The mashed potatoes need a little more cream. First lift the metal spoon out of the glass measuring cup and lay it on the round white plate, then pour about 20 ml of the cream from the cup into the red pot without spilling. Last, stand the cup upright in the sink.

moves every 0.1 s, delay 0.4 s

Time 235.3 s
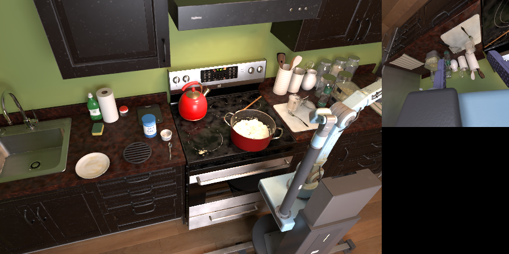C542 R741712537497594535400495506072e674691484

hold
R499502504500499500500
R496505511500497500473
R492510524500494500500
R488514537500490500500
R485518546501487500500
R485520548501487500500
R484520548501487501500
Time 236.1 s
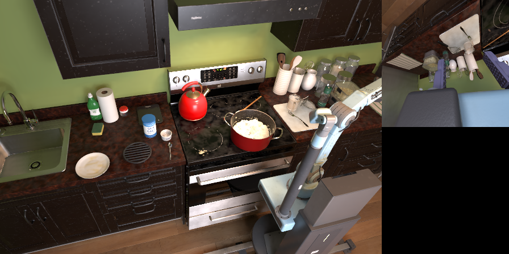C542 R740714540496594535400495503060e674691485

R484520549501486501500
R484520550502486500500
R484520549502487500500
R484520548502487500500
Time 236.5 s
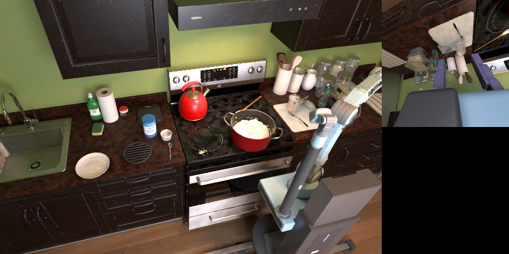C542 R734722559490593534401495485045e679691489

R484521548502487500500
R485522548503487500500e521512529
R485524548503487501500
R486526546503488501500
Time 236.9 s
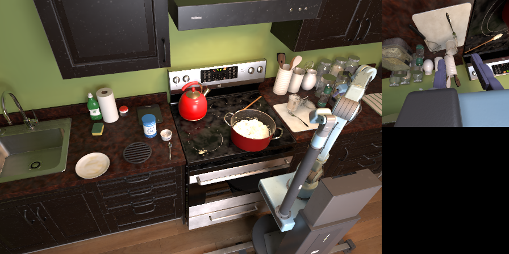C542 R726731581482593533407494465045e687693499

R485527545503488500500
R486528544503488500500
R487531544503488501500
R487532543503489501500
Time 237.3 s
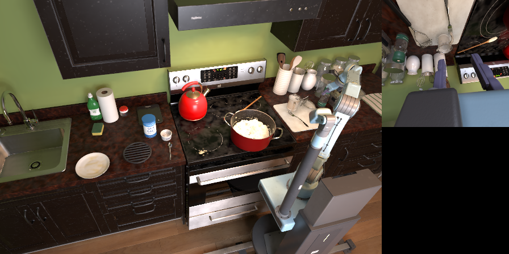C542 R720741602475592531415495447045e695699512

R487533542504489501500
R488531539504490500500e512528533
R490528534503491500500e510528531
R492522527502493500500
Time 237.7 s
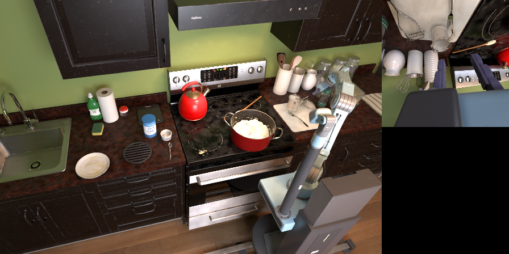C542 R713753621468590530426496432045e702707528

R494514518502495500500
R498506508
R500502502
hold
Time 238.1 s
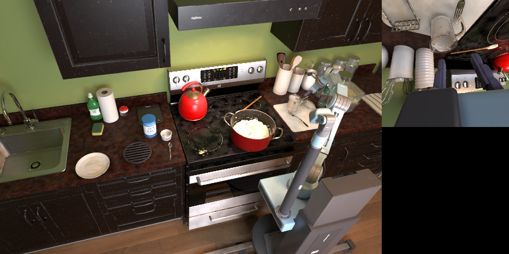C542 R708766638464589528437499422045e706719543

R500500500
hold
R503501503
R508503507500499500500
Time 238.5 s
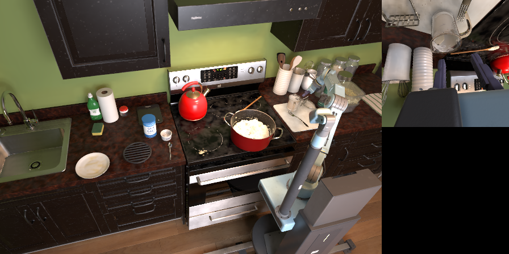C542 R707769641463588529439500420045e707724547

R511505510
R512506510500499500500
R508504507500499500500
hold
R500500501
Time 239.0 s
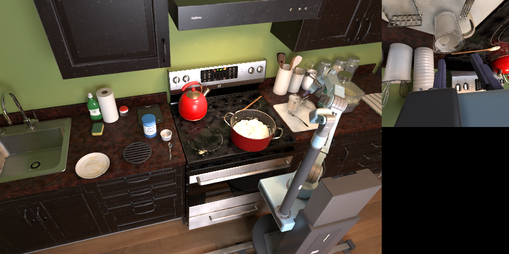C542 R709770643463588528440500420045e707726549

hold
R500501500500500500487
R500502499499500499500
R500505497498500497500
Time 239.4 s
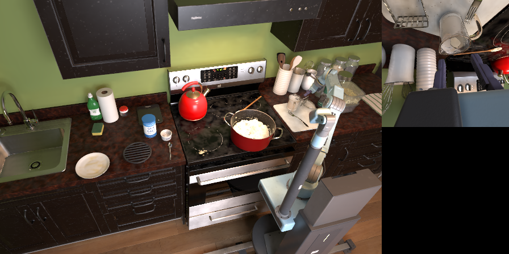C542 R712771645462588528441500419045e709731553

R500511495495500494500
R500516492493501491500
R500518493493501491500
R499516494495501493500
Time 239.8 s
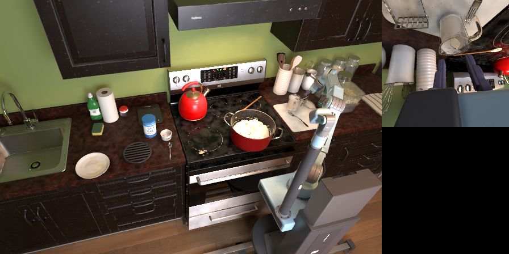C542 R712772645463589527441500419032e709731553

R499513496497500496500
R499508498
R500504499
R500502500
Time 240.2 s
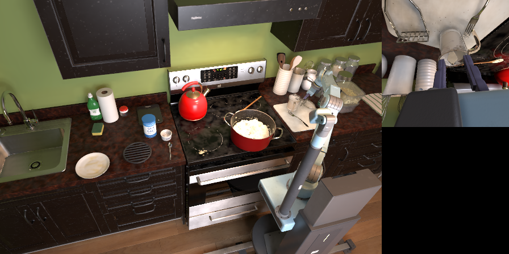C542 R712779642474595519440500420032e705730554

hold
R500500500500500500478
hold
hold
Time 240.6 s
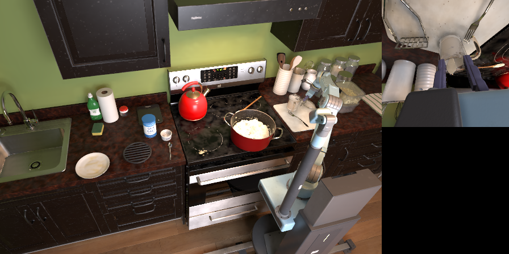C542 R712782642477596517440500420032e704729554

hold
hold
hold
hold
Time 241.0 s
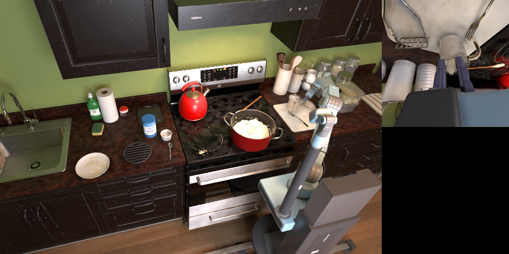C542 R712782642477596517440500420017e704729554

R500500500500500500490
hold
hold
hold
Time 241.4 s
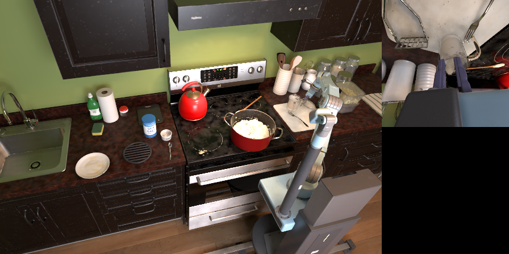C542 R712782642477596517440500420016e704729554

hold
R502495499501501501500
R505487497502501503500
R510476492504500505500
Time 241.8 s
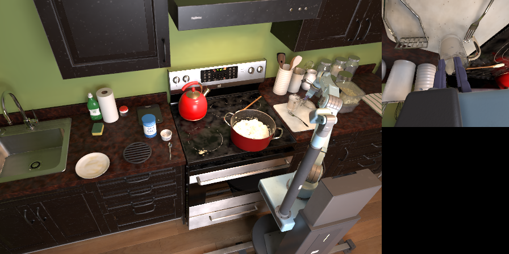C542 R712782641477596517440500420016e704729554

R514467490505500506500
R516461488506500507500
R515461488506500508500
R510464486505500508500
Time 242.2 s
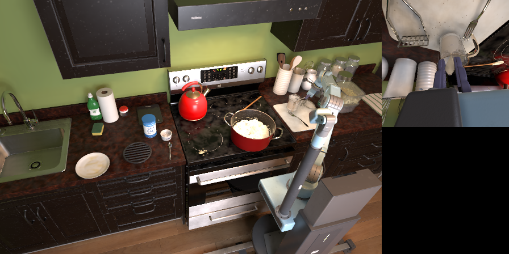C542 R713778641474595519440500420016e705728553

R501469483505499507500e508486479
R481479479503498505500e497475471
R464488475502498503500e485467467
R453493473501498503500e478466465
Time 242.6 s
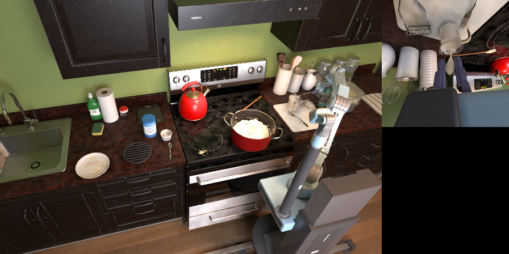C542 R720762635464589527440500420016e709724546

R453495472501498503500e477471467
R453495472501498502500e476475468
R453495472501498502500
R452495472501498503500
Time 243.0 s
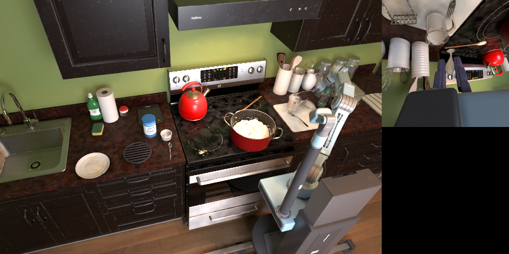C542 R709754626458585530442500419016e708714534

R453495472501497503500
R453495473501497503500
R453495472501498502500
R453496472501498502500
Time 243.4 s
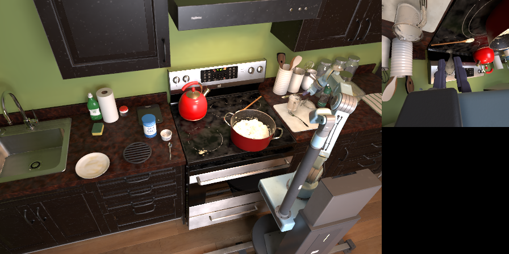C542 R689752613454583531444500417016e697702520

R453496473501498503500
R453497474501498503500
R452498474501497503500
R451500474501497503500
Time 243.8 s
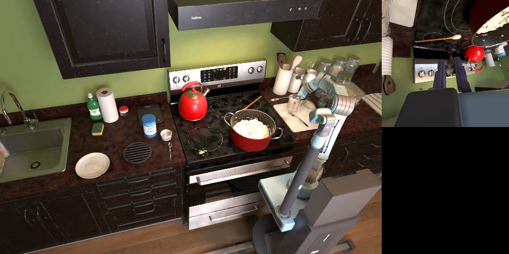C542 R668750601450581531447499415016e685695508

R452501475501498502500
R452502476501498502500
R451503476501497503500
R452504476501497503500
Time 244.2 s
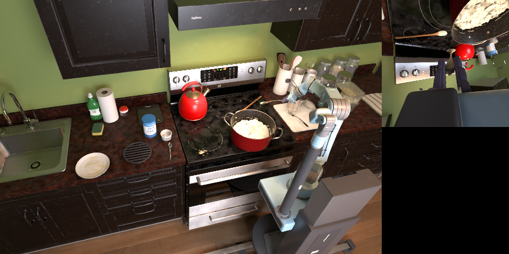C542 R647749589445578530450499413016e674692496

R451505476501497503500
R451507477502497503500e488500488
R452508479502498503500
R451508479502498503500
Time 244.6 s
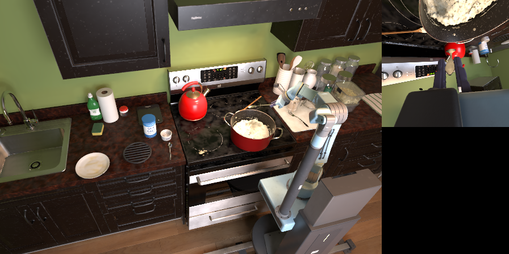C542 R625751579442576530453498412016e666691487

R450509478501497503500
R450509478501497503500
R450509478502497503500
R451509478502497503500
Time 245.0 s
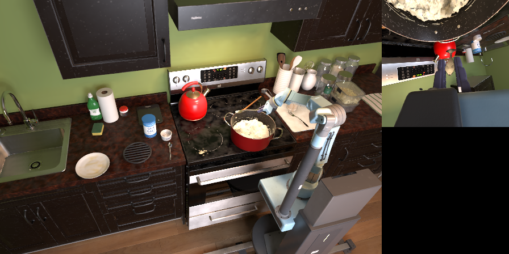C542 R604754569438572529456499410016e661691481

R453508480501497503500
R461506484501498503500
R469505488501498503500
R474504490
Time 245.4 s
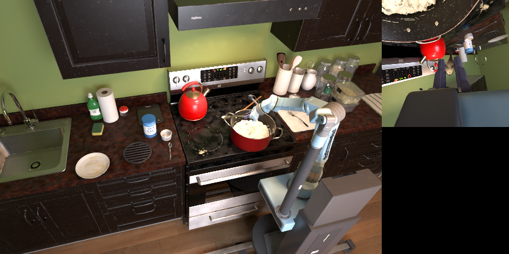C542 R582758559434569528460499408016e662691484

R475504491501499501500
R475504489501498501500
R475505489501498502500
R476505490
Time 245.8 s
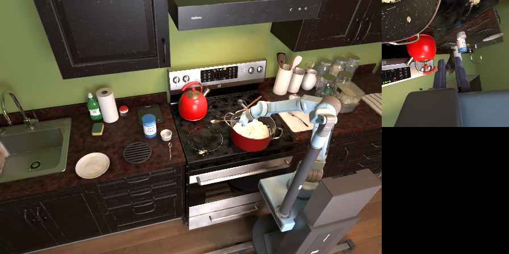C542 R566761552430566527463499407016e664692497

R475505489501499501500
R475504488501499502500
R475505489501499502500
R474505489501498501500
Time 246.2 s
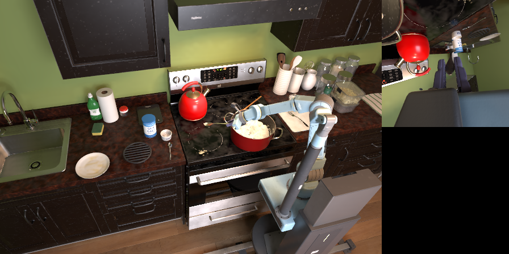C542 R556763548428565526465499406016e658693502

R473505488501498501500
R472505487501499502500
R469506486501498502500
R473505488501498502500
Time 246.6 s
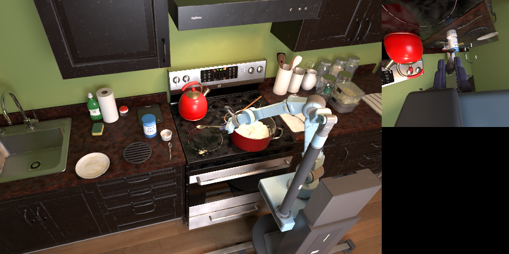C542 R545765543426563526466499406016e650695503

R482503492
R491501495
hold
hold
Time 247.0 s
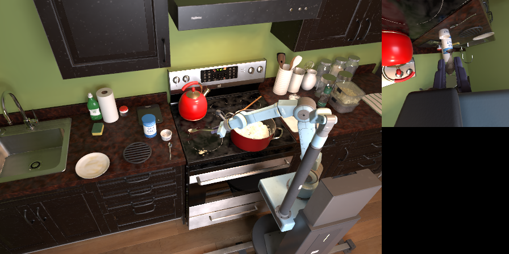C542 R532767537424561524469500405016e639697501

hold
hold
B500502500
B500508500
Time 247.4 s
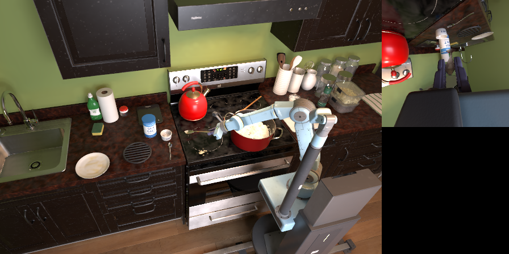C542 R528768536424560524469500405016e635698500

B500515500
B500522499
B500528499
B500535499
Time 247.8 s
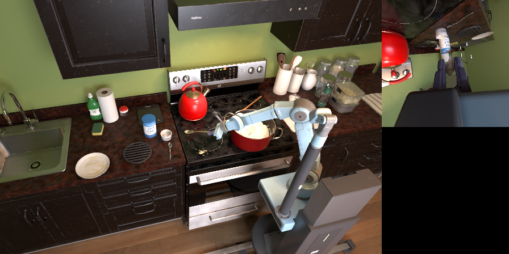C542 R528768535424560524469500405016e635698500

B500541499
B500546499
B500551499
B500556499
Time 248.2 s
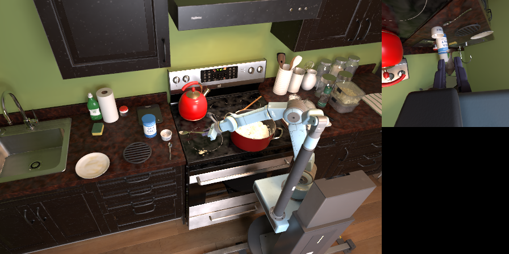C542 R518768533424560524469500405016e626698498

B499559499
B499562499
B500565498
B500568498
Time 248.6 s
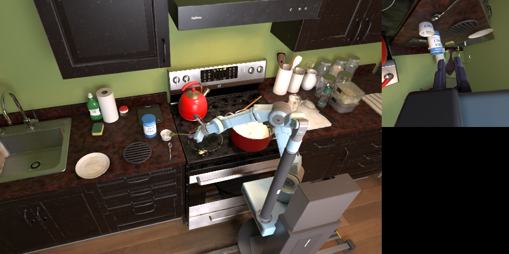C542 R498768528424560525469500405016e607698493

B499569499
B499570499
B499569498
B499570498
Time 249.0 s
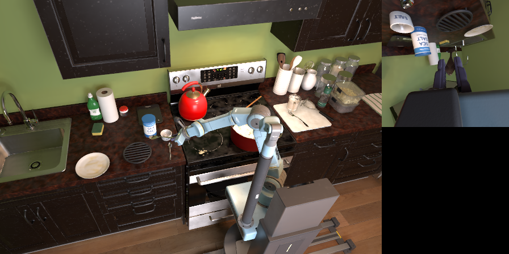C542 R471768522424560525468500405016e581698487

B499568499
B499565499
B499563498
B499559498
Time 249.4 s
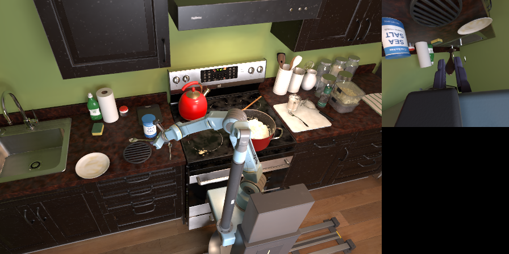C542 R442768515424560525468500405016e551698479

B499555499
B499550499
B499545499
B499539499
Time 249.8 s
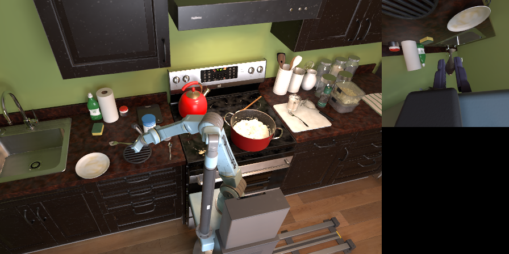C542 R415768509424560526467500405016e524698473

B500533499
B500527500
B499520500
B499513500
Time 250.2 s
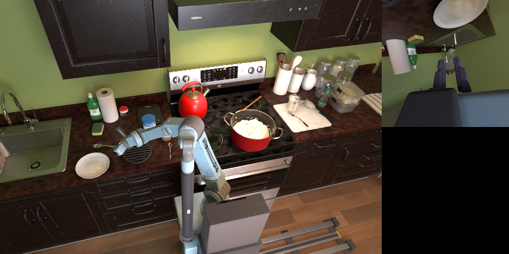C542 R394768504424560526467500406016e502698467

B500506500
hold
hold
hold
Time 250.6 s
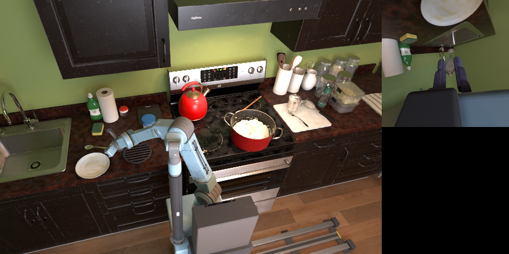C542 R384768502424560526467500406016e490698464

hold
R499507499500500501500
R498516498501500502500
R496530497502499504500e491509522
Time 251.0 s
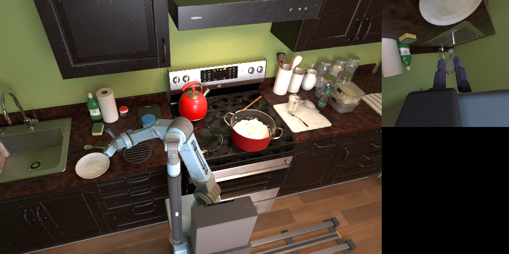C542 R383768502424560526467500406016e489698464

R495540494502499505500e488515536
R496546496502499506500e485521546
R495548494502499506500e482528550
R495547493502499506500e480534550
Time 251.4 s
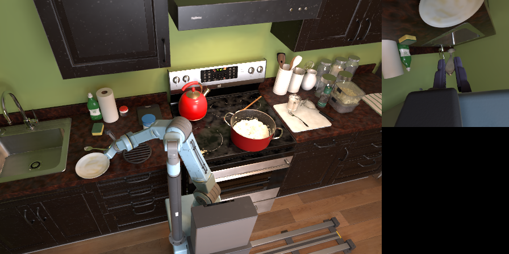C542 R382772501423558526467500405016e487699466

R496544494502499506500e480536544
R497532496
R498522498500499502500
R500514499
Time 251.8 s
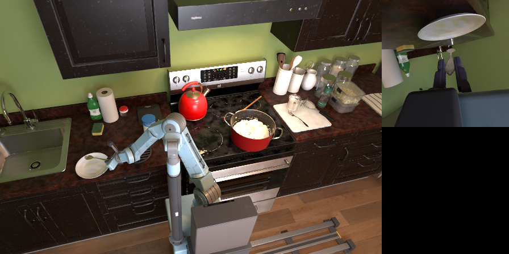C542 R380793499418551527468500405016e481708484

R501511501e497511512
R500507500e499509511
R500505500e499507509
Re500504505
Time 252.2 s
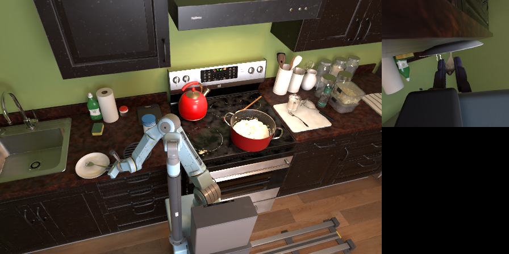C542 R379806497416547527470500405016e474720497

hold
hold
hold
R500501500500500499515
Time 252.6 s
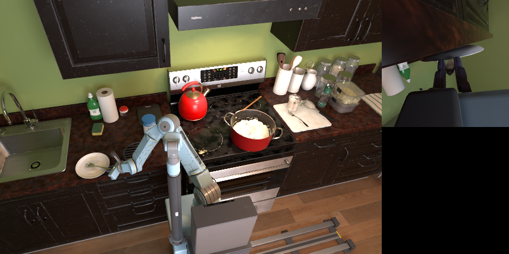C542 R379809497415546527469500405016e473724501

hold
hold
hold
hold
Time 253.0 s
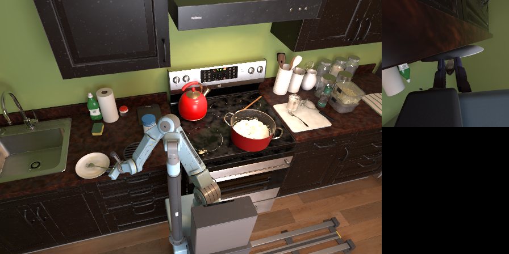C542 R379809498416546527470500405016e473724502

hold
R502498500
R505495499
R511489498
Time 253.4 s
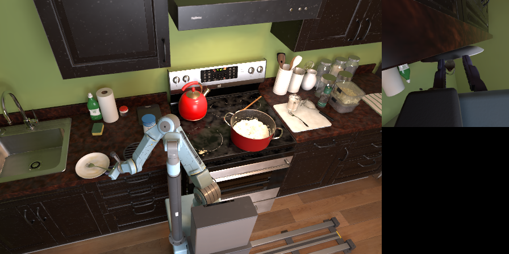C542 R379809497416547527470500405031e473724502

R517483496
R522475497501498498500
R523467500503495495500
R524460503504492492500
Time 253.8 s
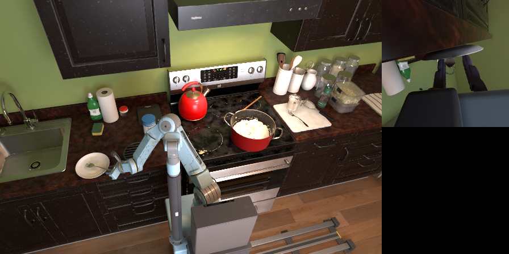C542 R380808497416547527470500405031e474723501

R524457504504490490500
R525458506505490490500
R525464508505490491500
R525470510504490491500
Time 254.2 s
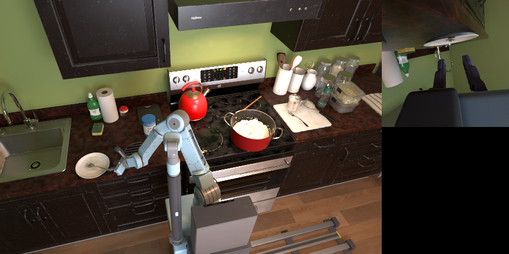C542 R390795496417550524475504403031e485712495

R526478512504491491500
R526482513504492492500
R529486516504492492500e527496496
R534490519504491491500e525496494
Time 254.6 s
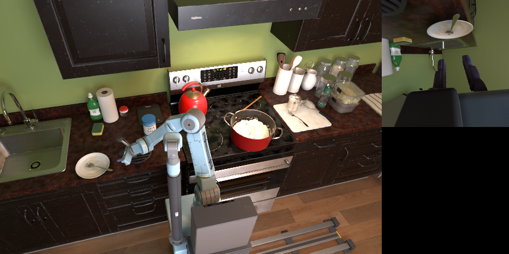C542 R401779499422560516491514401031e503699482

R539494522504490491514e524498495
R542498525504489490500e524500499
R545500527505489490500e524501502
R546501528505489489500e523502503
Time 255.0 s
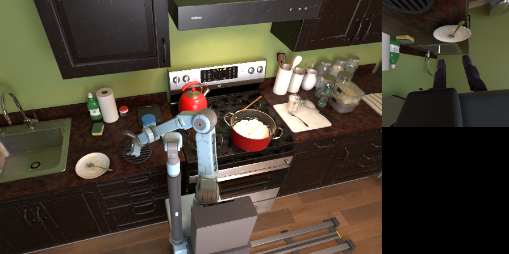C542 R414772505429569511505521402031e516696479

R547501529505489489500e520502503
R547501530505489489500e519503503
R547501529505489489500
R547501529505489490500
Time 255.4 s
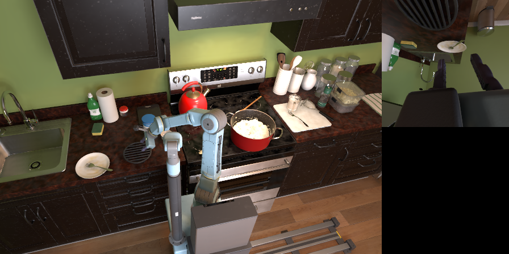C542 R432771516439579506524525406045e527696477

R546501529505489490500
R547501529506489489500
R547501529506489489500e514505507
R547501529505489489500e515506510
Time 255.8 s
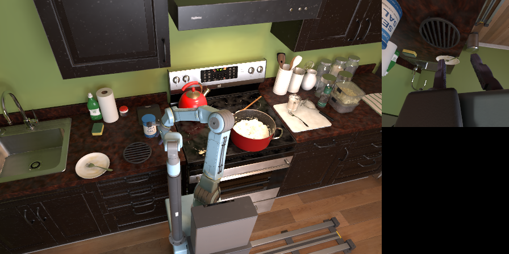C542 R453772528452588503543527414045e535697478

R548501531505489489500e513507509
R547501530505489489500e512507508
R547501530506489489500e511506508
R548501531506489489500e511506509
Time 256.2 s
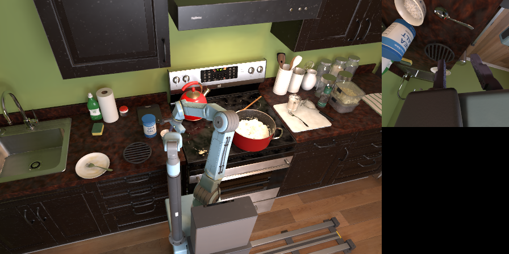C542 R473772540466594503561525425045e542699480

R547501530505490489500e511507509
R547501530505490489500e510507509
R547501530506489489500e510507509
R547501530506489489500e510508509
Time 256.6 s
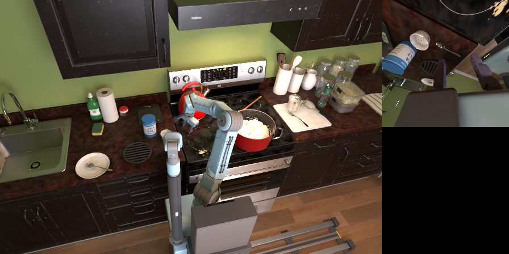C542 R493772553481598507576519438045e547701484

R545501529505490490500
R540501526505491491500
R533501521504492492500
R523501515503495495500
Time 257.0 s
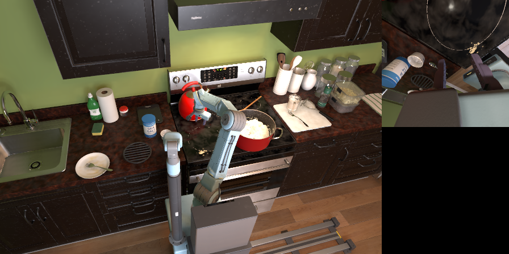C542 R514772566495599513587510453045e552704488

R513501509502497497500
hold
R501500501
hold
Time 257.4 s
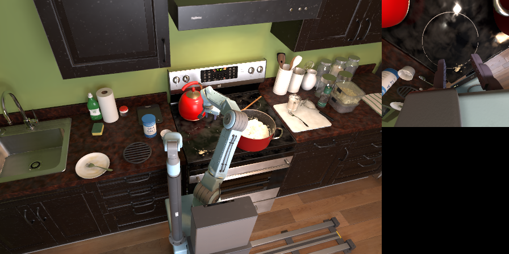C542 R530772575506598518593501465045e555707491

hold
B500499500
B500495500
B500488500
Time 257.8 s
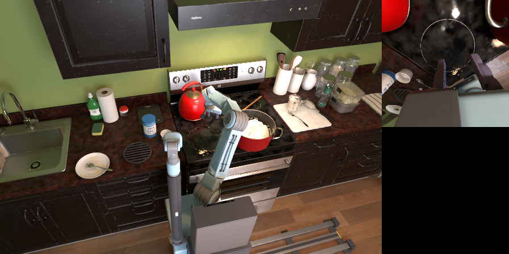C542 R532772577507598520594500466045e556708491

B501481500
B501474501
B500467501
B501461501
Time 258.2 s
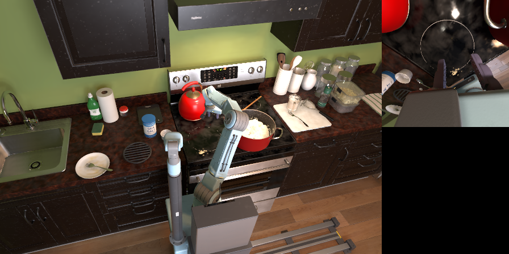C542 R533772577507598520594500466045e556708492

B501456501
B501451501
B501447501
B501442501
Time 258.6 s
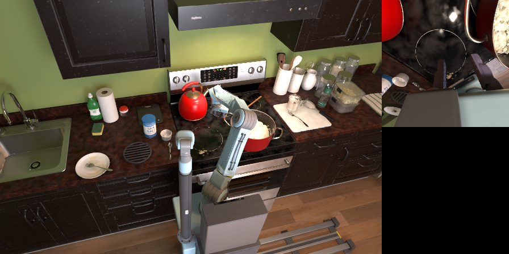C542 R544772580507598520594500466045e567708494

B501438501
B501436501
B502433502
B501431502
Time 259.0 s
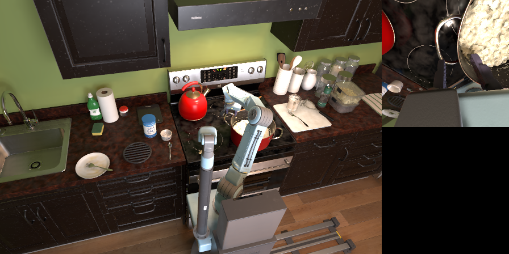C542 R565772586507598520594500467045e587708499

B500430501
B501430501
B501431502
B501433502
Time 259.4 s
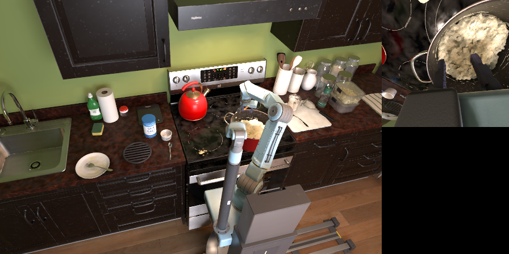C542 R593772593507598520594500467045e614708507

B501433501
B500437501
B500440501
B501443501
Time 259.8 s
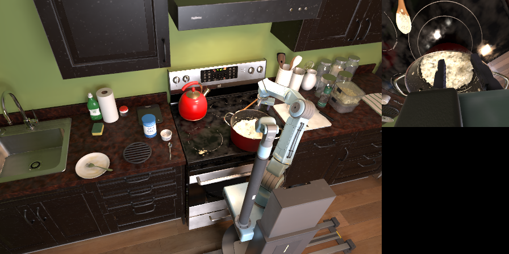C542 R622772600507598520595500468045e643708514

B501446501
B500452501
B500458501
B500464501
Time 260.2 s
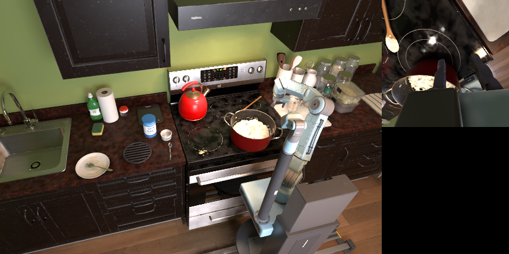C542 R648772607507598520595500468045e670708521

B500470501
B500476501
B500482500
B500489500
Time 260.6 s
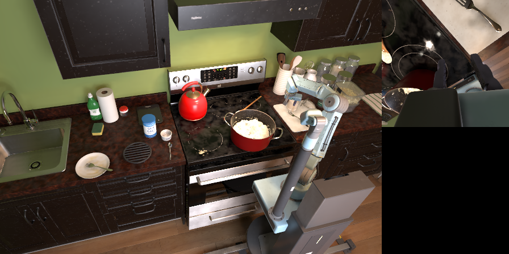C542 R667772612507598520595500468045e691708526

hold
hold
hold
R502504502501500500500
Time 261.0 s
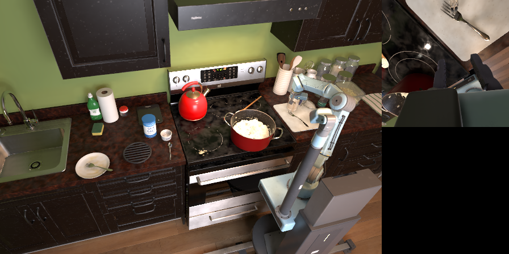C542 R676772614507598520595500468045e702708529

R504510505502500500497
R507518510503500499500
R510525514504499498500
R511531517505499498500
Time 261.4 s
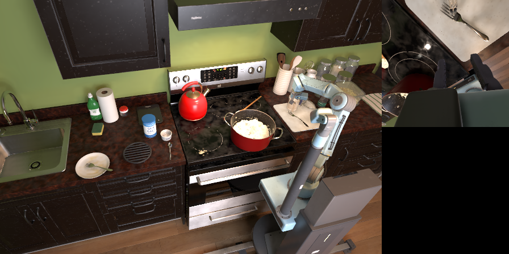C542 R677772614507598520595500468045e702708529

R512531518505500498500
R511528516505500499500e509513513
R509523512504500499500e509511510
R506515508503500499500
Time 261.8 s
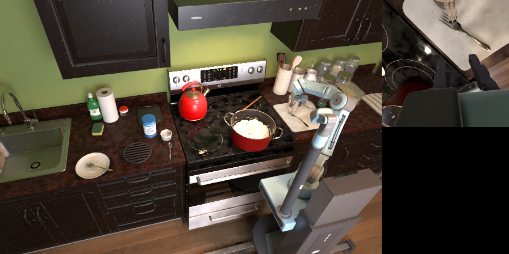C542 R680781619508596525595500469042e704710532

R503509505502500499500
hold
R501501501
hold
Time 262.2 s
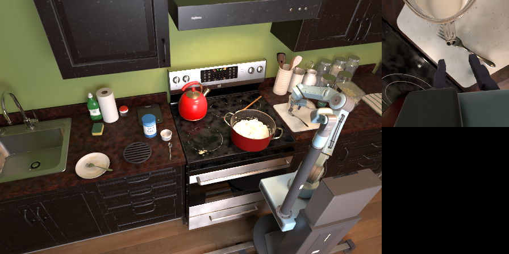C542 R685792626510595531595500469042e708716538

hold
hold
hold
R501503502500500500490
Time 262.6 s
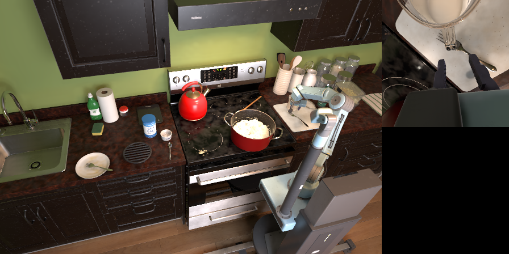C542 R685794627511594532595500469042e708717539

R502506505
R504511510
R506514513
R506514512
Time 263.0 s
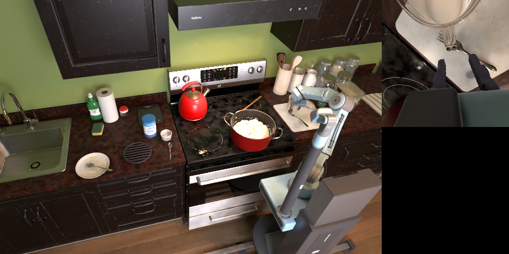C542 R685794627511594532595500469042e708717540

R504509509
R503506505
R502504503
R501501501
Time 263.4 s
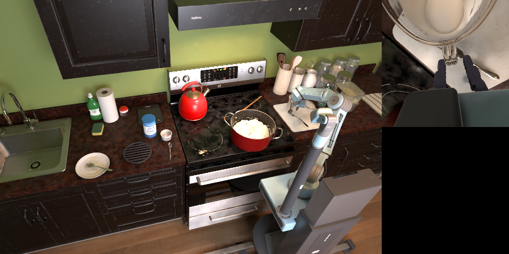C542 R687799631510594532595500469032e709721543

hold
R500500500500500500469
hold
hold
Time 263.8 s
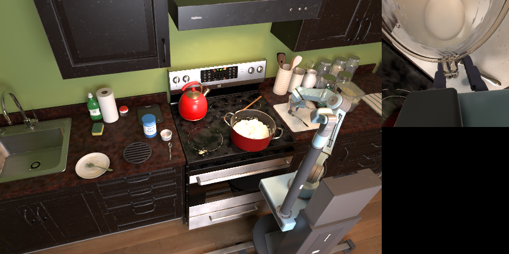C542 R688802633511594532595500469032e710723546

hold
hold
hold
hold
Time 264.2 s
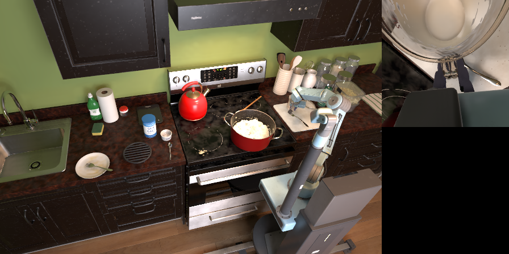C542 R689802633511594532595500469016e710723546

hold
R500496500
R500490500
R500479500
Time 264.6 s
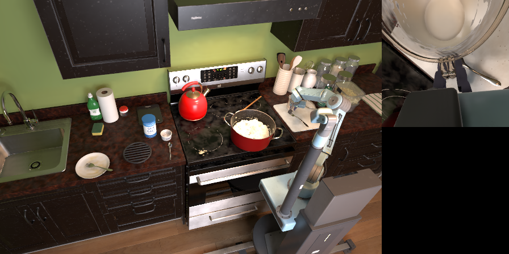C542 R689802633511594532595500469016e710723546

R500470500e499491490
R499463497502500499500
R498461494
R495457491
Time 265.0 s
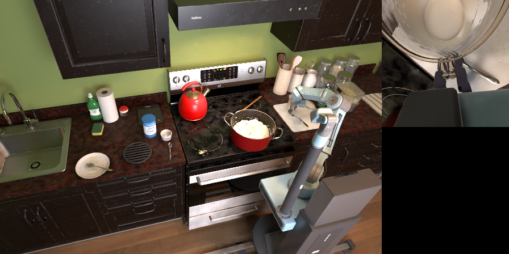C542 R688799633510594531595500469016e710723546

R495457489
R496461489
R496467490e495489486
R496477493e498493491
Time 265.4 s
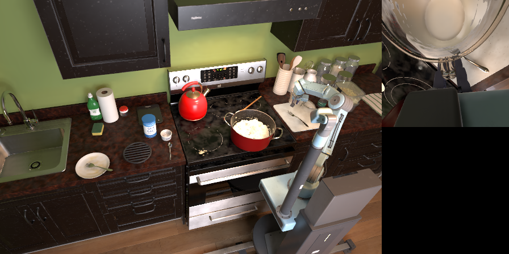C542 R688783631510594532595500469016e708718541

R498486496e498495494
R500493499e498497497
hold
R500499500
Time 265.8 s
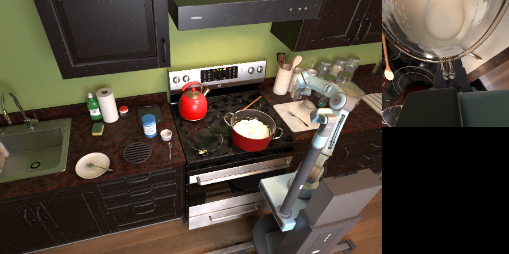C542 R685768627511594532595500469016e704711533

hold
R499499499
R494498497501501500500
R486497492501503500500
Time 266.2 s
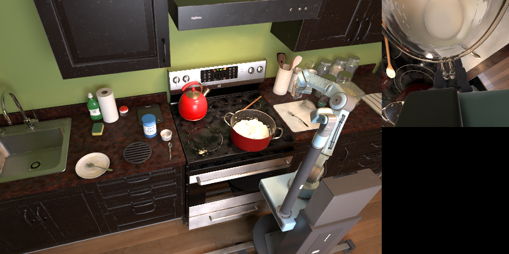C542 R685766626510594532595500469016e704710532

R474497485500506501500
R463497479499508501500
R457496476498509501500
R454496474498510502500e479491493
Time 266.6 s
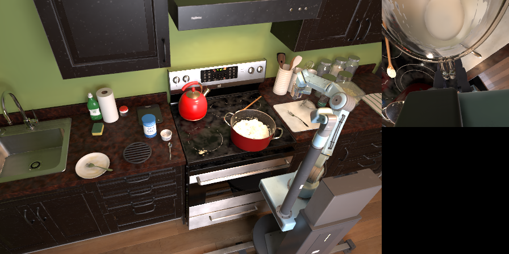C542 R683766625510594532595500468016e703709532

R454496474498511502500
R454496474499510502500
R453496473499510502500
R454496473498510502500
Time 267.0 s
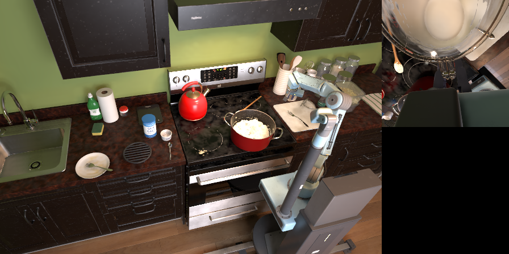C542 R667765616512595528590501456016e695705528

R454496475498510502500e481497501
R453496474498510501500
R454497474498510501500
R454496474498510502500
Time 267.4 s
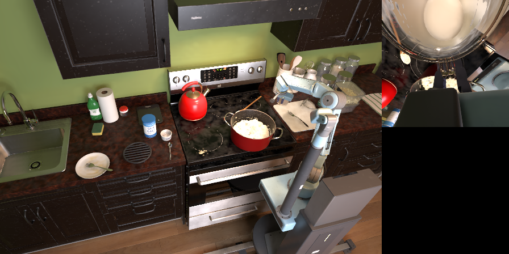C542 R647764604513596523581503442016e685701525

R454496475498510502500
R454496474499510502500e481504507
R454497474499510502500e481505509
R454497474498510502500e477505508
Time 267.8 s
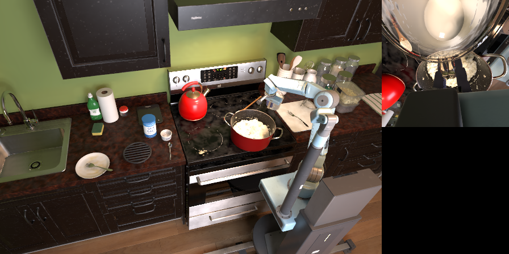C542 R626763593513598517571503430016e676700525

R453496474498510501500
R453496474498510501500
R454497474499510502500
R456497475498510503500
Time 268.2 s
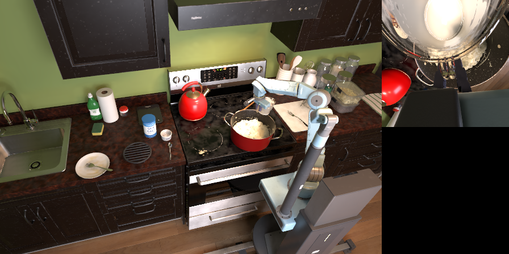C542 R606762581511599512559503419016e668702528

R461495478497509504500e479509508
R467494482497507506500
R477493487497505509500
R485491491496503511500
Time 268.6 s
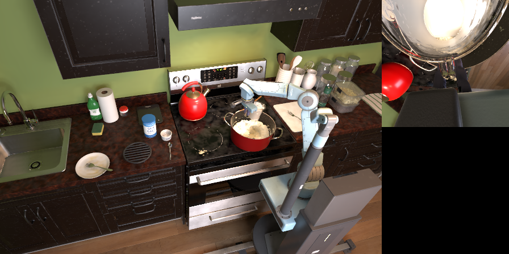C542 R586761570509599507545502411016e656704531

R494490496494502514500
R500490500494500516500
R504490501494500517500
R506492501494500517500
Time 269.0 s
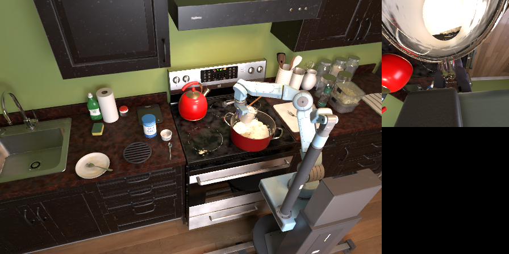C542 R573758562498600501536502407016e650707533

R507495502495499517500e532500506
R508497503495499517500e533503509
R510498504494500517500
R511498503494500516500
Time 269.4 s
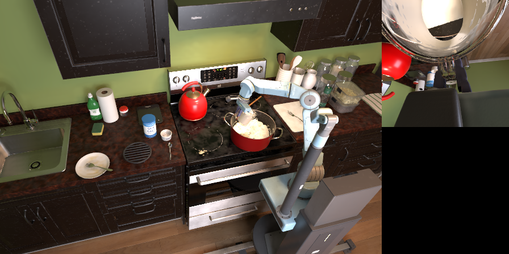C542 R572755562474596492534501406016e659705533

R512498504494500516500
R512498504495500516500
R512497504496500514500
R511497503496499512500
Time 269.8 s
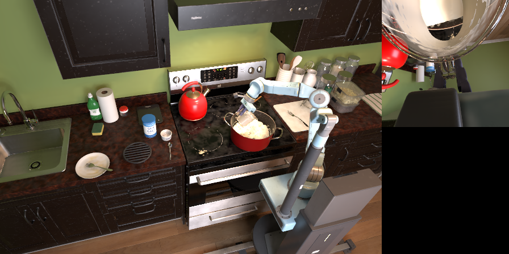C542 R575754563450585484534502406016e673706536

R508497503497499509500
R507496503497500507500
R506495501497500506500
R507495502498500507500
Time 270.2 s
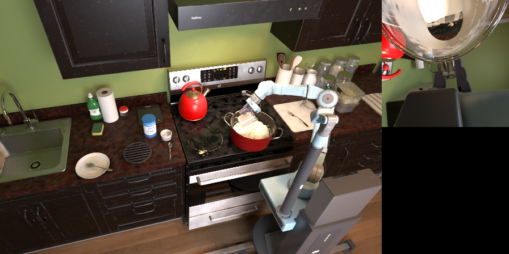C542 R579753564433570478533503406016e687711541

R507495502498500507500e516513509
R506496502497500506500
R505496502497500505500
R504496501498500505500
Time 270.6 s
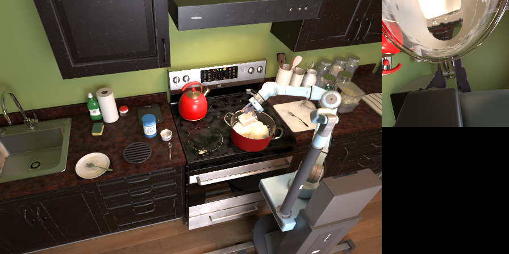C542 R582752565425561475534502406016e695716545

R504497500
R503498501499500502500
hold
hold
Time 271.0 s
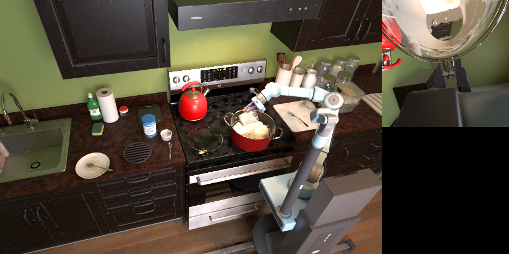C542 R584750566420553473534502406016e701721548

hold
hold
hold
hold
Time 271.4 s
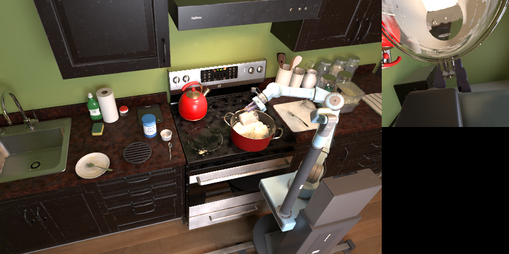C542 R585750567418551472533502406016e703722549

hold
hold
hold
hold
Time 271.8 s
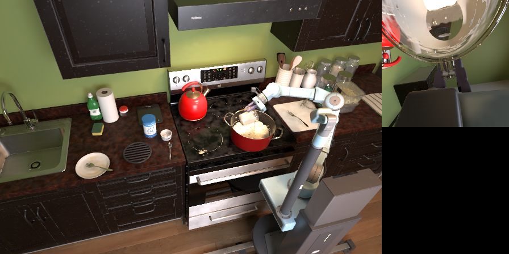C542 R585750567419551472533502406016e703722549

hold
hold
R498501499501500498500
R495503498502500495500
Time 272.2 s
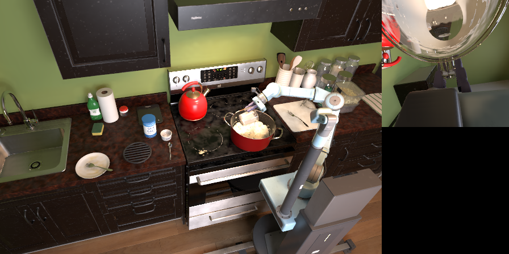C542 R585750567419551472533502406016e703722549

R490506497504500490500
R488509496505500485500
R486508495505500483500
R487506495506500483500
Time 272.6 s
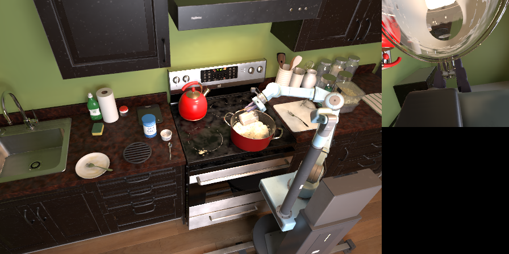C542 R585750566420553473534502406016e702722549

R488503496506500483500e463482484
R489501496506500482500e463486486
R489499497506500482500e463490488
R489498496507499483500
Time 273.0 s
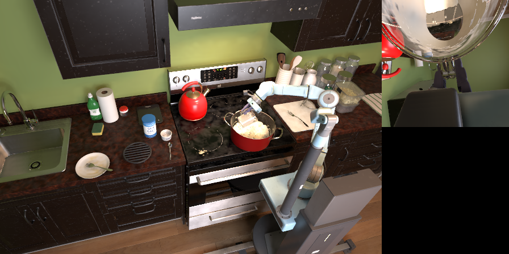C542 R579754564434571477534502406016e689713543

R487499495507496484500
R486500494508494485500
R484502494508492486500
R483502492508490487500
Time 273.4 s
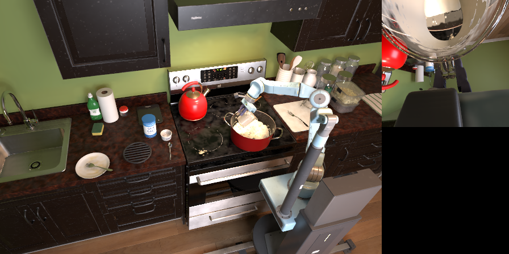C542 R574754563455588484535501406016e673706537

R482504493508489487500
R482504493508489487500
R483504492507489488500
R484503493507488489500
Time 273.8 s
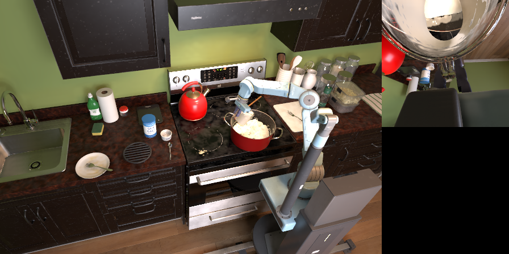C542 R568755560476597492545503411016e658706534

R487503494507487490500
R489503494507486491500
R491502495507486492500
R493502495506485493500
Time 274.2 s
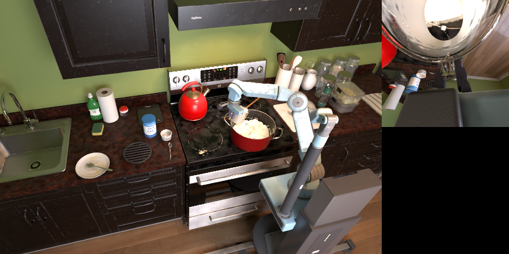C542 R561757557495600501560503420016e643709534

R495501495505484495500e492502497
R497501496505484496500e497500498
R500501497505484497500e502497497
R502501497504483498500
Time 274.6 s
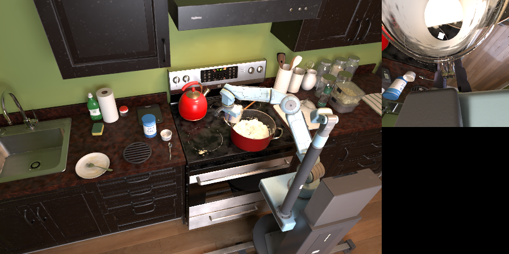C542 R556758554506599511576502435016e633712532

R503500498504482499500
R503500498504482499500
R503500497503482499500
R503500497503482499500
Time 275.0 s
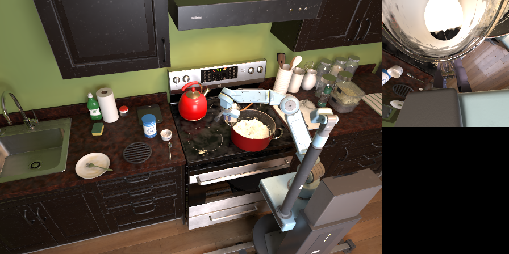C542 R555759553507598519590502456016e631712531

R503500497504482499500
R503500496503482500500
R503500498503482500500e512497502
R504500498504482499500
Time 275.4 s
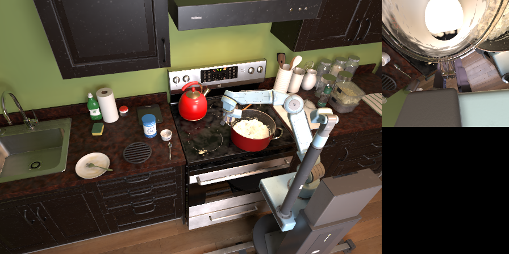C542 R556760552502597525598503483016e635709530

R503500497504482499500
R503499496503483500500
R503500498503484500500
R502500498503486500500
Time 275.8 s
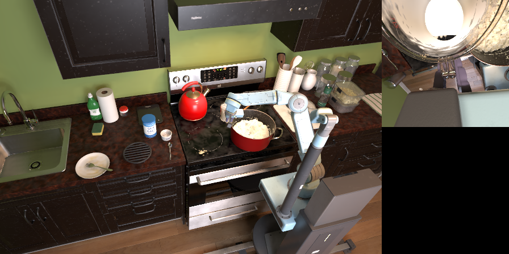C542 R557760551495596529599502511016e641707530

R501499498503491500500
R501499499502495500500
R501499499501497500500
hold
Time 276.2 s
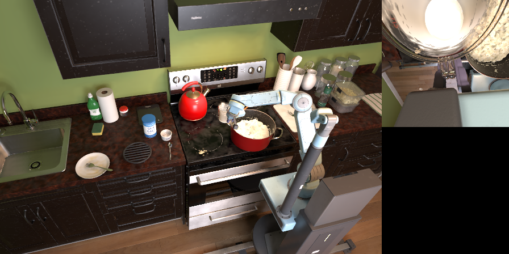C542 R558761550488595530593501536016e645706529

hold
hold
hold
hold
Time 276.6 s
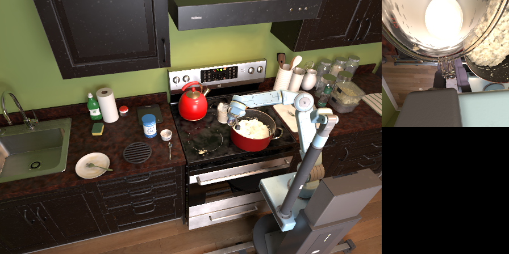C542 R559761549486594530590500543016e647705529

hold
hold
hold
B500503500
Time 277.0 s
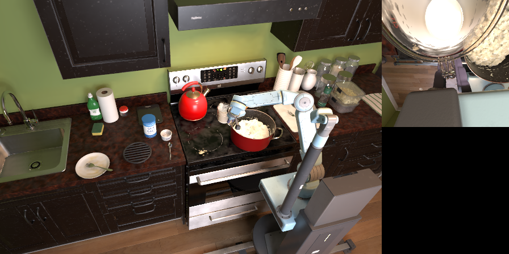C542 R559761549486594531590500543016e647705529

B500507500
R500499500 B500512500
B500516500
B500519500
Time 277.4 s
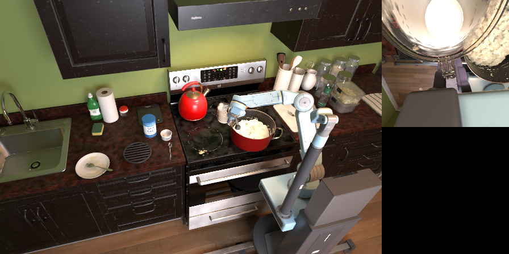C542 R559761549486594530590500543016e647705529

B500523500
B500527500
B500531500
B500535500
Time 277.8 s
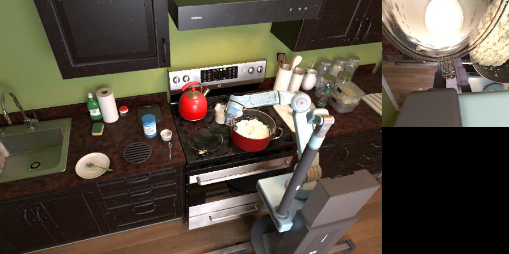C542 R553761548486594530590500543016e643705528

B500538501
B500541501
B500544500
B500547500
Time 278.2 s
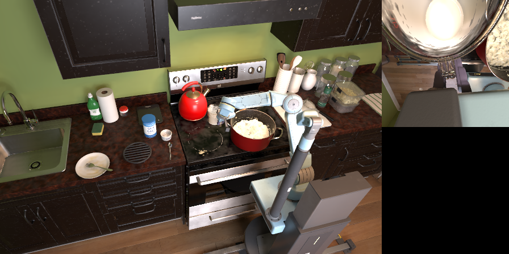C542 R541761545486594531590500543016e632705525

B500550500
B500553500
B500556500
B500558501
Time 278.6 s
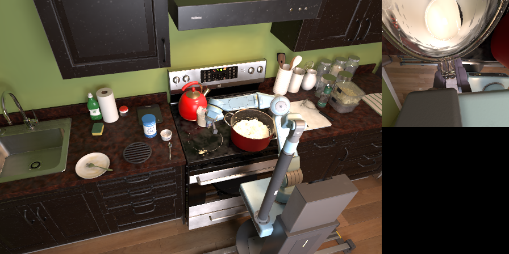C542 R523761540486594531590500543016e614705521

B500560501
B500564500
B501566500
B501567500
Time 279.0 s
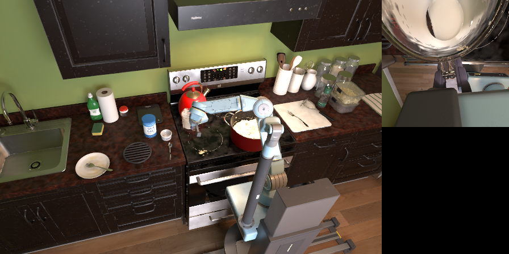C542 R500761534486594530590500543016e592705515

B500568500
B500570500
B500571501
B500571501
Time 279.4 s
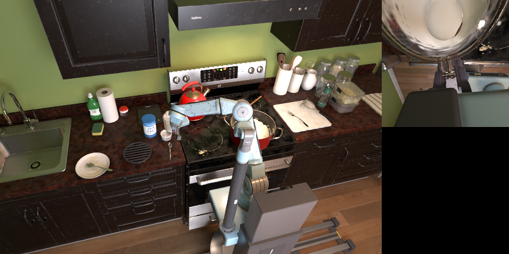C542 R473761528486594530590500543016e565705509

B500572500
B500573500
B500574500
B500574501
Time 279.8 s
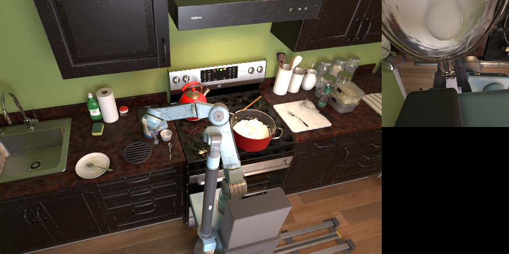C542 R443761520486594530590500543016e535705501

B501573501
B501573500
B500572500
B500571500
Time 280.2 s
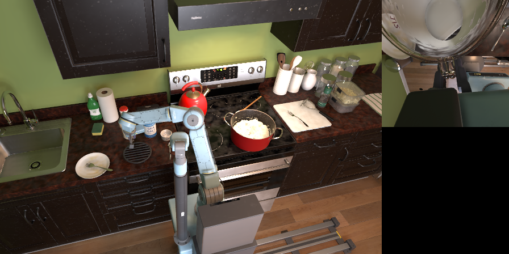C542 R412761512486594530590500543016e505705493

B500570500
B500569500
B501568501
B501567501
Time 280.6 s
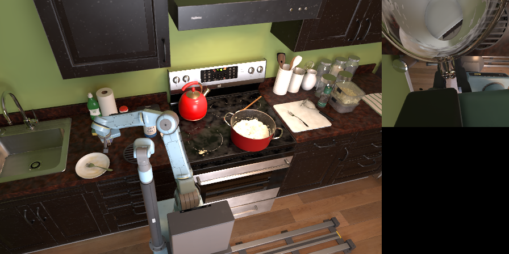C542 R381761504486594530590500543016e473705485

B500565500
B500563500
B501560500
B501559500
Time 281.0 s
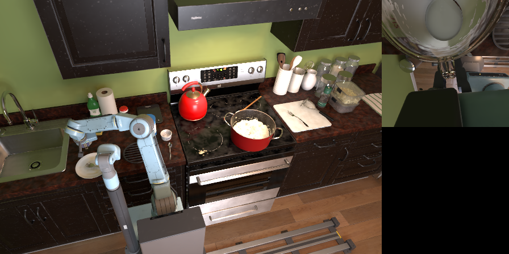C542 R352761496486594530590500543016e444705478

B500556501
B500553501
B500550500
B500547500
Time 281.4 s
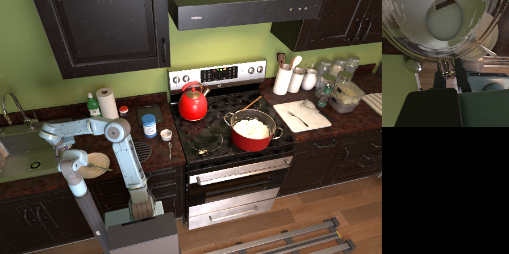C542 R325761490486594530590500543016e417705471

B501545500
B501541500
B500538500
B500534500
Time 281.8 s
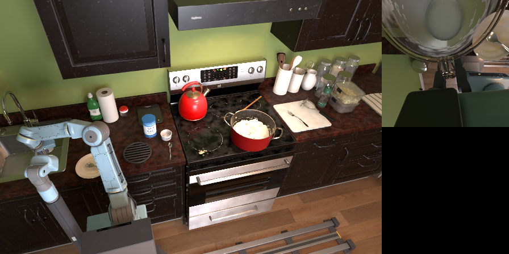C542 R303761484486594530590500544016e394705465

B500530500
B500527500
B500523501
B500520501
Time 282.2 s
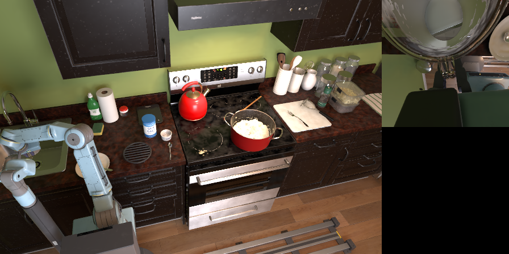C542 R286761479486594530590500544016e376705461

B501515500
B500511499
B499507500
B500504500
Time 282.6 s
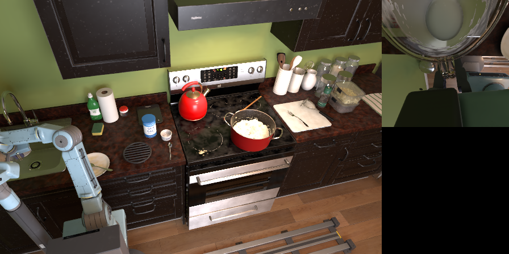C542 R274761476486594530590500544016e364705458

hold
hold
hold
hold
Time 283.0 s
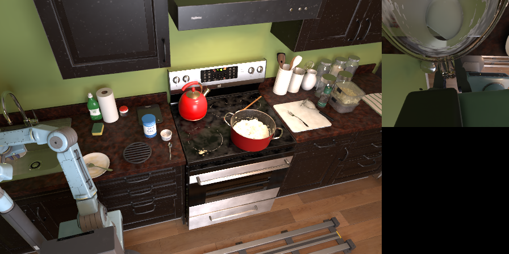C542 R270761475486594530590500544016e359705456

R499503506
R498508514
R495515527
R493521537
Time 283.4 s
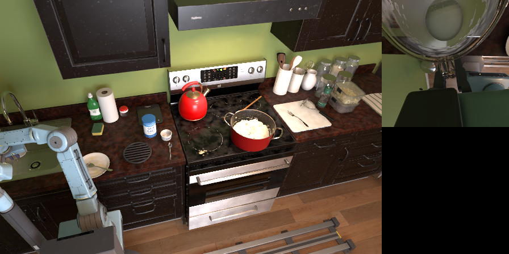C542 R270761476486594530590500544016e359705456

R492524543
R492525544e490524528
R492526545
R492527547501501501500
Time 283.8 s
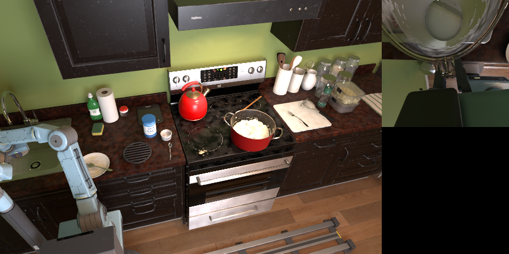C542 R269766484486594530590500544016e357708460

R492526546
R492526546
R492527543
R493529540e487531522
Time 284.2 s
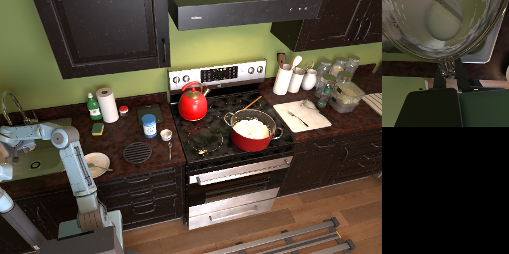C542 R265778504486594530590500544016e353718472

R494533536
R494537531
R495540523
R496543518
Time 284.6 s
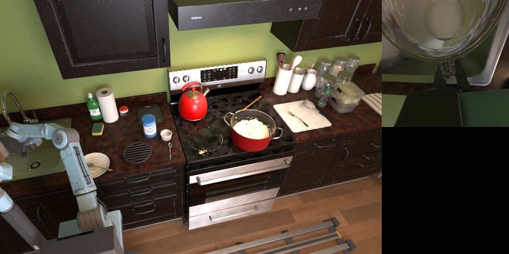C542 R262790523486594530590500543016e347730481

R497547513
R498550509e494531513
R498551507
R498549507
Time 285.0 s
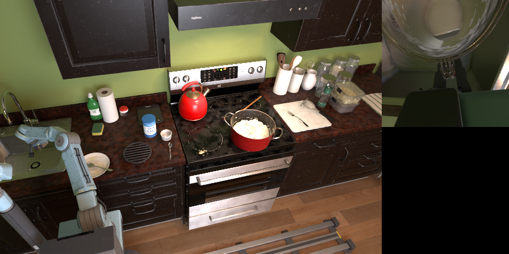C542 R259808536486594530590500543016e342744489

R499541505
R499532503
R500521501
R500512500
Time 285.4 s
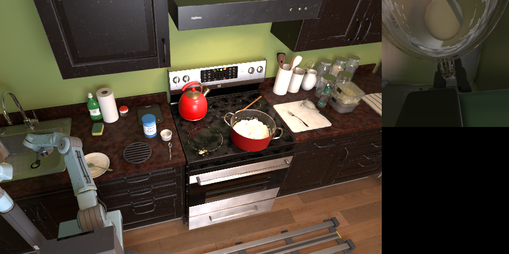C542 R258830540486594530590500543016e339757494

R500508500
R500506500
R500505500
hold
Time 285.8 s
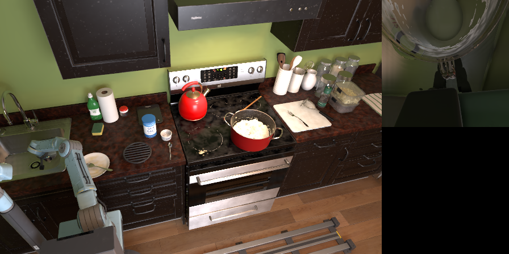C542 R258843541486594531590500543016e336766496

R500501500
R500501500
hold
hold
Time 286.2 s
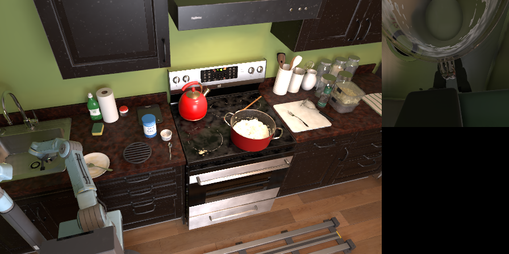C542 R258846541485594531590500543016e336768496

R500502500499500500524
hold
hold
hold
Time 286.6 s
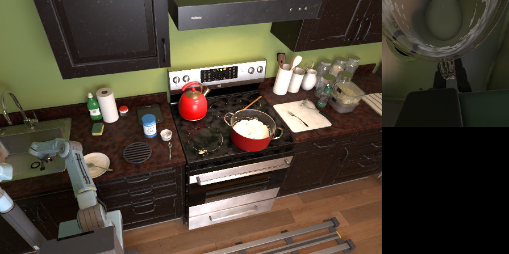C542 R258846541485594531590500543016e336768496

hold
hold
R500498499
R500494498
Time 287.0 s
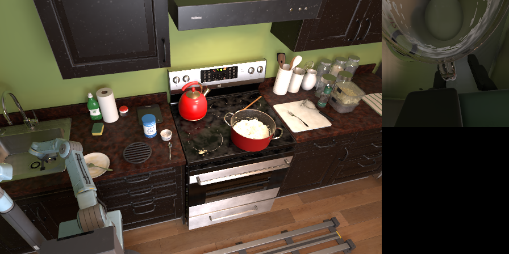C542 R258846541485594531590500543040e336769497

R500486495e503491500
R499477493e504485498
R499467493e504478495
R499458493e504474493
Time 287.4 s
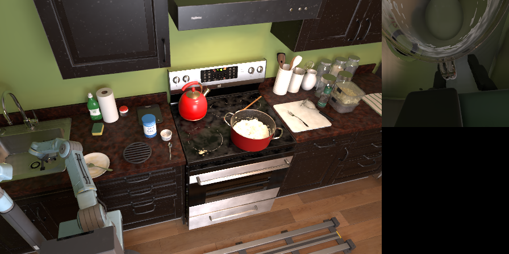C542 R258846541485594531590500543040e336768497

R501452494e506472492
R502451493e506472491
R503452491e507472491
R505454488
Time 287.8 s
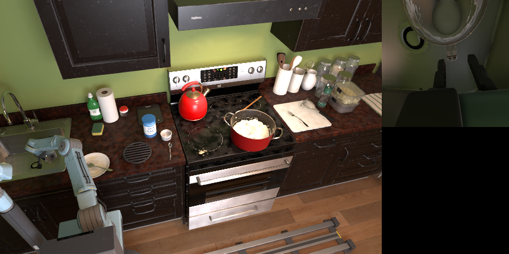C542 R258834538485594531590500543040e337762495

R508456485500500499500
R511458481
R513459476
R515461474e520469486
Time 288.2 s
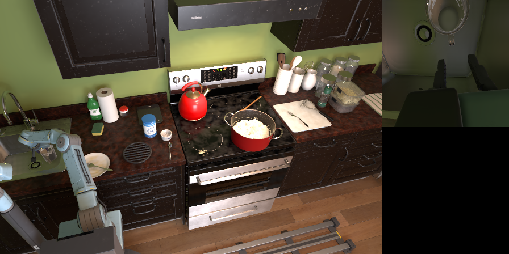C542 R259813534485594531590500543040e341749492

R515464476
R513470479
R510477483
R506485489
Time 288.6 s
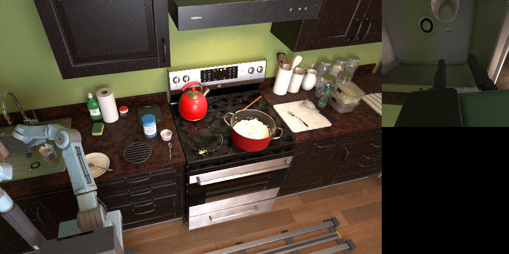C542 R264795525486594531590500543040e347735485

R503492495
hold
hold
R500500500
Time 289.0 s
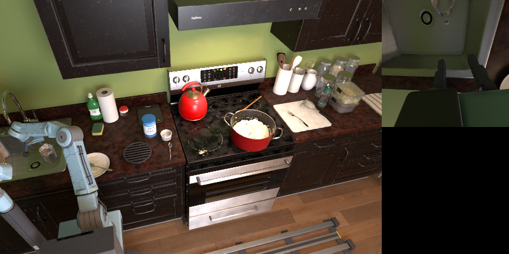C542 R269783517486594531590500543040e354724479

hold
hold
hold
hold
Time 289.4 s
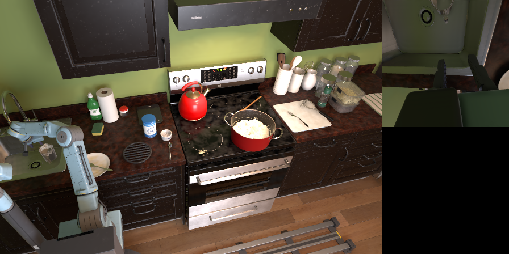C542 R270781516486594531590500543040e355722478

hold
hold
hold
hold
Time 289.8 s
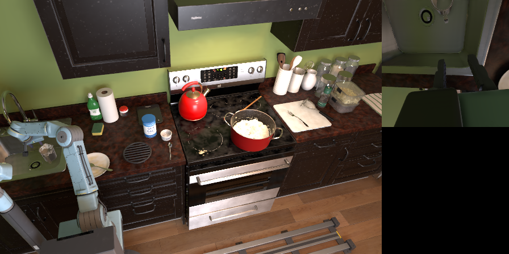C542 R270781516486594531590500543040e355722478

hold
hold
hold
hold
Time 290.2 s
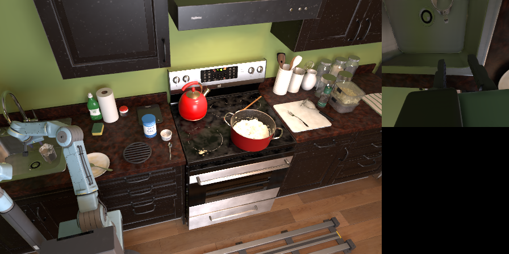C542 R270781516486594531590500543040e355722478

hold
hold
hold
hold
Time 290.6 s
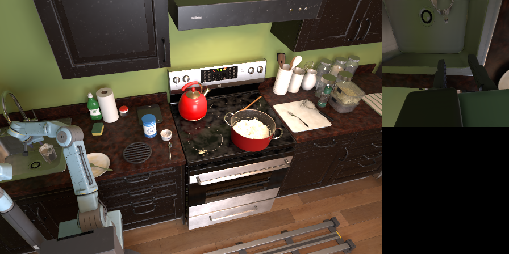C542 R270781516486594531590500543040e355722478

done
